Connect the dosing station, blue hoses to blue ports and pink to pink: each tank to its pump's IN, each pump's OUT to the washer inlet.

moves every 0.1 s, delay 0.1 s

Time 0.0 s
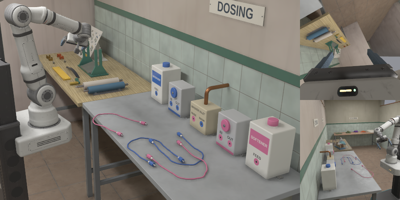C522 R390643807457554572410470468110e351581705

hold
B500500498
B500500492
B500500483
B501500472
R501500500 B501500461
B501500450
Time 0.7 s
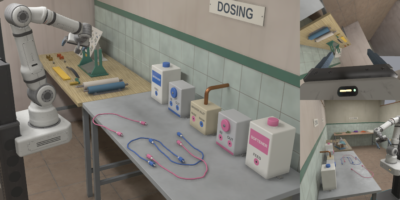C522 R392643807458554573409470470110e351581705

B501500440
R501500500 B501500430
B501500422
B501500413
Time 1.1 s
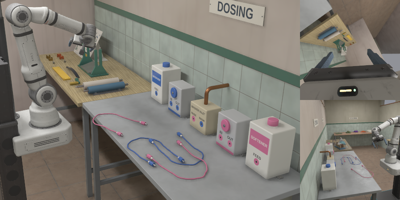C522 R404643802467554577406470481110e352581706

R500500499 B501501405
B501501398
B502501393
R501500500500501500500 B502501389
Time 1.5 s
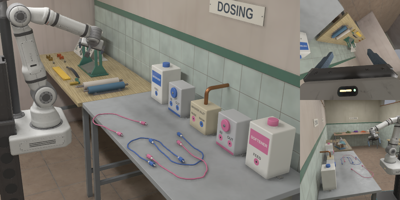C522 R423643789485554583404470501110e352581707

B502502385
B502502381
B502502379
B502503379
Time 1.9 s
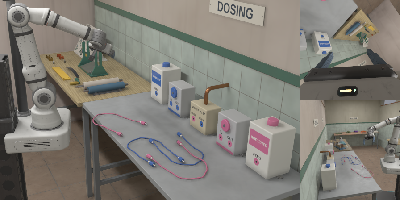C522 R442643770506554584408470525110e352581707

B502503378
R500500499 B503502378
B502504382
B502504386
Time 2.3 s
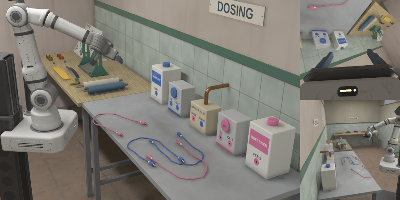C522 R453643749523554581415470544110e352581708

B504501393
B502503398
B500506407
R498499506 B502502420
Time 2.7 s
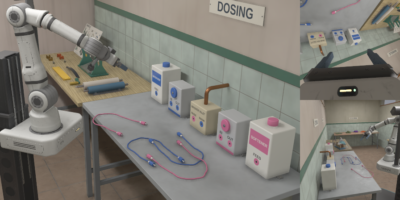C522 R461643724542554573429470563110e353581709

B502501429
B501504437
B502502447
R500500499 B503501455
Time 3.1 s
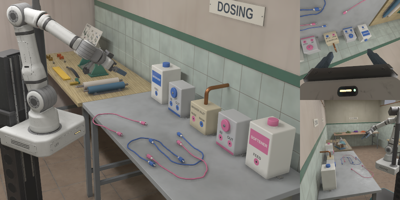C522 R462643709553554565440471574110e353581710

B502503464
R500500505500499500500 B502503473
hold
B507502489
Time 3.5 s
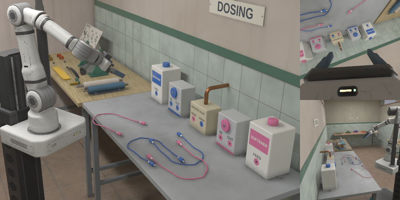C522 R462643700558554561445470578110e353581710

B516502493
B525502493
R502501498 B534502493
B541501491
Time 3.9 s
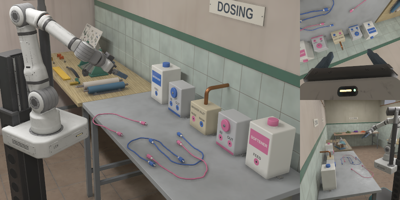C522 R467643697558554561445470578110e358581706

B546501490
B549500490
B551500490
B550500490
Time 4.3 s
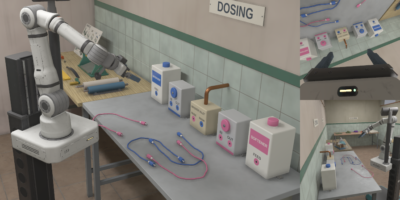C522 R483643686558554561445470578110e374581695

B547499490
B542499490
B536499490
B528499490
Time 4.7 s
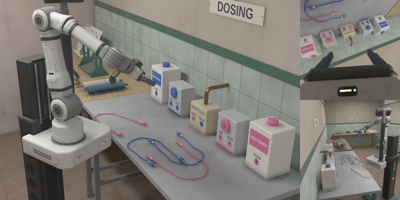C522 R499643674558554561445470578110e390581684

B519499490
B509499490
hold
hold
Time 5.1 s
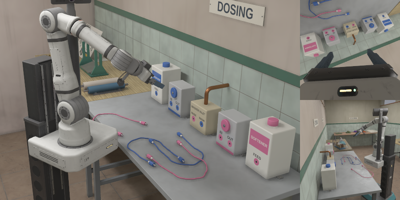C522 R507643668558554561446470578110e397581679

hold
hold
hold
hold
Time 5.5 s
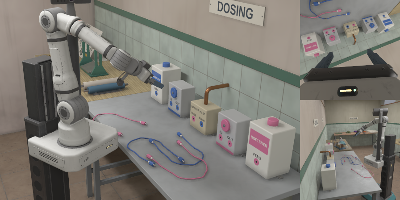C522 R506643668559554561446470579110e397581679

hold
hold
R500500500487488486460 B500500500
R500500500473475472460
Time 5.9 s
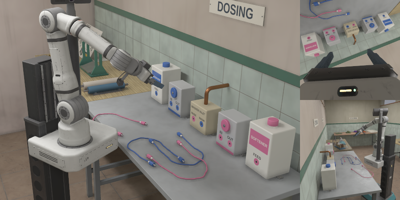C522 R506643668559554560444474578110e397581679

R500500500469471467460
R500500500469471467460
R500500500469470467463
R500500500469470467500
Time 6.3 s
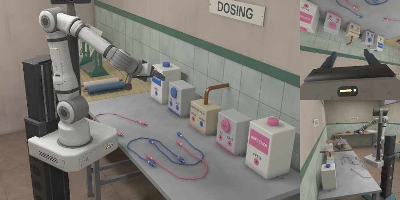C522 R506643668559554560420532550083e397581679

R500500500469471467500
R500499500469471467500
R500499500468471467500
R500500500468470467500
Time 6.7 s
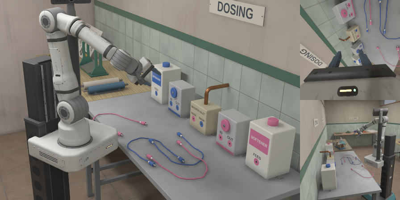C522 R506643668559554561439579489055e397581679

R500500500469470467500
R500501501471472469500
R497507507480480483500
R494513515489489498500
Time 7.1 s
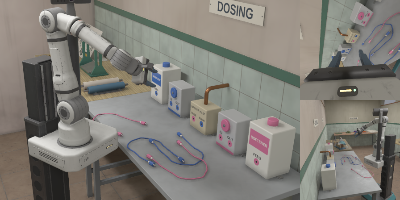C522 R506643668558555561501574433055e397581678

R491519522490492506500
R488524526488491508500
R487525526487491508500
R487523525486490506500
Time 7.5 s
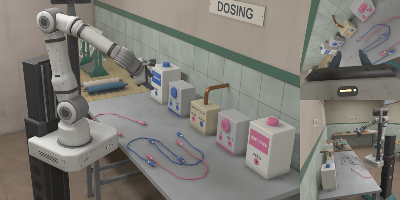C522 R503651677547567558505564423055e395581676

R487521523485490504500
R487519521485490503500
R488517519485490501500
R490515519486489499500
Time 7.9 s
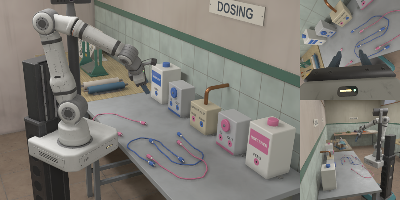C522 R496662688532583546515543411055e391582670

R491511519486489497500
R492509519487489495500
R493507519488488493500
R494505520489488492500
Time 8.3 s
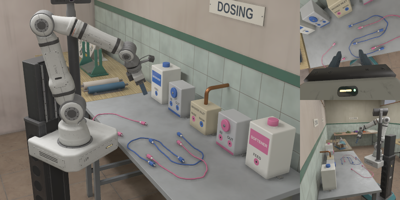C522 R493666696530589534529525408055e389582666

R495502522490488491500
R496500522492488491500
R496499519494489492500
R497499514496492494500
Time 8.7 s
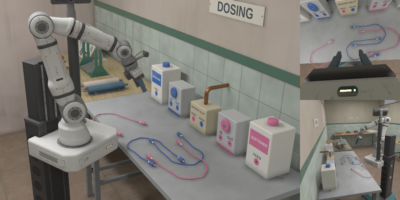C522 R491668706537589526550504413055e389583658

R498499508
R500499503500499499500
hold
hold
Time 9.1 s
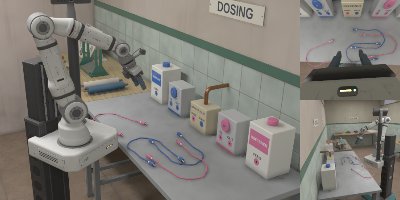C522 R490667709539588525555500416055e389583657

hold
R500502500
R500505500e500505500
R500510500e499511500
R500515500e499517500
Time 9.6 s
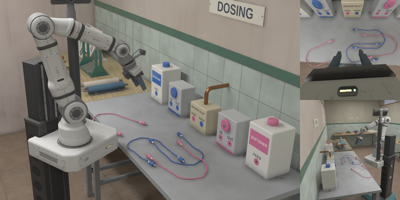C522 R490668709539588525554500416055e389583657

R500519500e499520500
R500524500e500521501
R500526500e502521501
R500525500e501521501
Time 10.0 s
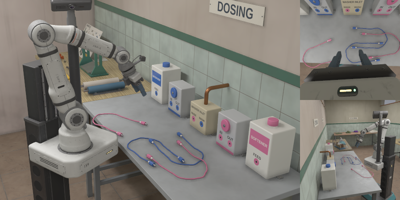C522 R490677709539588525554500416055e389592657

R500522500e500521500
R500520499e499521500
R500520500e500521500
R500521500e500521500
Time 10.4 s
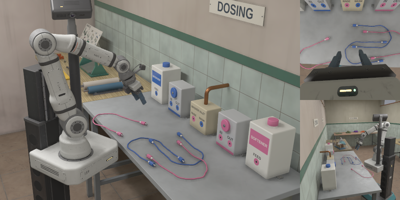C522 R490687709539588525554500416055e389601657

R500522500e500521500
R500520500e499521500
R500519500e499521500
R500520500e500521500
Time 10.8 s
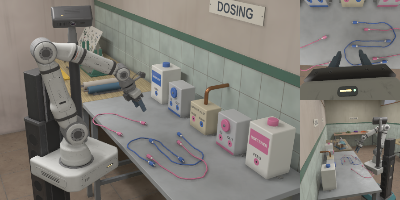C522 R490697709539588525554500416055e389610657

R500521500e500521500
R500522500e500521500
R500520500e499521500
R500520500e500521500
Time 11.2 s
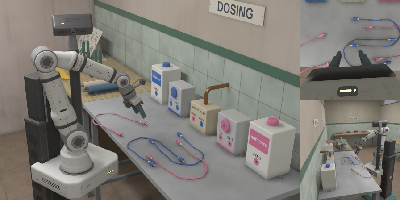C522 R490707709539588525554500416055e389622657

R500521500e500521500
R500521500e500521500
R500519500e499521500
R500515500e498521499
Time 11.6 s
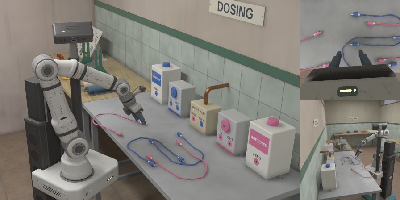C522 R490715709539588525554500416055e389629657

R500510500e497517499
R500505500
hold
hold
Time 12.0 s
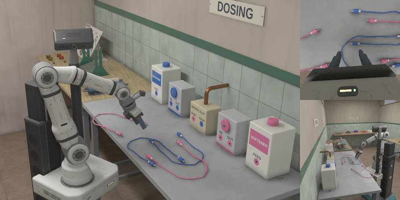C522 R490720709539588525555500416055e389635657

hold
hold
R503500497501504500488
R506499494501510499500
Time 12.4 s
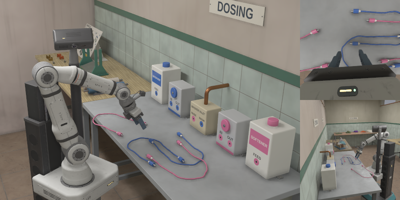C522 R491720709540588525552500415053e389635657

R509499491501514499500
R511499489501517498500
R512499486500518498500
R512499485500518498500
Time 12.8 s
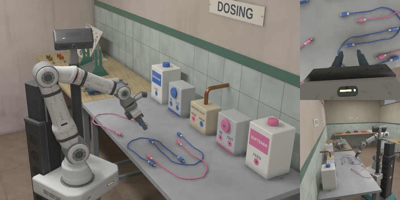C522 R495719705546587517534500406043e389635657

R512498484500518498500
R511498483500518498500
R509499482500519498500
R508499481500519498500
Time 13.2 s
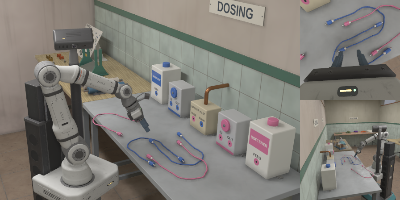C522 R499719697551586504507500400043e391634658

R506498480500518498500
R504498480500518498500
R501499480500518498500
R500499480500518498500
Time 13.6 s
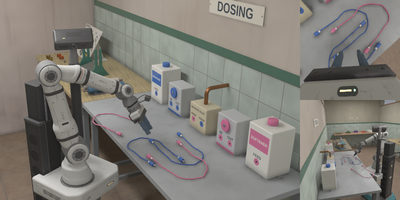C522 R501718689553584489479501402043e392634659

R499498479499519498500
R498498480499519498500
R496499480499518498500
R495499480499518498500
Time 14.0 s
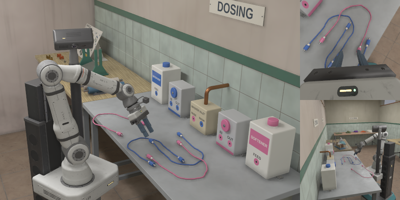C522 R500717679549582472450501413043e393634659

R495499480498518499500
R495499481498518499500
R495499482499518499500
R494499484499518499500
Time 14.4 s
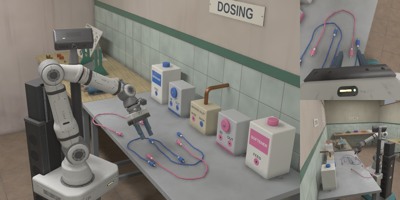C522 R498717671543581460431500428043e395633660

R495499488499515499500
R497499492499510499500
R499500495499505500500
hold
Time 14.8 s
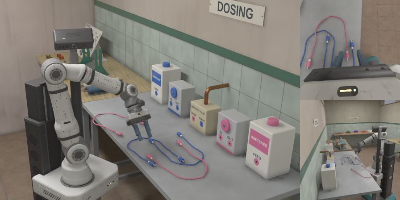C522 R496717666535580451418501442043e397633662

R500500500
hold
hold
R502508496500499500490
R505517490500498500500
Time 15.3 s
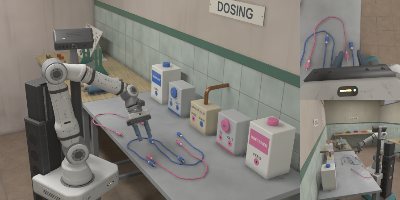C522 R496717666534580451418500443043e398633662

R508526485500498500500
R510531482500498500500
R510533482500497500500
R509531483500497500500
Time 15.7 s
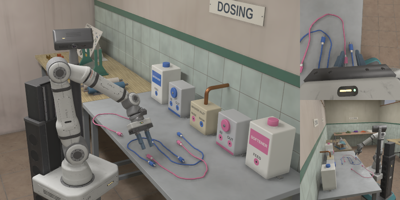C522 R500729659536580452420500440033e405632666

R507526487500498500500
R506520491500498500500
R505515494
R503511496500499499466
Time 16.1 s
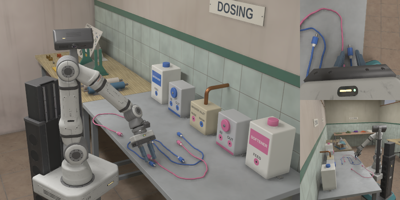C522 R503740654537580453422500437033e414631669

R502507498
R501504498500500500500
R501502499
hold
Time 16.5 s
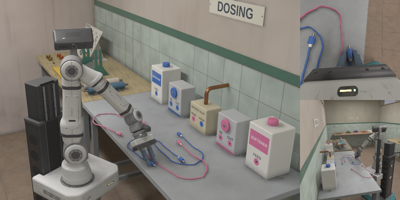C522 R504742653538580453422500437019e416631669

hold
R500493500
R500484501
R501473503500497500500
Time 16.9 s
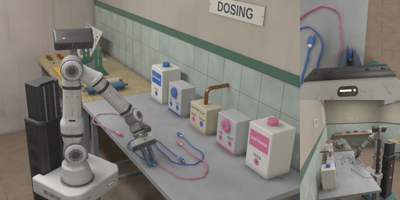C522 R504741653538580453422500437018e415631669

R502464507500493500500
R502456514500490500500
R503453523500489500500
R504458533500489500500
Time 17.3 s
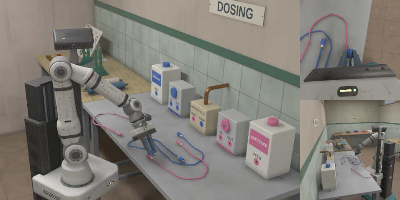C522 R505724658543580458430500429018e399632665

R505467541500488500500
R505477548500488500500
R506485552500488500500
R506492555500488500500
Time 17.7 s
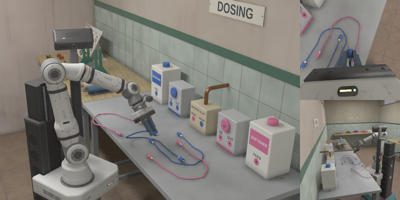C522 R507711676550580466444500417018e398633661

R506497556501488500500
R506499556501488500500
R506501556501488500500
R506502557501488500500
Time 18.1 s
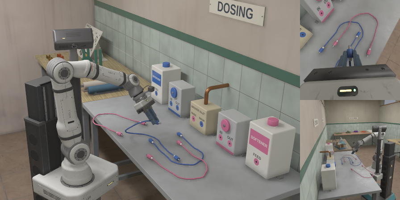C522 R510709700555580475459500409018e408632664

R506501557500488500500
R506501557500488500500
R506502557501488500500
R506501556501488500500
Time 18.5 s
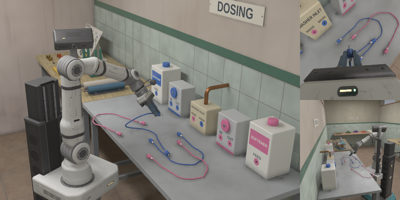C522 R512709722558580484474500403018e415631670

R506501556500488500500
R505501556500488500500
R505501557501488500500
R505500556501488500500
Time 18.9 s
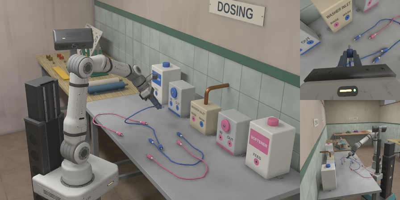C522 R515709750560580496494500400018e426633685

R505501556501488500500
R505504556501488500500
R505508555500488500500
R504515553500488500500
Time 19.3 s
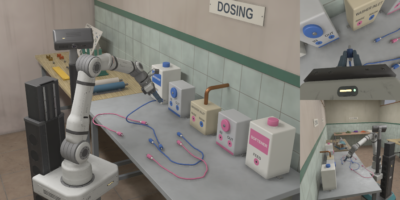C522 R517710771560580506510500400018e431636695

R504523549501488500500
R503533542501488500500
R503539535501488500500
R503538528501488500500
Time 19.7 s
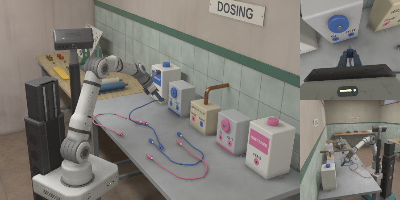C522 R519719793557580516527500404018e438643709

R503531521500488500500
R503521514500491500500
R504512509501495500500
R502505504
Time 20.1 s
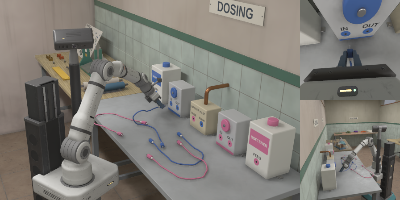C522 R521734803554580526543500410018e444649717

R501501501500499500500
hold
hold
hold
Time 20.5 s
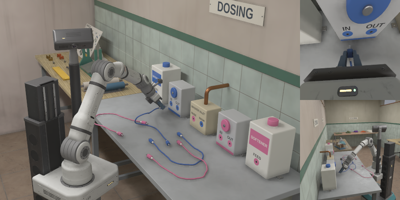C522 R521734804553580527545500411018e444649717

hold
hold
hold
R505492503
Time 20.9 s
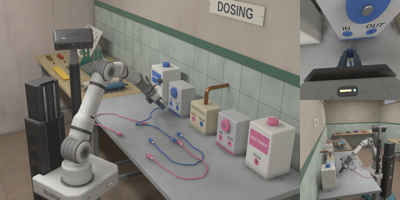C522 R521734804554580527545500411018e444649717

R510486507500500499500
R513490508
R514498508
R513501507
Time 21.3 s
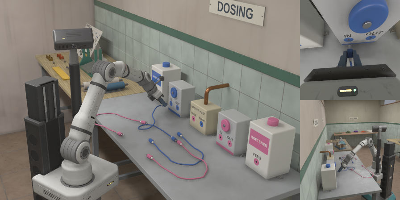C522 R526731807554580527545500411018e446651719

R511502506
R509501505
R508499504
R509500504
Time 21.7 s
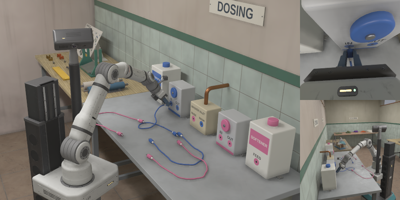C522 R529731809554580527545500411018e448653721

R509500504
R509500504501500499500
R510500504
hold
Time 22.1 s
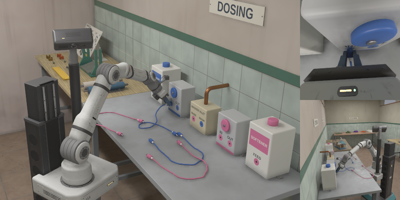C522 R531731810553580527545500411018e450655722

hold
hold
R504500501
R501500499
R499500499
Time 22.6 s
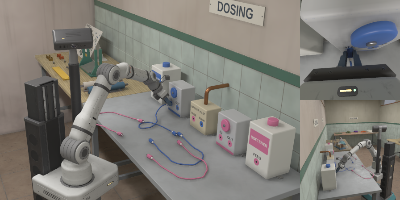C522 R531731810553580527545500411018e450655722

R498500498
hold
hold
R498500498500500500510
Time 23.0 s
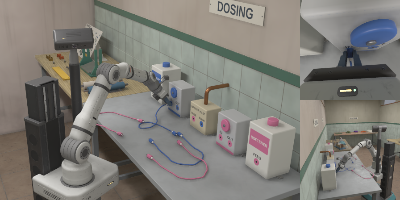C522 R531731810554579528545501411018e449654722

R499500498500500500508
hold
hold
hold
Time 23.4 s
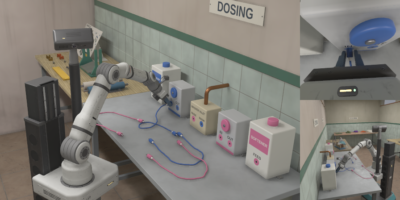C522 R531731809554579528545500411026e449654721

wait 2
R497495497500501500518
R493490493500503500500
R492487486501507500500
R493487478501511501500
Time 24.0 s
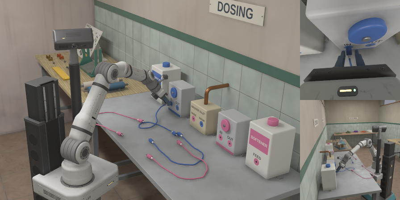C522 R529728806556579526540501409039e447651719

R494489471502514501500
R495491467502516500500
R498494464502518500500
R500497463502518500500
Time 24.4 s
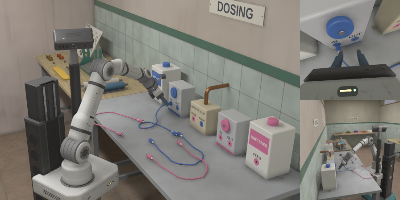C522 R527724794559579516521504402044e443647714

R501498463502518500500
R501499464503518500500
R501499463502517500500
R501499463502517499500
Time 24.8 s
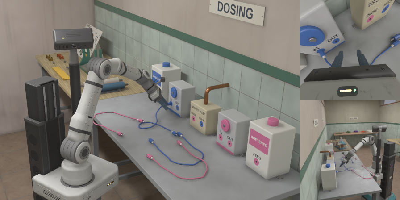C522 R527724776562578501491508401044e440642706

R501500463502518499500
R500500463502518499500
R500500463502518499500
R500499464502518499500
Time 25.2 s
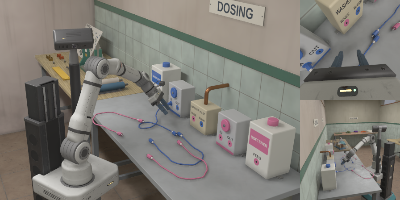C522 R527723760562577487465512407044e438640701

R501500464502518499500
R500499464502517499500
R500499465501517498500
R500500469501517498500
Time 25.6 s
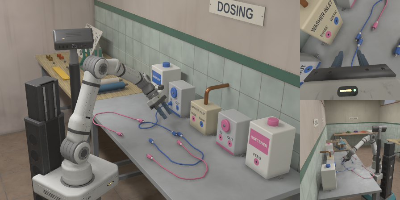C522 R527723746559577475445516418044e438639698

R500500477501514499500
R500499484501510499500
R500500493500505499500
R500500498
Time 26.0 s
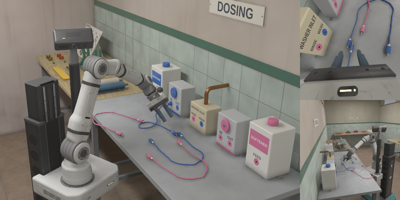C522 R527723737555576466431518430044e438638696

hold
hold
hold
R504507500498506503484
R510515498495511506500
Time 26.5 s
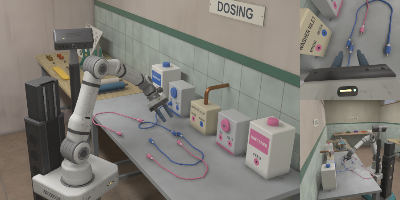C522 R527724737552577463428516432043e440639697

R515525498494513507500
R515528497494513507500
R511526496495511506500
R506523496497508504500
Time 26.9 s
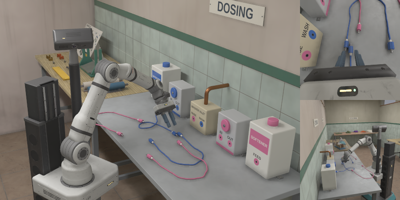C522 R533734736538578449417504444028e450646706

R503517494499505502500
R503513494
R504508494
R504505494500499500472
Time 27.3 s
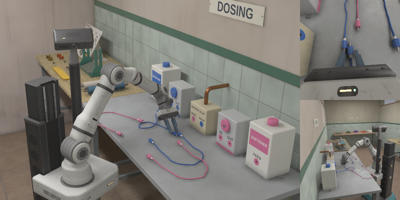C522 R534741733532578446414500450028e457651710

R503504494
R503503495
R502501497
hold
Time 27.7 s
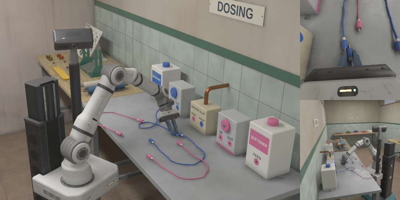C522 R536742731532578446414500449018e457651709

hold
R500494500
R499485503
R497476511500495500500
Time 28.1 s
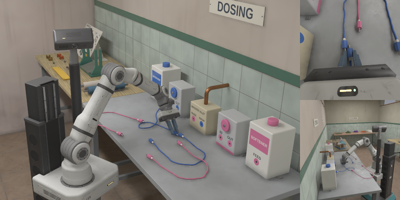C522 R536741731532578446414500449018e457650709

R494472520500489500500
R490474532500485500500
R486479543500483500500
R484487549500483500500
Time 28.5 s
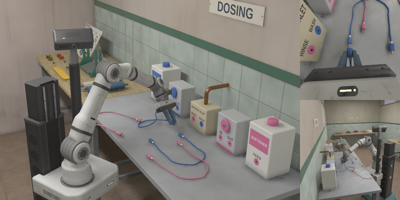C522 R532729745543578454426500432018e449647709

R483492550500482500500
R484496551500482500500
R483498552500482500500
R483500552500482500500
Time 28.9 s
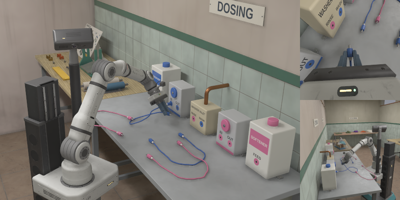C522 R525726764552577464444500417018e445648714

R482500551501482500500
R482500551501482500500
R482500552500482500500
R482500552500482500500
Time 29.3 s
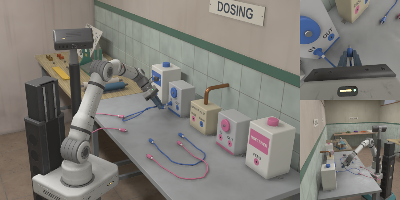C522 R518726787560577480468500405018e442650721

R482500551501482501500
R482500551501482501500
R482501552500482500500
R481502552500482500500
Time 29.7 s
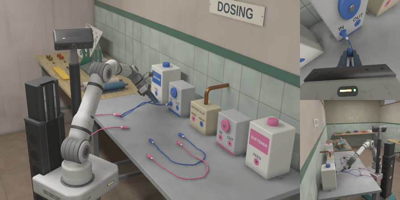C522 R509727813563578499499500400018e438657731

R481503552501482500500
R481507551501482500500
R481511549500482500500
R485514542500482500500
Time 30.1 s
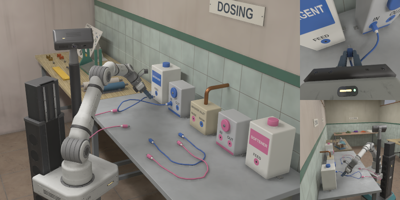C522 R501730835561578516526500403018e437665740

R489515533501483500500
R495511522501487500500
R499506514501492500500
R501503507
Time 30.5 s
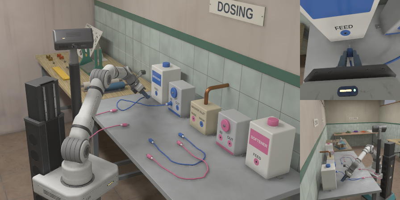C522 R499734846557577528544500410018e437669744

R501501502500499500500
hold
hold
hold
R506492503501500499500
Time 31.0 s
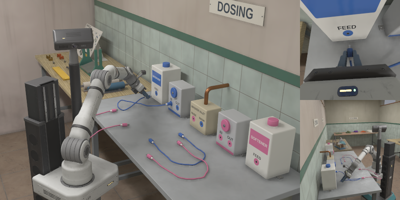C522 R499735847557577529545500411018e437670744

R512485507501500498500
R516489509
R517497509
R515502507
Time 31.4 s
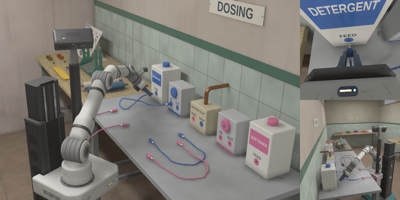C522 R504731850558576529545500411018e440674747

R511502506501500500500
R509500505
R510500504
R510499504
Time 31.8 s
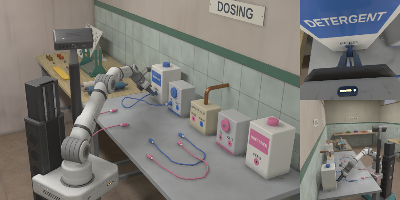C522 R508731852558576529545500411018e442677748

R511499504
R512500505
R510500504
hold
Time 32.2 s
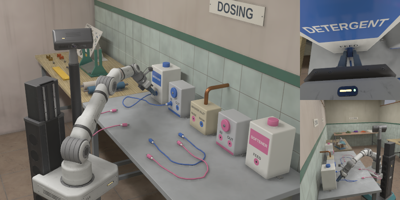C522 R509731853557577529545500411018e443680750

hold
R506500502
R502500500
R500500498
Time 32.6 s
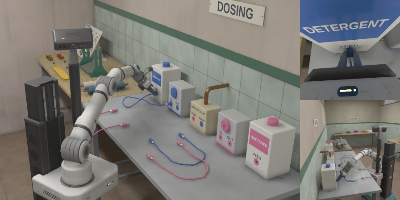C522 R509731853557577529545500411018e443679749

R498500498
hold
hold
R499499498500501500510
R499499498500501500508
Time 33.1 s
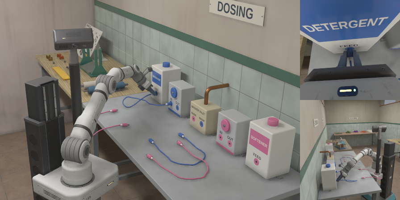C522 R509731853558576530545501411018e443678749

hold
R499499499
hold
hold
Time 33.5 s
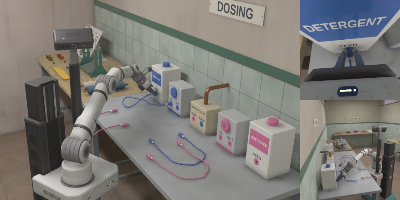C522 R509731853558576530545501411028e442678749

hold
hold
hold
R496493494500499500518
R493486487499498500500
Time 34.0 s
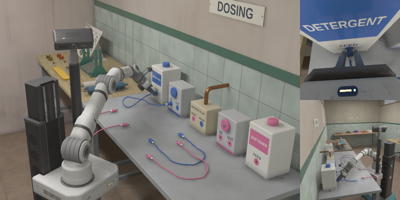C522 R509731852558576530545501411026e442678749

R494483476499495501500
R499487466499492502500
R505490456499489502500
R509494452499487502500
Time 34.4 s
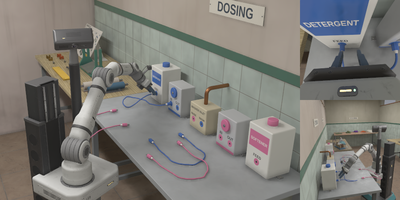C522 R508724838553577535555500417044e441660734

R512498451498486502500
R513500451498487502500
R514501451498487502500
R514500450498486502500
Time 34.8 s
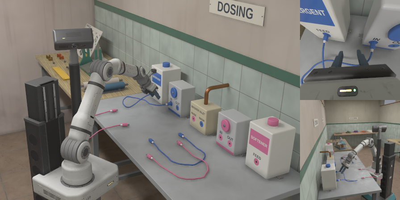C522 R513724816543579544571500430044e442648716

R514500451498486502500
R514500451498487501500
R514501451498486501500
R514500451498486501500
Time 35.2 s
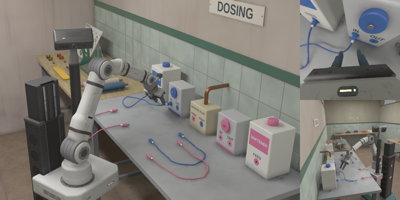C522 R518724797533581549582500443044e443643705

R514500451499486501500
R513500451499486500500
R513501451499486500500
R514501451499486500500
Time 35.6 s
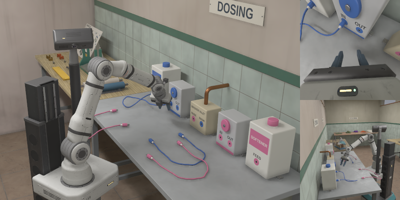C522 R524724775522581554592501462044e444639693

R514501450500486500500
R514500450500486500500
R514500451500486499500
R514500451500486499500
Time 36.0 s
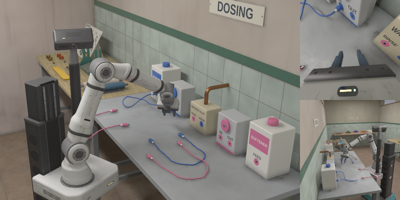C522 R530724751509581558599500484044e448638684

R513500450501486500500
R513500450501486500500
R514501450501487500500
R514500450501487500500
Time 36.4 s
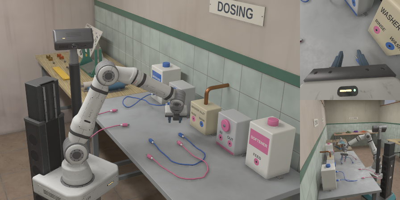C522 R535724731498580560600500503044e452640679

R513501450501486501500
R513500451502486501500
R512500454502487501500
R511500459502487501500
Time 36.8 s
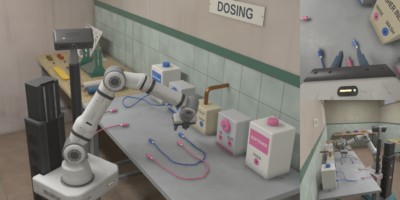C522 R541724707484578561597500526044e464645670

R508501469501489500500
R505501479501493500500
R502500490
R501500497500499500500
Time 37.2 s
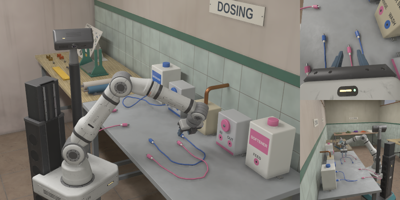C522 R544724697477577560593500536044e470648667

hold
hold
hold
R497509504500499500500
R495519508500497500500
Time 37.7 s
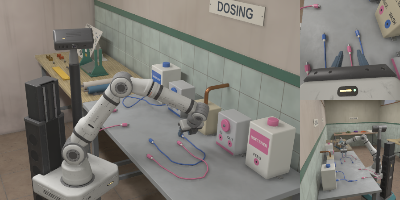C522 R544724697476577559593500537044e470649667

R493527512500496500500
R492531513500495500500
R492528512
R495521509499498500460
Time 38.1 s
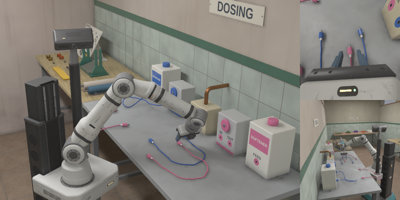C522 R541735702473577558591500542044e473651669

R497513505499499500460
R498508503500499500460
R499503501500500500464
hold
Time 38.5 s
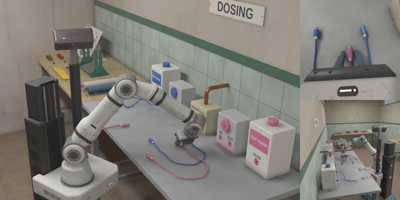C522 R540742705472577557590500544023e475652670

hold
hold
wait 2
R500494500
R500486500500501500500
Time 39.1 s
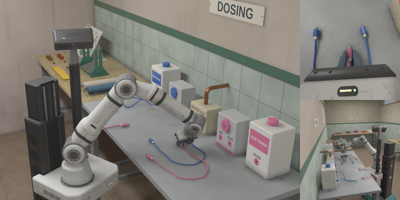C522 R540742705472577557590500544018e475652670

R503477498500505500500
R507470495500511500500
R513466488500515500500
R519466481500517500500
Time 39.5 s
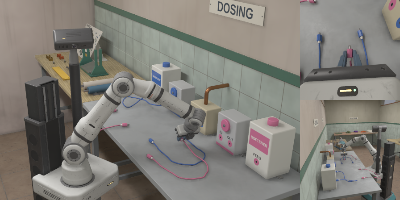C522 R542731703478577560594501533018e469648668

R525472475501518500500
R529480470501519500500
R532487467500519500500
R533492466500519500500
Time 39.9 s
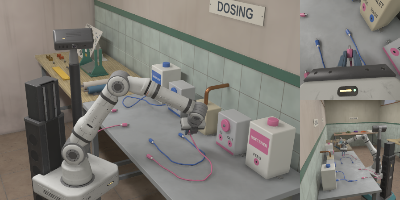C522 R553720691495577564600501506018e468648663

R533496465500519499500
R532498465499518499500
R533499465499518500500
R533500465500519500500
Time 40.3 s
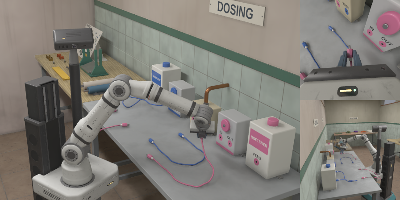C522 R567718676513577562598500479018e472651657

R533500464500519499500
R532501464500519499500
R532502464500519500500
R532504464500519500500
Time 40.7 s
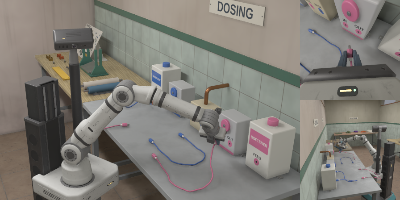C522 R580719662528577557589500455018e476654652

R532507464499518500500
R531512465499518500500
R529519467500519499500
R526523470500519499500
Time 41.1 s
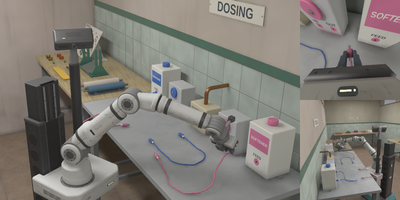C522 R593722646542577547574501432018e482661647

R522524476500519500500
R518522482499518500500
R512514489499514499500
R508508495500508500500
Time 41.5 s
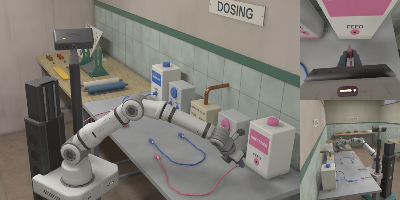C522 R603732634554577534552501414018e486666645

R505504499500504500500
R502502500
hold
hold
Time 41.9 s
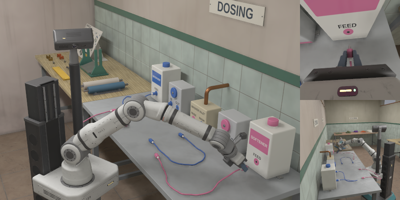C522 R606734633557577529545501411018e487667645

hold
R506491503
R513484506499500501500
R517488509
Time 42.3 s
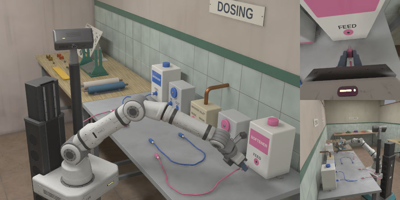C522 R607733633557577529545501411018e487668645

R518498509
R516502508
R512502507
R509500505
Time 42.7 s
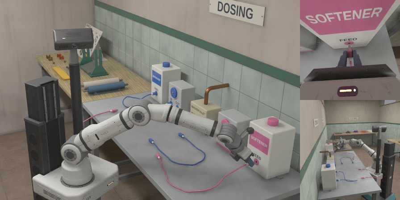C522 R615731637556578528545500411018e494675647

R508499504
R507499504
R508498504
R508498504
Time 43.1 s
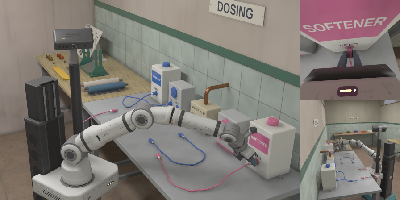C522 R617731639555578528545500411018e496678647

R509499505
hold
hold
hold
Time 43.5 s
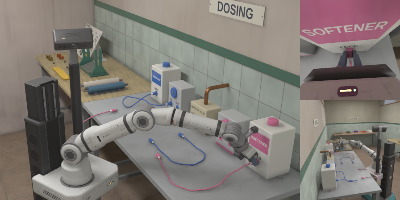C522 R618731639555579528545501411018e497680647

R502498501
R500498500
R498498499
hold
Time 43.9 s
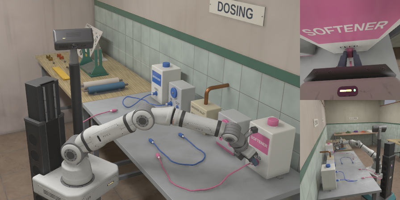C522 R618731639556578528545500411018e496679647

R497498498
hold
hold
R498498499500499500510
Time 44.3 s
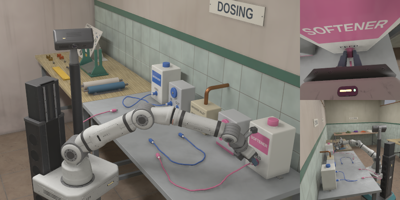C522 R618731639556578528545500411018e496678647

R498498499500499500508
hold
R499499500
hold
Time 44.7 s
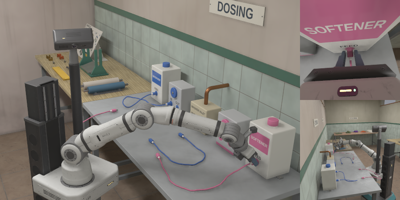C522 R618730639556577529545500411026e496678647

hold
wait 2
R495494500500499500518
R488488501500498500500
R480485507500493500500
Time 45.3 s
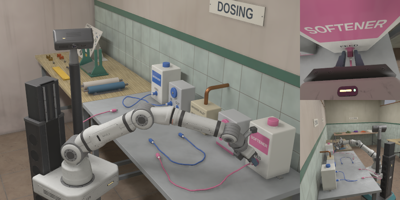C522 R616729639556577529546500411026e494675647

R475486516500488500500
R472490524500484501500
R470493531500482501500
R471497535500481500500
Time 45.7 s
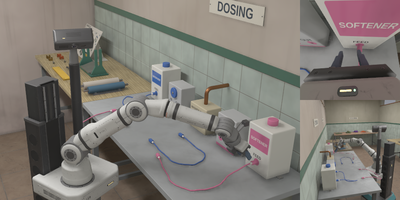C522 R607724645551578538560500420044e489668648

R472498536500481500500
R472500536500481501500
R472500536500480501500
R472500536500480501500
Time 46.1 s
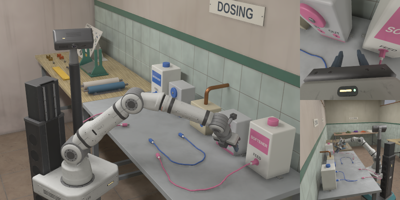C522 R595723661538578550580500440044e484661653

R472500535500481500500
R472501535500481500500
R472500535500481501500
R473500535500481501500
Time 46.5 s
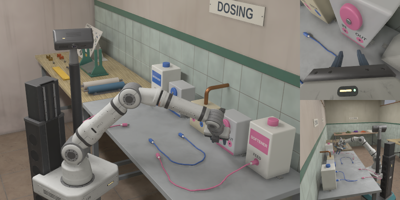C522 R581724679520578559595500469044e480657659

R472500535500481500500
R472500535500480500500
R472500534500480500500
R472501533500481501500
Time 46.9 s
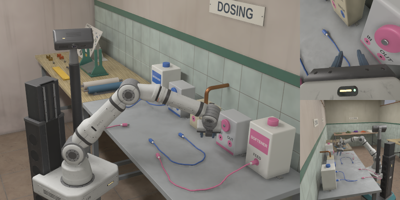C522 R571724692504578562600500494044e479655664

R472500534500481501500
R472500534499481500500
R473500533499481500500
R474500530500481500500
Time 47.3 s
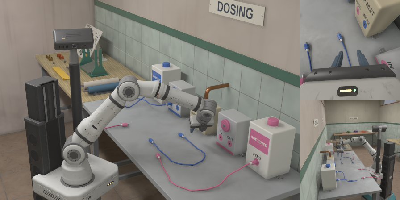C522 R559724707485579560597500523044e477654671

R477500526500482500500
R482500520500485500500
R488500514500489500500
R494500507
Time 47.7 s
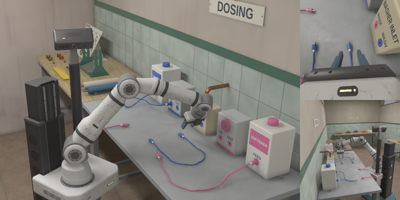C522 R548724720470579553587500550044e477654678

hold
hold
hold
hold
R498509503500499500500
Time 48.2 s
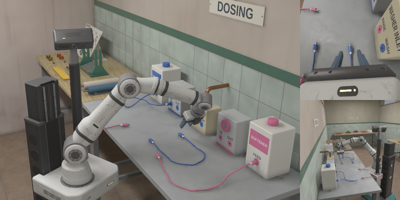C522 R547724721468579552586500552044e477654678

R496519507
R494528511
R492531512
R493528510
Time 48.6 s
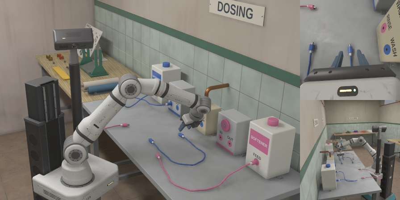C522 R545733724468579552585500552044e478656680

R495522507500500500460
R497513505500499500460
R498507503500500500460
R499503501500500500460
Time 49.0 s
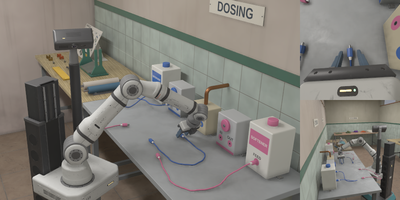C522 R543741727467579552585501553040e480657682

hold
hold
hold
hold
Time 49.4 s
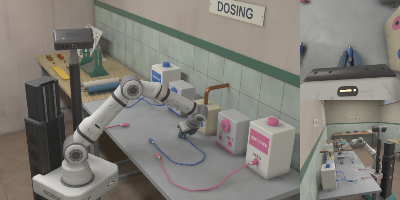C522 R543742727467579552585500553018e480657682

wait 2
R500499500
R500498500500501500500
R500497500500506500500
R501496501500511500500
R502494501500515500500
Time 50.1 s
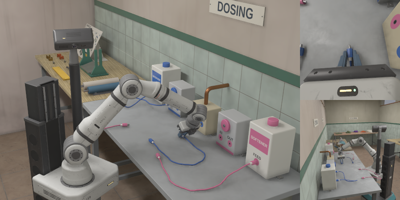C522 R543741728472579555589501545018e478655681

R503494501500517500500
R503494501500517500500
R503494502500518500500
R504494502500518499500
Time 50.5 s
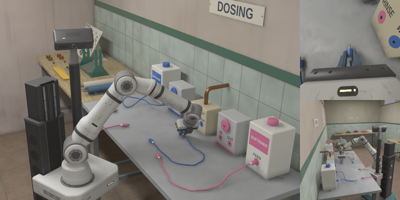C522 R545739728485579560597501524018e473651679

R504494501500518499500
R504495502500518500500
R504494502500518500500
R505494502500518500500
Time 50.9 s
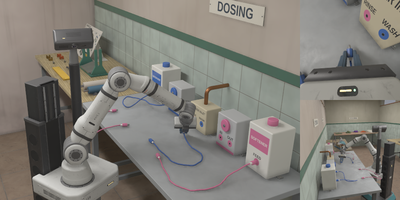C522 R547737729502579562600500496018e466647678

R505495502500518500500
R506497502500518500500
R506497502500518500500
R507498503500518500500
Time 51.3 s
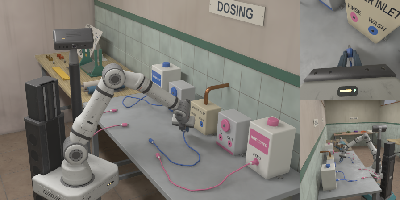C522 R549735729518579559595501469018e460643679

R506499503500518500500
R507499502500518499500
R507499502499517499500
R506499502499518500500
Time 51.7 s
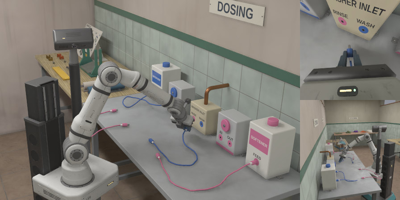C522 R552735731536579550582500442018e455641680

R506499502500518500500
R506500502500518500500
R506501502500518500500
R506500501500518500500
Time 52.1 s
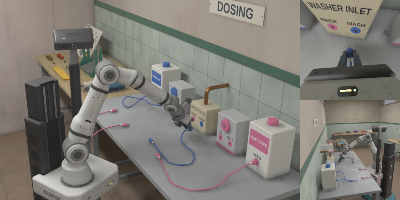C522 R555735731548579539563500422018e452640683

R505499500500517500500
R504499499500514500500
R502499500500509500500
hold
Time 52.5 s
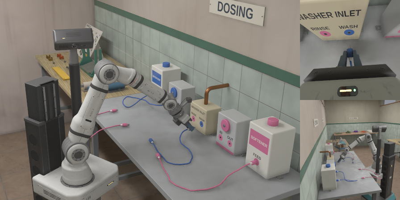C522 R557734731554579529547500412018e451640684

hold
hold
R500500499500501500500
hold
R500500500
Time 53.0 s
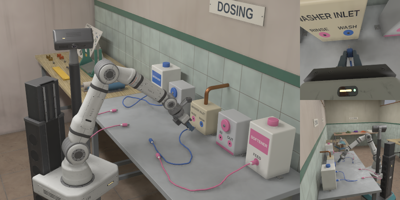C522 R557734731555579528545500411018e451640685

hold
hold
R506492503501500499500
R512486507502500498500
R515491508
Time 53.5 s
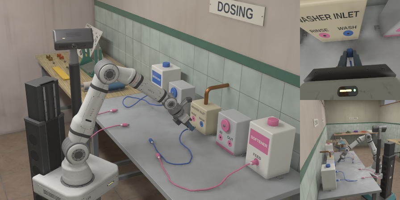C522 R558733732556578528545500411018e452640685

R516499508
R514501507
R511501506
R509500505
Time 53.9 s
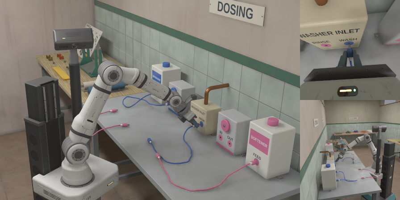C522 R565731735556578529545501411018e456642687

R508500505
R508499504
R508499504
R508500504
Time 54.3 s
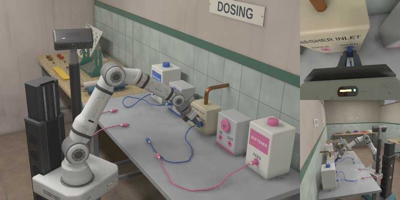C522 R567731737556578529545501411018e458644688

R508500504
hold
R506500503
hold
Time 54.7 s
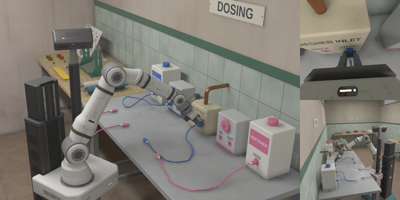C522 R568731737555578528545501411018e459645689

hold
R503500501
R500500500
R499500499
R498500498
R497499498
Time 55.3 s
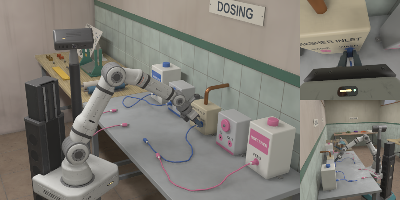C522 R568731737556577529545501411018e459644688

hold
hold
R498499499500500500510
R499499499500500500508
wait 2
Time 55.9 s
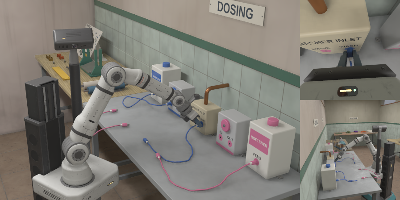C522 R568731737557577529545501411022e459644688

hold
hold
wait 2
R496496498499499500518
R491492496499497500500
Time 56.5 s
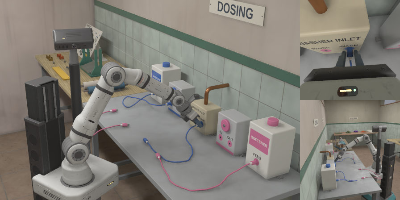C522 R568731737556577529545501411026e458644688

R485488493500493500500
R480489491500489501500
R476490489500485501500
R473491488500482500500
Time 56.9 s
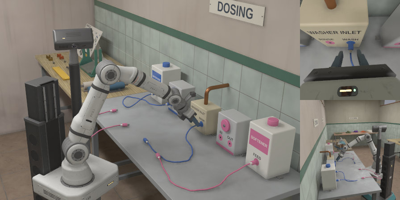C522 R561726734552578535556500417044e453641684

R471493487500481500500
R470495487500481501500
R470498487499482501500
R470499486499482500500
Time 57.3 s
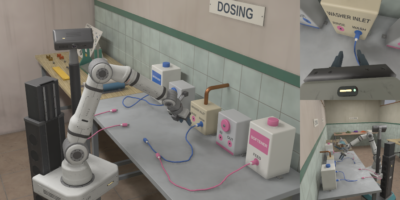C522 R546724727538578549579500438044e444636677

R470499486499481500500
R470500485499481501500
R470500485499481501500
R469500485500481501500
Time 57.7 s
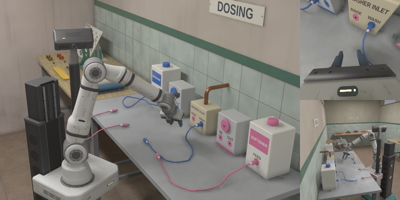C522 R534724722525579557591500460044e440635674

R469500485500482501500
R470500485499482500500
R470500485499481500500
R470500485499481500500
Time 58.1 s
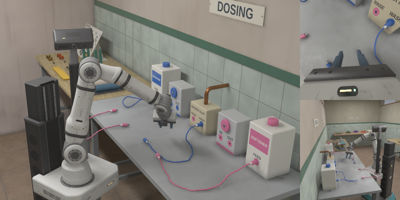C522 R519723715506579561600500490044e434633671

R469501484499482501500
R469500484499482501500
R472500485499482500500
R475500486499482500500
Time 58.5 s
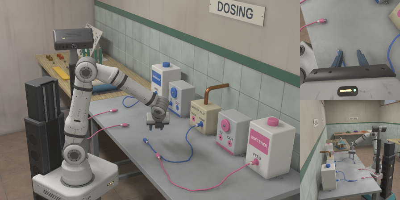C522 R506724708490580560598500518044e431633670

R481500490500485500500
R487500493500490501500
R493500496500495501500
hold
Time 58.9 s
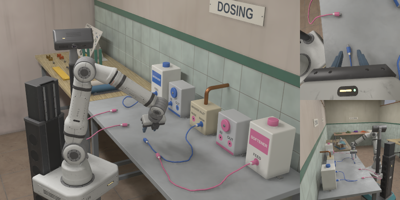C522 R500724705480580557594500533044e430633669

hold
hold
hold
R498509503499498500500
R496519507499497500500
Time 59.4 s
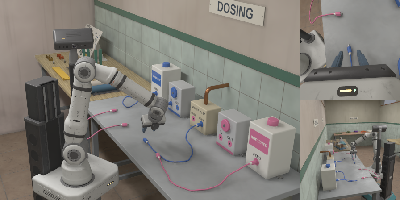C522 R500724705479580557594500534044e430633669

R495529510500496500500
R493533510501495500500
R494529509500496500500
R495522507500498499460
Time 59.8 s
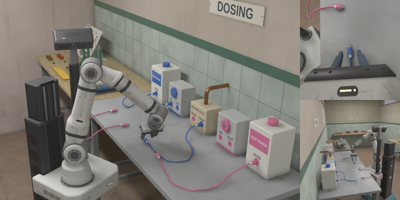C522 R497738710475580555591501540044e438634671

R497514504500499499460
R499508502500500500460
R500503501500500500460
hold
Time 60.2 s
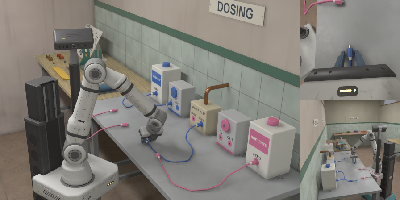C522 R496742711475580555591500541027e441635672

hold
hold
hold
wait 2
R500493500
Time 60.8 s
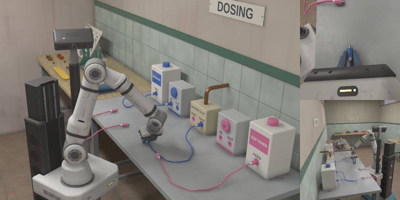C522 R496742711475580555591500541018e441635672

R500485501500501500500
R501476503500506500500
R503468505500511500500
R505461510500514500500
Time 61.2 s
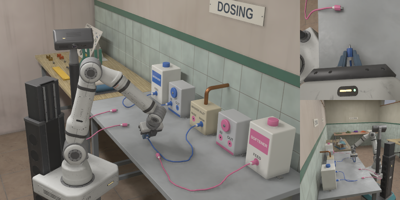C522 R497733712480580557594500533018e432633671

R507458516500517500500
R509460524500518500500
R511464530501518500500
R514473536501518500500
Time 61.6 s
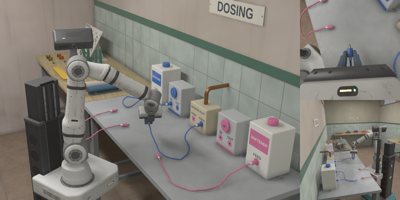C522 R501715722495580560600500507018e420632670

R516480540500518500500
R517487544500518500500
R517492545501518500500
R517496545501518500500
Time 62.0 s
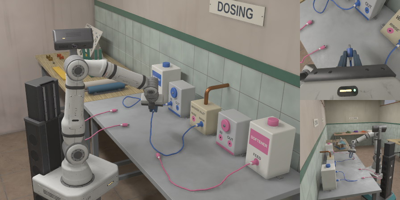C522 R507709738509580559599501484018e420631671

R517499545500519499500
R517502545500519499500
R517504544500518500500
R517508544500518500500
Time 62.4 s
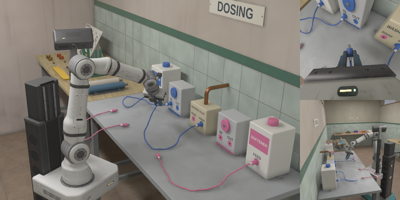C522 R515709757526580554590500457018e425632676

R517513543501518499500
R515519539501518499500
R514526535500518500500
R512534530500518500500
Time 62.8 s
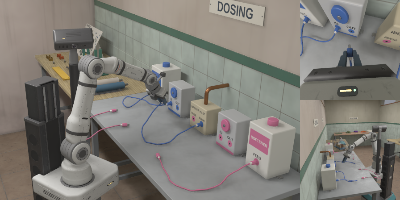C522 R522715775539580546575500434018e434635687

R511538524500518500500
R509534518500519500500
R508528514501518500500
R507518510501514499500
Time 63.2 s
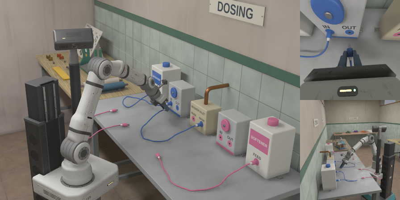C522 R526730785550580533555500416018e442641702

R506510506500509500500
R503504502500504500500
hold
hold
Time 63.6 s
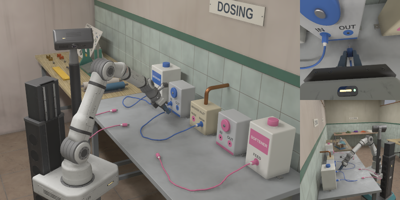C522 R528735787554580528545500411018e445645708

hold
hold
R506492503
R512486507
R516491508
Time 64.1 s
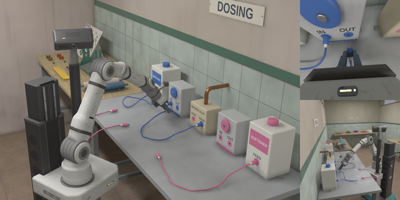C522 R531731789553580528545500411018e446645708

R516498508
R514501507
R511501506
R509501505
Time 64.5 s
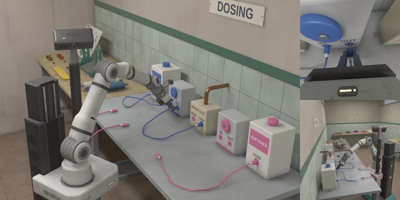C522 R537731792553580528545500411018e450648711

R508500504
R509500504
R509500504501501499500
R510500504
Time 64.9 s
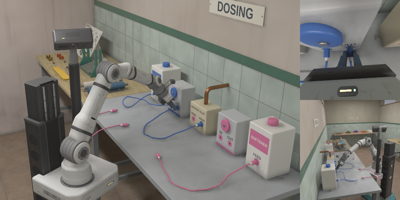C522 R539731793553580527545500411018e451649712

R509500504
R508500503
hold
hold
R504500501
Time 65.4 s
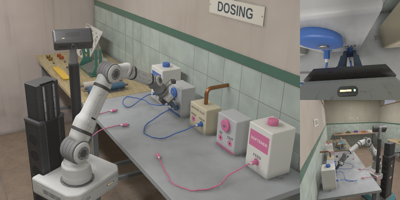C522 R539731793553580527545500411018e452650713

R501500500
R499500499
R498500498
hold
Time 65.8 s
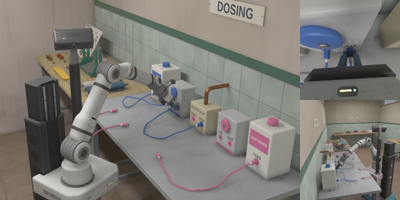C522 R539731793554579528545501411018e451649712

hold
R498500498499500500510
R499500498499500500508
R499500499
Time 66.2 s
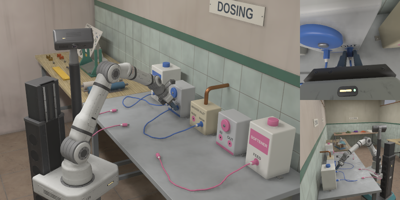C522 R539731793555579528545500411024e451649712

hold
hold
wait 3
R495493495500499501518
R490486488500498501500
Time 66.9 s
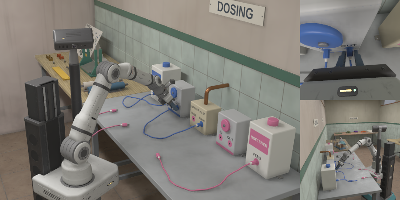C522 R539731793554579527545500411026e451649712

R486483476500495501500
R486487466499491502500
R488490456498488502500
R489494451498486502500
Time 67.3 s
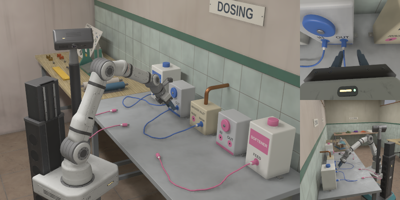C522 R532725778549581533556500417044e443641699

R490498448498485503500
R492500448498485503500
R492500448498485502500
R492500448498485501500
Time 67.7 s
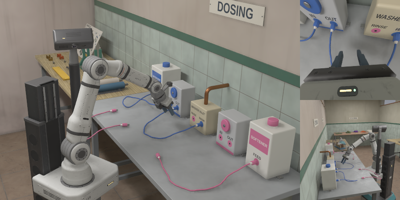C522 R528724755538583541573501432044e437635685

R492500448498484501500
R493501448498484501500
R493501448499485501500
R492500448499485500500
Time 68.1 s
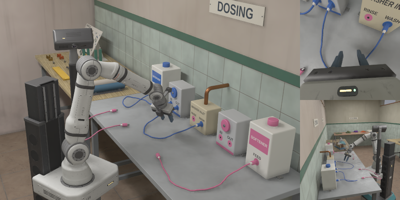C522 R525724733526584547587501450044e432633676

R492500448499484500500
R493500447499484500500
R493501447500485500500
R492501447500485500500
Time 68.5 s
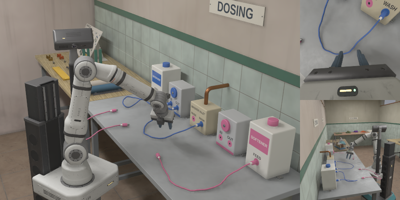C522 R521724713517584552595500468044e430633672

R492500447501485500500
R493500447501485500500
R493501447501484500500
R492501447501484500500
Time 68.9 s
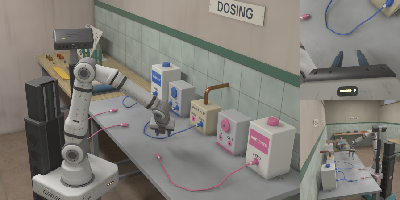C522 R517724687504582557600500493044e433633666

R492501450502485501500
R493500456502485501500
R496501466501488501500
R497501477500492501500
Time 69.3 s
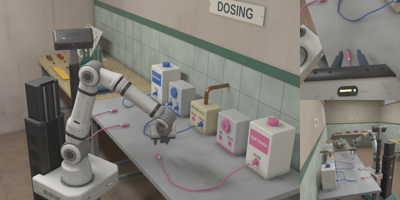C522 R514724670493580560599500512044e439635661

R498501488500495501500
hold
hold
hold
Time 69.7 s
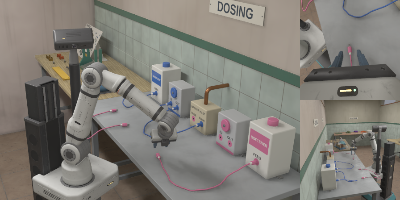C522 R514724665489580559598500518044e442636659

hold
R499509503
R497519507500499500500
R497528510500498500500
R496532512500497499500
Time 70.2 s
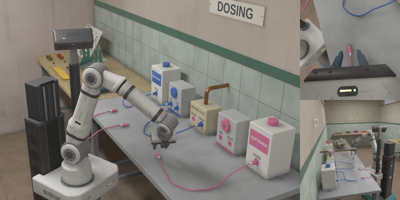C522 R513728667488580559598501519044e443636659

R496529511
R497522508500499500460
R498514504500499500460
R499508502499500500460
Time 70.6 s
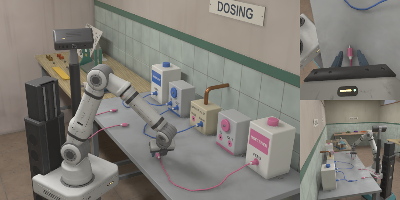C522 R511741671487580559598500522037e449638658

R500503501499500500467
R500500501500500500500
R500500500
hold
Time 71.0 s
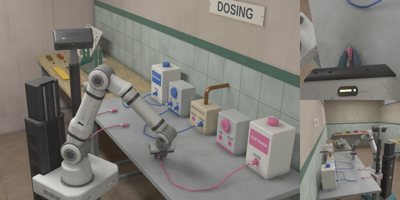C522 R511742672487580559598500522018e449638658

hold
R500495500
R502490501500501500500
R508485504500506500500
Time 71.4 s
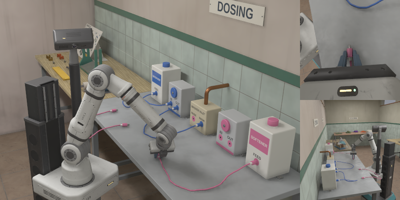C522 R512740672487580559598500521018e448638659

R515482506500511500500
R523483509500516500500
R530487512500518500500
R534492514500519500500
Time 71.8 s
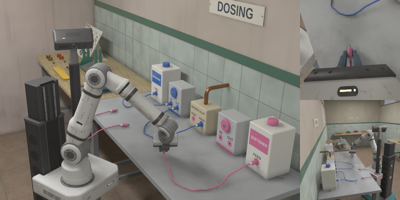C522 R521733676500580560600501500018e446637661

R536494514500519499500
R535496514500519499500
R535497513500520500500
R535498513500520500500
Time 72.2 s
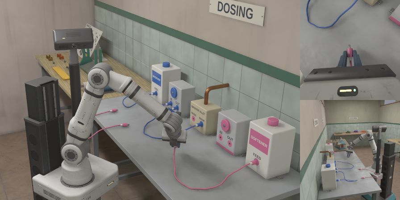C522 R535732681515580558597501475018e448637662

R536498512500519499500
R536499512500519499500
R535500512500519499500
R535500512500519499500
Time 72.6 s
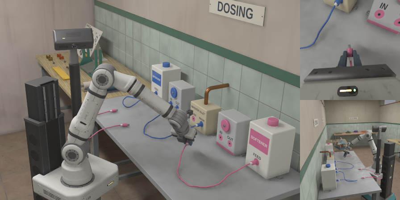C522 R551731686531580551585500448018e451639664

R535501511500519500500
R535502510500519500500
R534504510500519499500
R529505508500520499500
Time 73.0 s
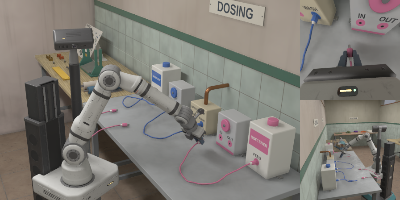C522 R566732691544580540567500426018e457641668

R523506505500519500500
R516504503500514500500
R510502503500509499500
R505500502
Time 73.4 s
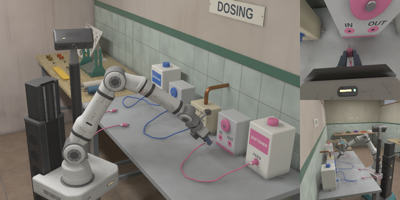C522 R576734693553580528546500411018e462644672

R501500500500501500500
R500500499
hold
hold
R506492502499500501500
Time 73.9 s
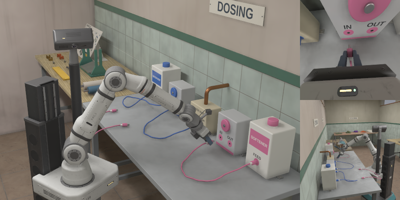C522 R576734693554580527545500411018e463644672

R512486505
R515491507500500501500
R516498508
R514501508
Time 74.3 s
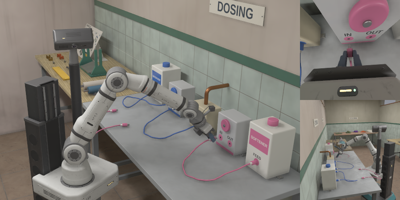C522 R581731695552581527545501411018e467646673

R511502506
R509500505
R508500504
R508499504
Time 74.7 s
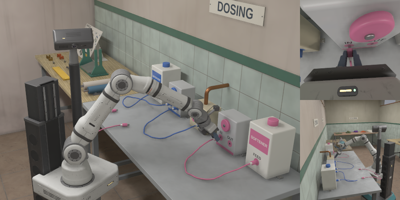C522 R585731697552581527545501411018e469648674

R508500504
R509500504
R508500504
R507500503
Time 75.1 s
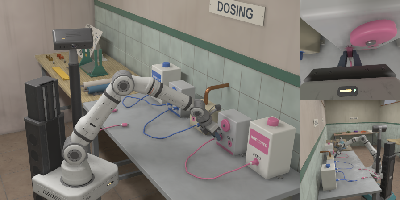C522 R587731698552581527545501411018e472650675

hold
hold
R503500501
R500500499
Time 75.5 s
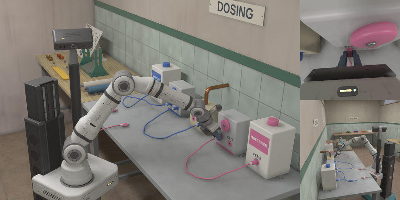C522 R587731698552581527545501411018e471650675

R499500499
R498499498
hold
hold
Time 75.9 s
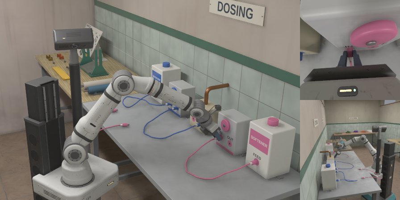C522 R588731698553580527545501411018e471649675

R498499498500500500510
R499499498499500500508
hold
hold
hold
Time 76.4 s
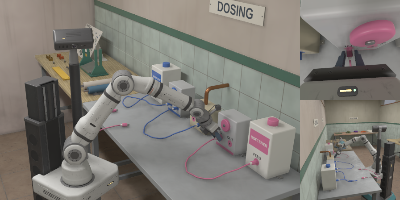C522 R587731698553581527545500411026e471649675

hold
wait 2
R493494499501500500518
R484487499
R473483502500501501500
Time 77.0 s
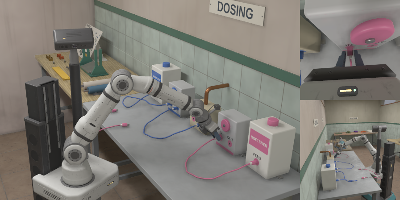C522 R584728698553580527545501411029e467647674

R465486507500502501500
R458490513501502501500
R453493517502502501500
R452497520502502502500
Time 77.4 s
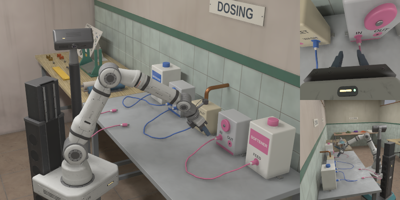C522 R569724702553581527543502410044e456641675

R452499521
R453499522501502502500
R453499522502502502500
R453500522502502501500
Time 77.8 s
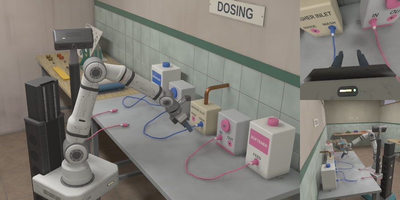C522 R546723713552581527540505408044e436634675

R453500521502502501500
R453499522502502502500
R453499522
R453500522501501501500
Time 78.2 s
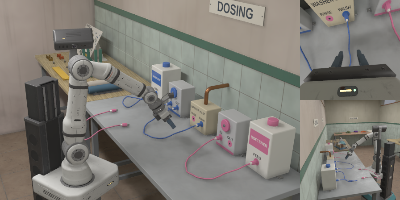C522 R528723721551581527537508407044e424632673

R453499522502502502500
R453499522502502502500
R453500522502502502500
R453500522502502501500
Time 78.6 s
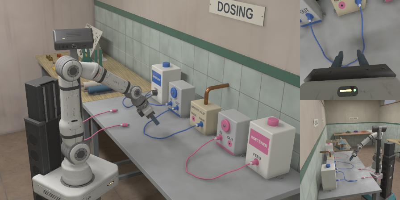C522 R507723731551581528534510407044e412631668

R453500522502502501500
R453500522502502502500
R453500522502502502500
R453500523502502502500
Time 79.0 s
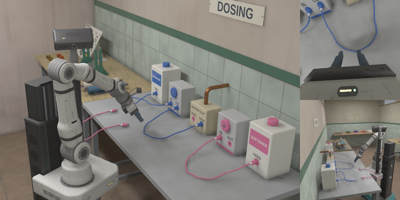C522 R487723740551581528531513406044e406632660

R453500523502502502500
R456500521501502502500
R461500518501502502500
R470500514
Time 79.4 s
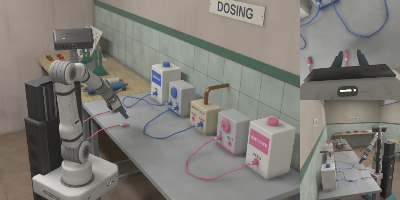C522 R467723750550582529528516405044e408632656

R480500510501501501500
R490500506
hold
R500500500
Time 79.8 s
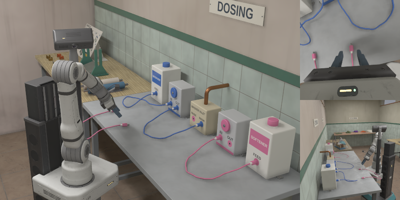C522 R460723753550582529526517405044e411632657

hold
hold
R503509502
R507520504
R511529506500501500500
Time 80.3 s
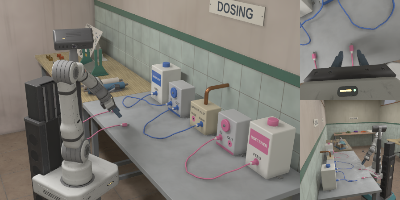C522 R460724754550582529527517405044e411632658

R512533507
R510530506
R508523505500500500460
R505514502500500500460
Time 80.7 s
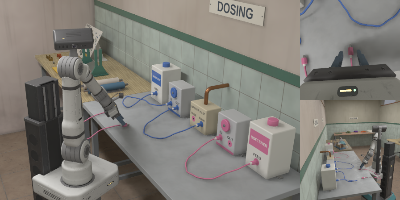C522 R465738756550582528526517405044e414631671

R503507501500500500460
R501502501501500500460
hold
R500500500
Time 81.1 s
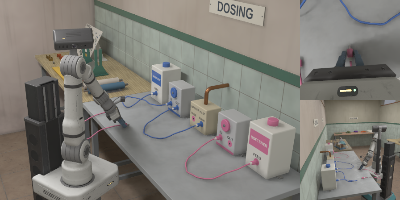C522 R467742757550582529526518405019e416631675

hold
hold
R500493499
R502484497
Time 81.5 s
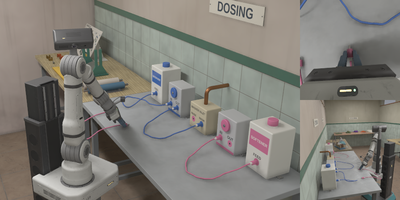C522 R467742757550582529526518405018e416631675

R506476490499499500500
R511472482
R521474473498499499500
R531481467498498499500
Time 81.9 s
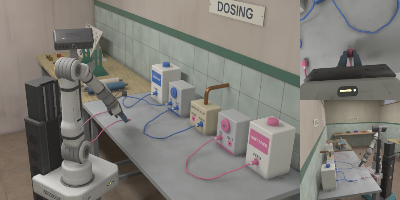C522 R470731751550582529527517405018e412631665

R538489465498498500500
R542493465498498499500
R544497467498498499500
R545499468498498499500
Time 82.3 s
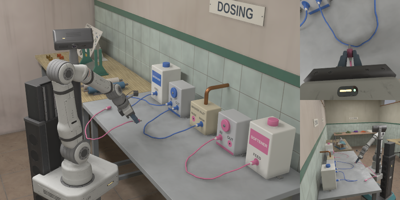C522 R489726735549582529531515406018e405632659

R545500469498498499500
R546500469497498499500
R546500469
R546501469498498499500
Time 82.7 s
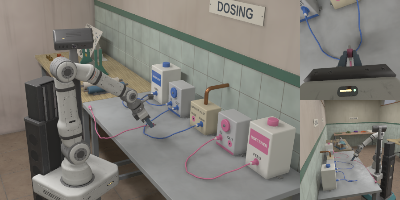C522 R508726721549583528533512406018e409631666

R546501468498498499500
R546501468498498499500
R545501469498498499500
R545500470497498499500
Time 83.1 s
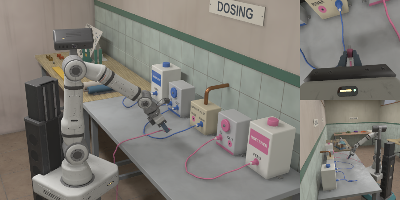C522 R528726707549583528536509407018e421632671

R545500470497498499500
R545501469498498499500
R545501469499498498500
R545501470498498498500
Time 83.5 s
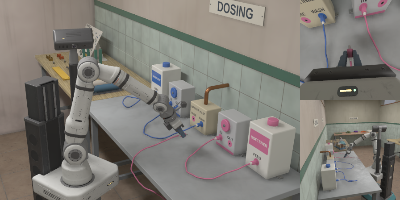C522 R548727694549583527540506408018e437634671

R545502471
R546505473498499499500
R547508475498498499500
R546511479498498499500
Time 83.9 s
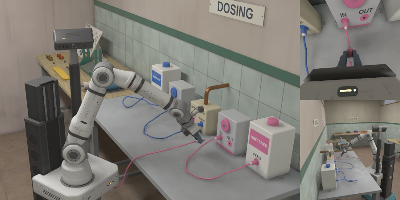C522 R565728683549583526542503409018e450638669

R541513484499498499500
R534512490499498498500
R523508495
R514504499499500499500
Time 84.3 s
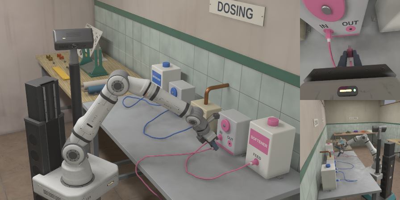C522 R582733676549583526545501411018e467646666

R507501500
hold
hold
hold
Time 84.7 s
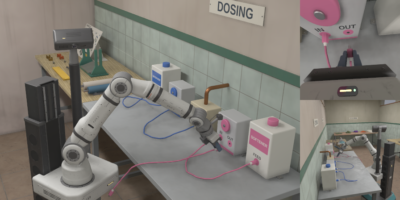C522 R584734676550583525545500411018e470649666

hold
hold
hold
hold
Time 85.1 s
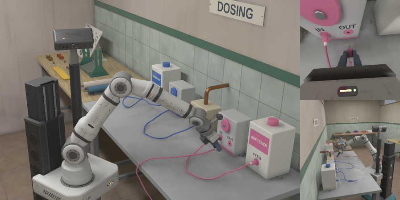C522 R584734676550583525545500411018e470649666

R506491503501499498500
R512485506502499497500
R516489508501500498500
R516498508
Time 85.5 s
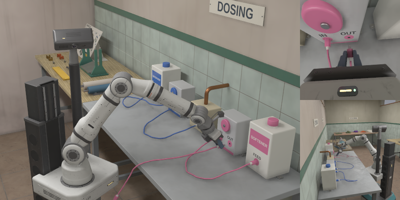C522 R589730678552581527545500411018e471650667

R514502507
R511501506
R509500505
R508500504
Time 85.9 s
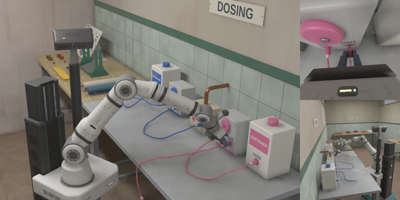C522 R593730681552581527545500411018e475652668

R508500504
R508500505
R507500504
R508500504
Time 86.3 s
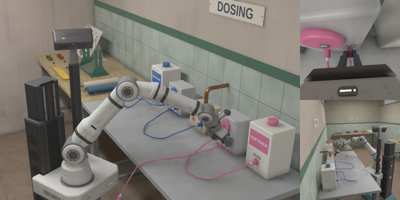C522 R595730681551582526545500411018e477654668

R508500504
hold
hold
hold
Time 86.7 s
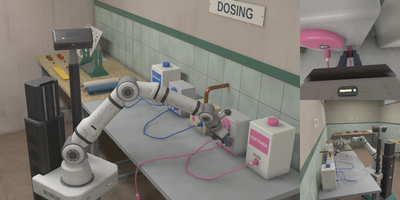C522 R595730681551582526545501411018e478654668

hold
R509500505
R511500506
R512500507
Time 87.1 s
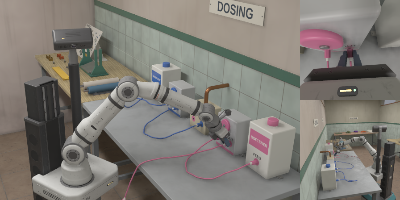C522 R595730682551582526545501411018e478654668

R511500506
hold
hold
R505500503
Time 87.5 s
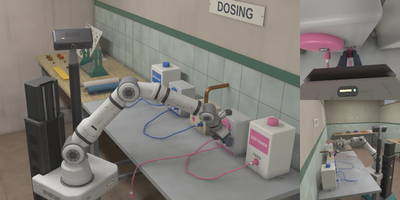C522 R596730682550582526545501411018e479655668

R502500501
R499499500
R498499499
R497499499
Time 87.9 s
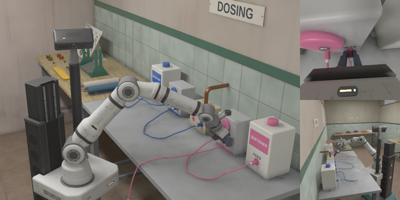C522 R596731682552581527545500411018e477654668

hold
R497499499500500500500
hold
hold
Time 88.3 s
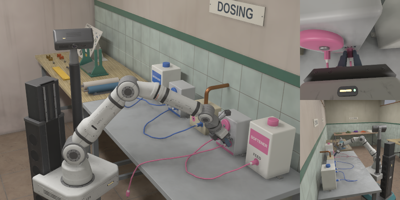C522 R596731682553580527545500411018e477654668

R498499499500500501510
R499499500500500501508
hold
hold
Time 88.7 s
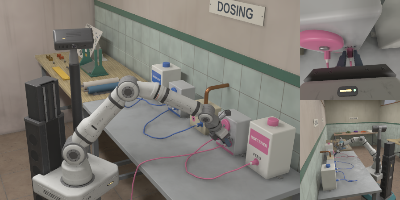C522 R596731682552581527545501411026e477654668

hold
hold
hold
hold
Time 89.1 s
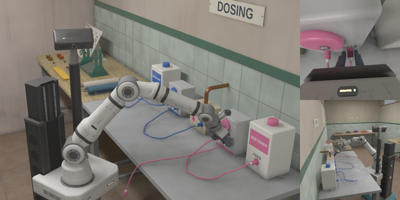C522 R596730682552581527545501411026e477654668

hold
hold
hold
hold
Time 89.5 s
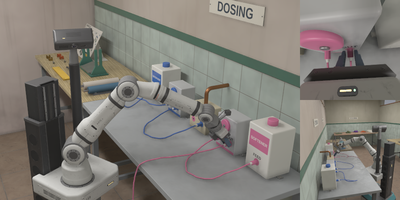C522 R596730682552581527545501411026e477654668

hold
hold
hold
hold
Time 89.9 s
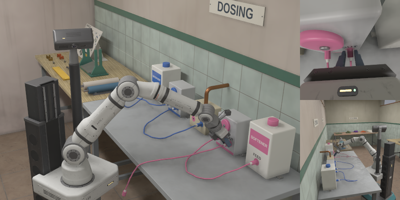C522 R596730682552581527545501411026e477654668

hold
hold
hold
hold
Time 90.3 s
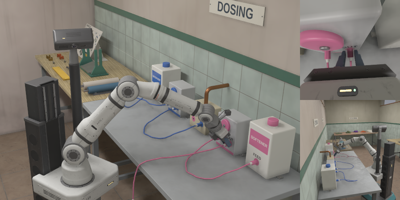C522 R596730682552581527545501411026e477654668

hold
hold
hold
hold
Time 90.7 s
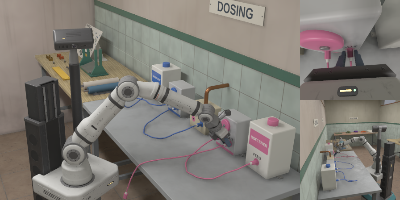C522 R596730682552581527545501411026e477654668

hold
hold
hold
hold
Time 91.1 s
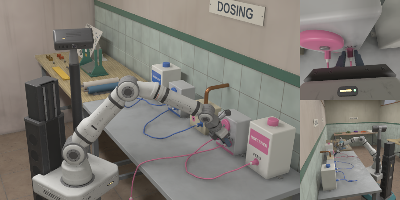C522 R596730682552581527545501411026e477654668

hold
hold
hold
hold
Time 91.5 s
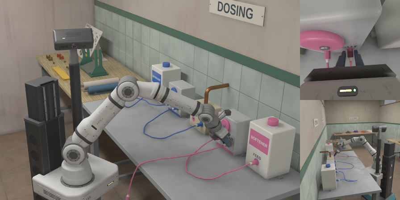C522 R596730682552581527545501411026e477654668

hold
hold
hold
hold
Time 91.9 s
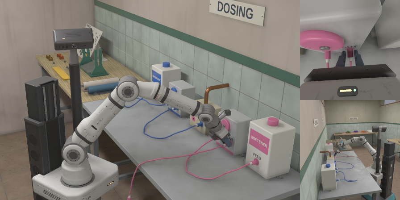C522 R596730682552581527545501411026e477654668

hold
hold
hold
hold
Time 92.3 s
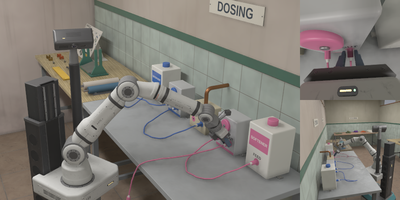C522 R596730682552581527545501411026e477654668

hold
hold
hold
hold
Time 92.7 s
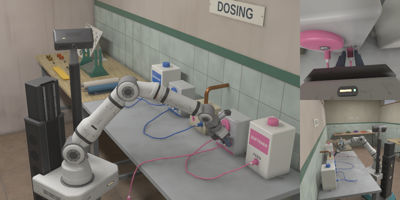C522 R596730682552581527545501411026e477654668

hold
hold
hold
hold
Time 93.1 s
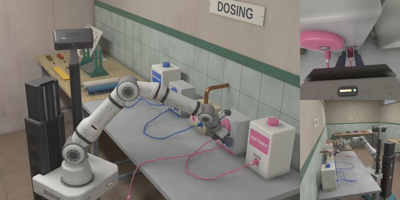C522 R596730682552581527545501411026e477654668

hold
hold
hold
hold
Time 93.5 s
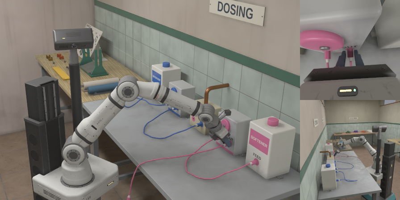C522 R596730682552581527545501411026e477654668

hold
hold
R493494497500500500518
R485487493
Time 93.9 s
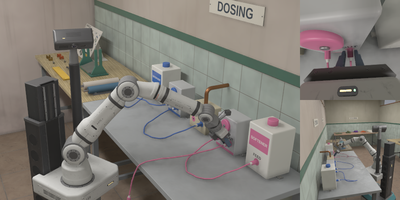C522 R596730682552581527545501411026e477654668

R475484490
R467487488499501501500
R459491486
R454494485499501502500
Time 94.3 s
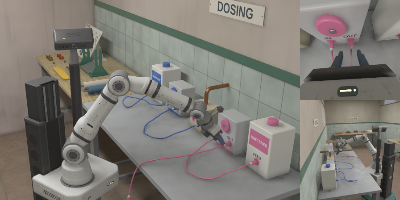C522 R584724677552581526544500410044e468647667

R452497485
R451499485499501502500
R451500485499501502500
R452501486499501502500
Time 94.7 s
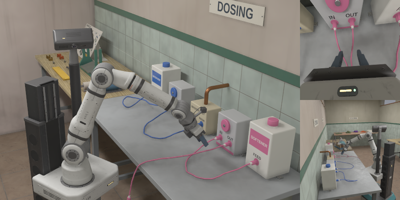C522 R562723671551583524543500410044e450638666

R452501486499501502500
R451501485500502502500
R451501485500502502500
R452501485499501502500
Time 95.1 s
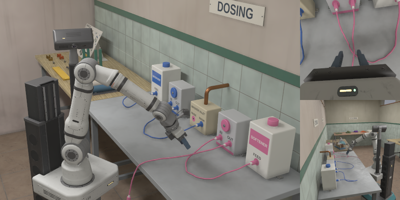C522 R538724664550584522540500408044e428632666

R452501486499501502500
R452500486499501502500
R452500485499501502500
R452501485499501502500
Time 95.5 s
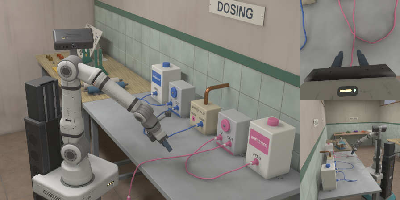C522 R520724659549585521539500408044e414631668

R455501486499501502500
R461501488499501502500
R471501491500501502500
R480500494500501502500
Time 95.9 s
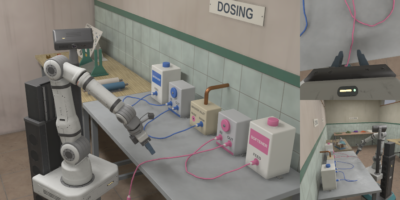C522 R501725654547586519538500407044e399633675

R490500496
hold
hold
hold
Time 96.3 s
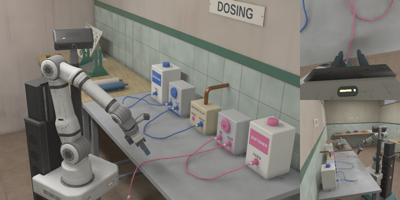C522 R497725653546587519537500407044e395633678

hold
R503505502500503501486
R506511503499507501500
R509518505499510502500
R510522505499512502500
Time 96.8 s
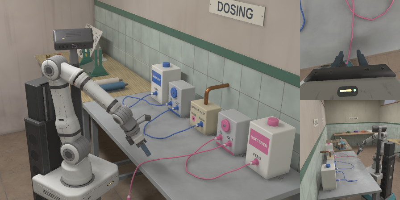C522 R499727653546587516532500405037e396633676

R511524504499511502500
R510523503500509502500
R509519502500505501500
R506514501500502500470
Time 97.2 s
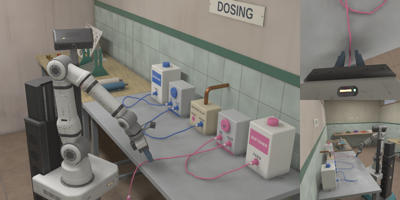C522 R504738655545589508516500401030e406632671

R503508501500500500500
R502504501
R501502500
hold
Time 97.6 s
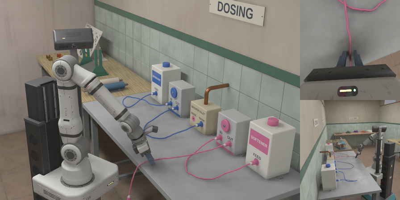C522 R505742655545589507515500401018e409631670

R500500500
hold
hold
hold
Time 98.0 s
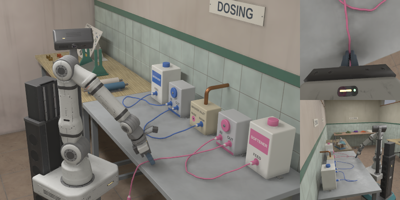C522 R505742655545589507515500401005e409631670

R502494502500503501500
R505488505500506501500
R508482508500509501500
R510476510500512502500
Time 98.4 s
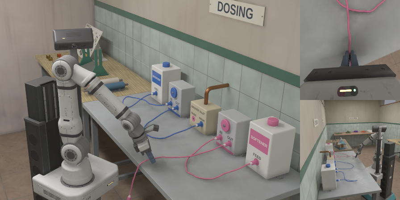C522 R507739657544590505509500400005e407632670

R512471515500514502500
R514469519500516502500
R515469521500516502500
R515471523501516503500
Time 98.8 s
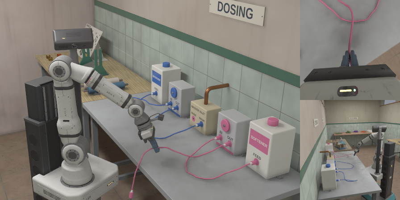C522 R511728663542591496491500400005e405632669

R514473527501516503500
R514475529501516502500
R513477530501515502500
R513481531502515502500
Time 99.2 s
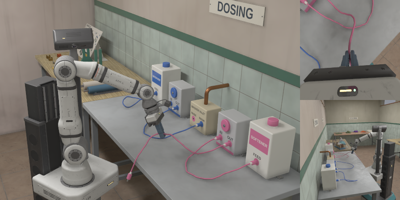C522 R518715674536592487467500405005e410631668

R515490532502516502500
R515501530502516502500
R510518516502515502500
R504533500502514502500
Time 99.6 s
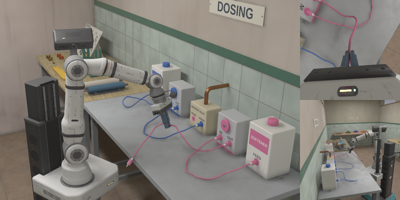C522 R525712688528594481444500417005e424632672

R500540490502513501500
R499540488501510501500
R498537488501507501500
R499534488501505501500
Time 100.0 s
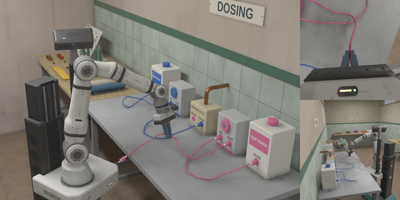C522 R525727685523595478431500428005e430633674

R499528490
R499522492
R499515494
R500510497
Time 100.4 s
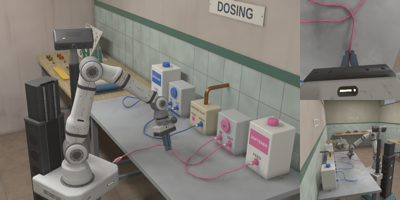C522 R524740680521595478428500431005e436634674

R500505499
hold
hold
hold
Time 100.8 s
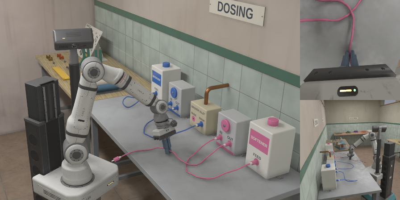C522 R524742680521595478428500431005e437634675

hold
R500498500
R500491501
R501483502500501500500
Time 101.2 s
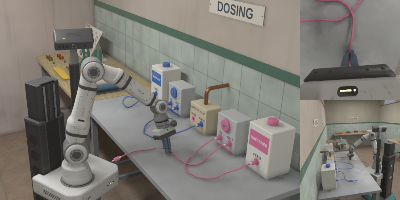C522 R524742680521595478428500431005e437634674

R501473503500503500500
R502464504500504500500
R502455505500504500500
R503450505499504500500
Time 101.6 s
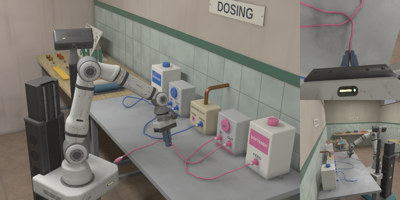C522 R525728681520595477425500434005e431633673

R503448506500505500500
R503448506500505500500
R503447506500505500500
R503448506500505500500
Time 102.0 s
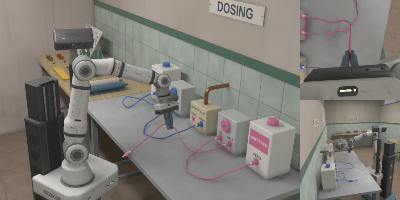C522 R526705684519595476421500439005e427632673

R502456505500505500500
R502465504500504500500
R502474503500503500500
R501483502499502500500
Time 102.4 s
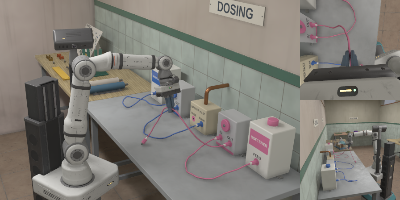C522 R527689686518595475417501444005e428632673

R500491500
R500497500
hold
hold
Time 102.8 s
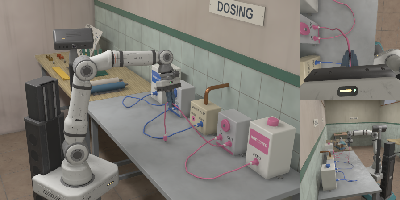C522 R527684686517595474416500446005e429633674

R500501499
R498504495
R496509490501501500500
R495513484
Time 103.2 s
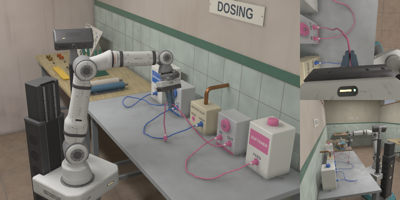C522 R527685685517595474416500446005e428632673

R495516480500501500500
R496519476
R498520472
R502521468500501500500
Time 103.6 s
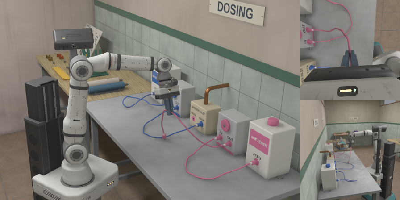C522 R525692677517595474415501447005e425632671

R506522466
R509525467499501500500
R509527468499501500500
R509529470
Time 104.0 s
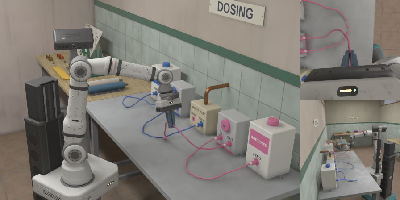C522 R527703661516595474414500448005e427632670

R508531472500501500500
R508533474500502500500
R508533475
R508533476
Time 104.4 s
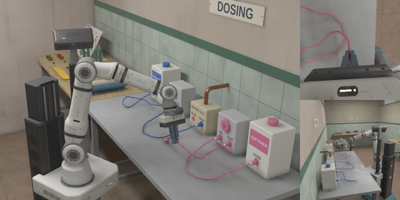C522 R531716650515595474414500450005e433633668

R508533476500501500500
R507532477
R507530480499501499500
R505526484
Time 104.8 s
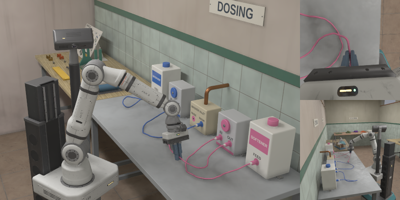C522 R534730639515595474413500451005e442635665

R504522488500501500500
R502516492
R502511495
hold
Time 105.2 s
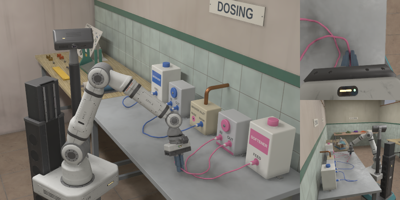C522 R536741634515595473412500452005e449638663

R500501500
hold
hold
R500500500500500500525
hold
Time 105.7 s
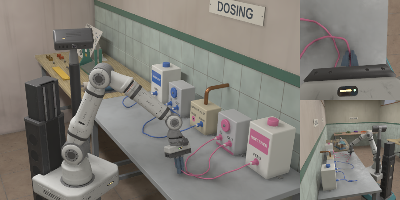C522 R536741633515595473412500452005e449638663

hold
hold
hold
hold
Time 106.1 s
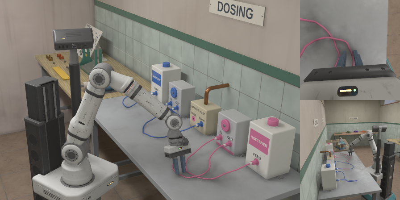C522 R536741633515595473412500452030e449638663

R500498500
R499493502
R498486504
R495474508
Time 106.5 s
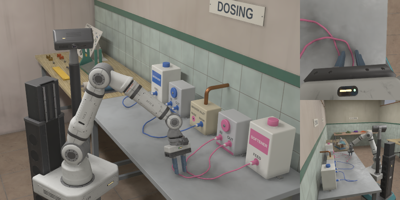C522 R536740634515595473412500452030e447637663

R493462512500499500500
R492454515498495499500
R493453516496491498500
R494460514496491497500
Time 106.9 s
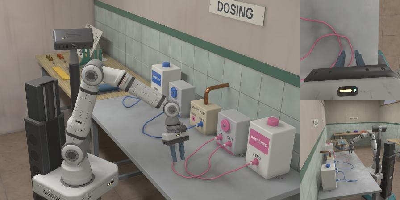C522 R533725638517595473414500449030e438634666

R496472511497493498500
R498486505
R500496501500499500500
R500500500
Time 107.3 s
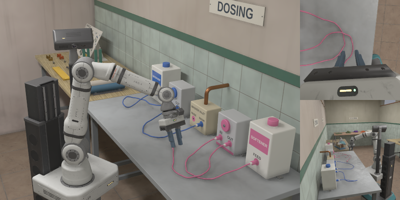C522 R531712643522593470420500440030e429633668

hold
R500500501500499500514
R501501503499495500500
R501501505499490499500
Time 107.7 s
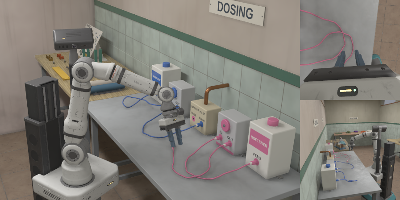C522 R531712643523593471421500439031e429632668

R501501508499486498500
R501502510499483499500
R502503512499481499500
R503503513499481498500
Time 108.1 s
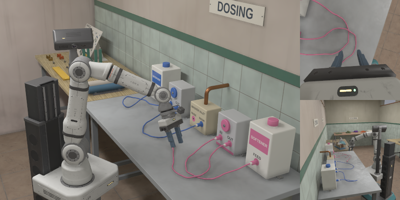C522 R532714648532592476439500420044e425632668

R501503514499481498500
R502503515499481498500
R502503514499481498500
R501502514500481498500
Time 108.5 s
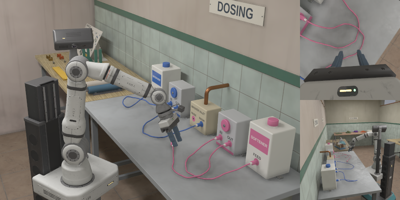C522 R533715653540590484461500408044e423632668

R501503514500481499500
R501503514500481498500
R501503515500481498500
R501503515500481498500
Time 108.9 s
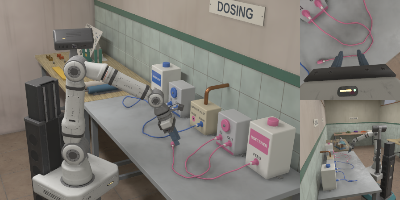C522 R534716660545589496489501401044e421632668

R501503515500480498500
R501503514500480498500
R500503515500481498500
R500503515501481498500
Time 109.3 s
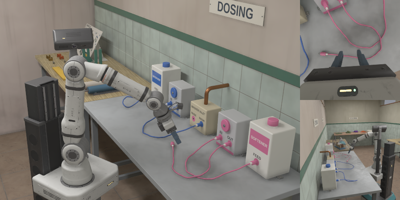C522 R534717666547588509519500402044e421632668

R500503515501481498500
R500503515501481498500
R499503515501480498500
R499503514501480499500
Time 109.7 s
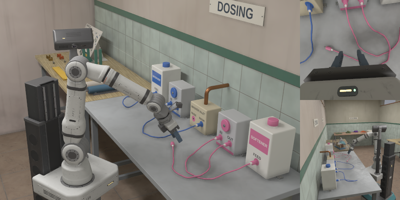C522 R534719673545586524546500411044e423632668

R499503515501481499500
R500503515501481498500
R499502515502481498500
R498503514502481499500
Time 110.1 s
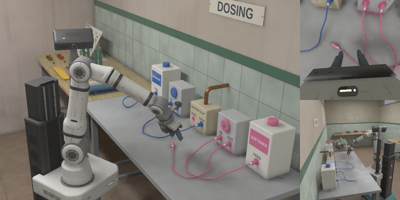C522 R534720680537584539572500431044e428632667

R498504514502481499500
R499503514502481499500
R498503514502481499500
R498503514502481499500
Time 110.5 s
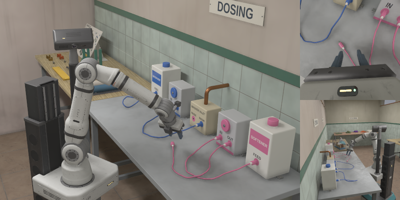C522 R533722686525583550589500454044e435634666

R498503514502481499500
R498503514502481499500
R497502513502481500500
R497502511502481500500
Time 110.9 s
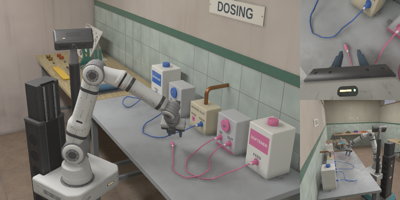C522 R532723692510581558598500482044e443636666

R498502508502485500500
R499501505501490500500
R499500503501495500500
hold
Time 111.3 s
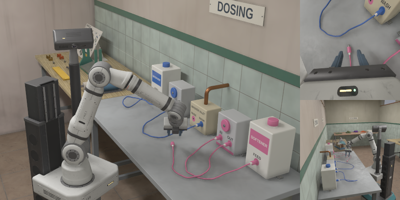C522 R532723695501580560600500498044e447637666

R500500500500500500500
hold
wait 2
R498510502
R497520505500499500500
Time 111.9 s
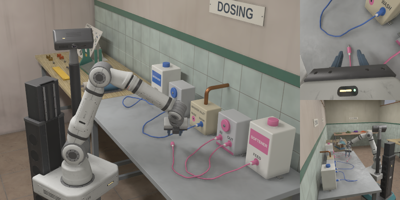C522 R532723695501580560600500499044e448637666

R497529509
R498534512500499500500
R499530511
R499523509500500500460
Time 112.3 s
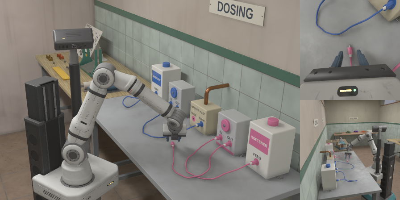C522 R531735699500580560600500500044e452639667

R499513506500500500460
R499508503500500500460
R500503501500500500462
hold
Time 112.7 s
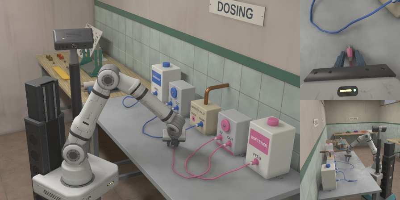C522 R531742701500580561600500500025e456641668

hold
hold
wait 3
R499496500
R499491501499501500500
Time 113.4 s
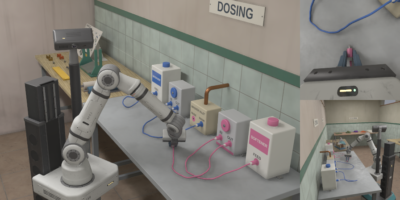C522 R531742701500580560600500500018e456641668

R502484505498505500500
R504481510498510500500
R506482518497515500500
R508486525496517501500
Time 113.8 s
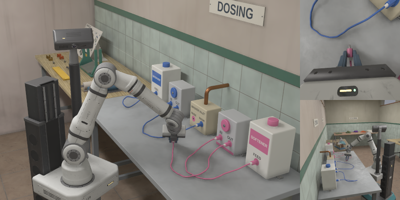C522 R532736704504581558600500492018e451639669

R510491530497518501500
R510494531497518500500
R509496530498518500500
R510497531499518500500
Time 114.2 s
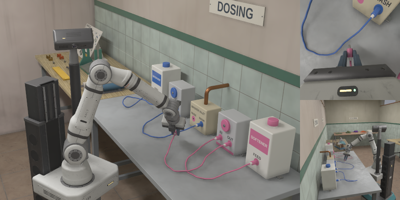C522 R536732716518584551594500466018e445637674

R510499531500518500500
R509500531500518500500
R509501531501518500500
R510502531502518499500
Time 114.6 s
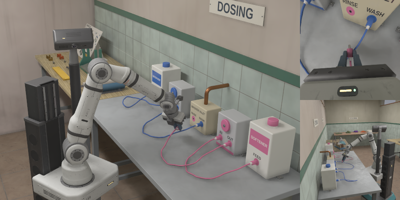C522 R540732729531585543582500442018e445637679

R510504530502519498500
R510505529502519497500
R509504525502518497500
R508502520503517497500
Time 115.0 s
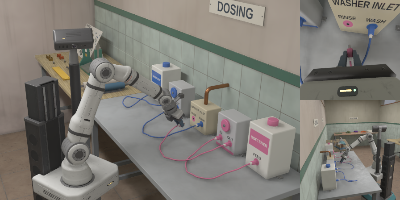C522 R545733742544583535562500422018e447639686

R507501513503513497500
R506501508502508498500
R503500503501504499500
R501500501500502500500
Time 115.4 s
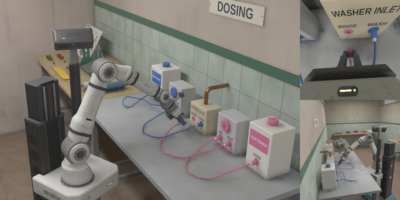C522 R548734749553580528547500412018e448640690

hold
hold
hold
R506492502
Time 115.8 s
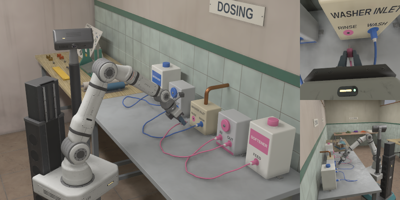C522 R548734749554580527545500411018e449640691

R512486505
R515491507500500501500
R515498508
R514502508
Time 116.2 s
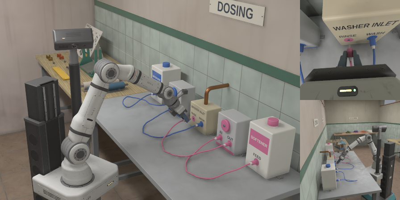C522 R553731751553580527545501411018e451641692

R511502506
R510500505
R509499505
R510499505
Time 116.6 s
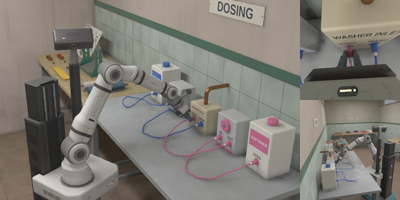C522 R558731754552581527545501411018e456644695

R510499504
R511500505
R510500504
R509500504
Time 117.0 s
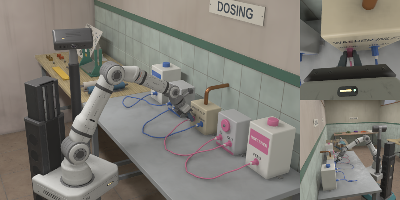C522 R559731755552581527545501411018e457645696

hold
hold
R505500502
R502500500
R500500499
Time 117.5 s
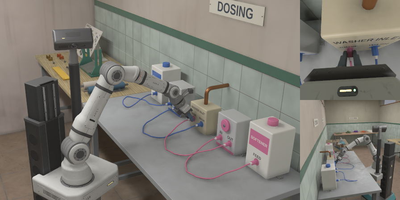C522 R559731755552581527545501411018e457645695

R498499498
hold
hold
R499499498499500500510
R499499498499500500508
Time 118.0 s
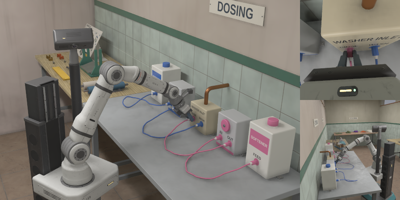C522 R559731755553580528545501411018e456645695

hold
hold
R500500500
hold
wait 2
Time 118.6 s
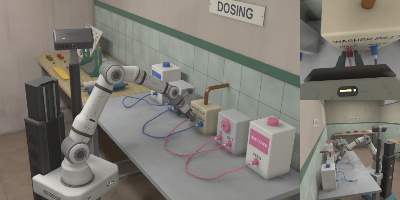C522 R559731754553580527545500411026e456645695

R495493498500500500518
R489486494
R482478491
R478473489
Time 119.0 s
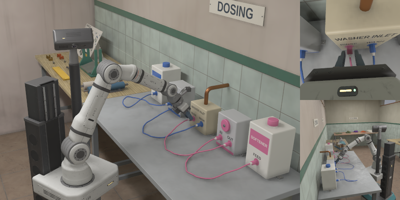C522 R556727753553580527545500411033e453643693

R474469487501500499500
R471468485
R470467484
R471467485
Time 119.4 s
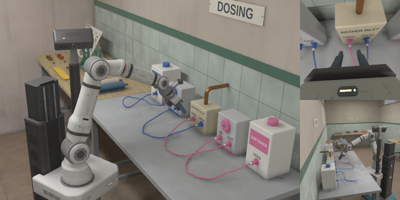C522 R543712746554579528545500411044e436635683

R473470486500500499500
R476474487
R481480490
R487486493
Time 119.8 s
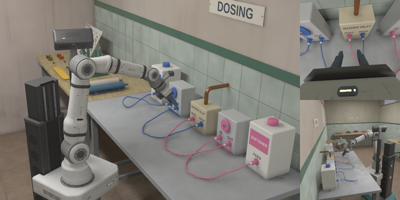C522 R532700741555579528545500411044e424632675

R494493497
hold
hold
hold
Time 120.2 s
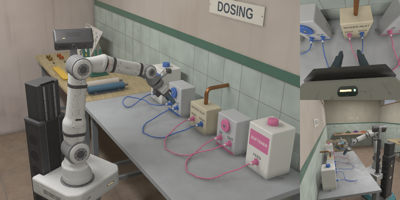C522 R530699740555579528545500411044e422632674

hold
hold
hold
hold
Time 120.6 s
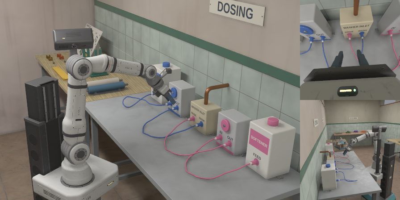C522 R530699740555579528545500411044e422632674

hold
hold
hold
hold
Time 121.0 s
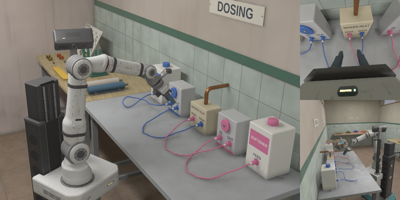C522 R530699740555579528545500411044e422632674

done
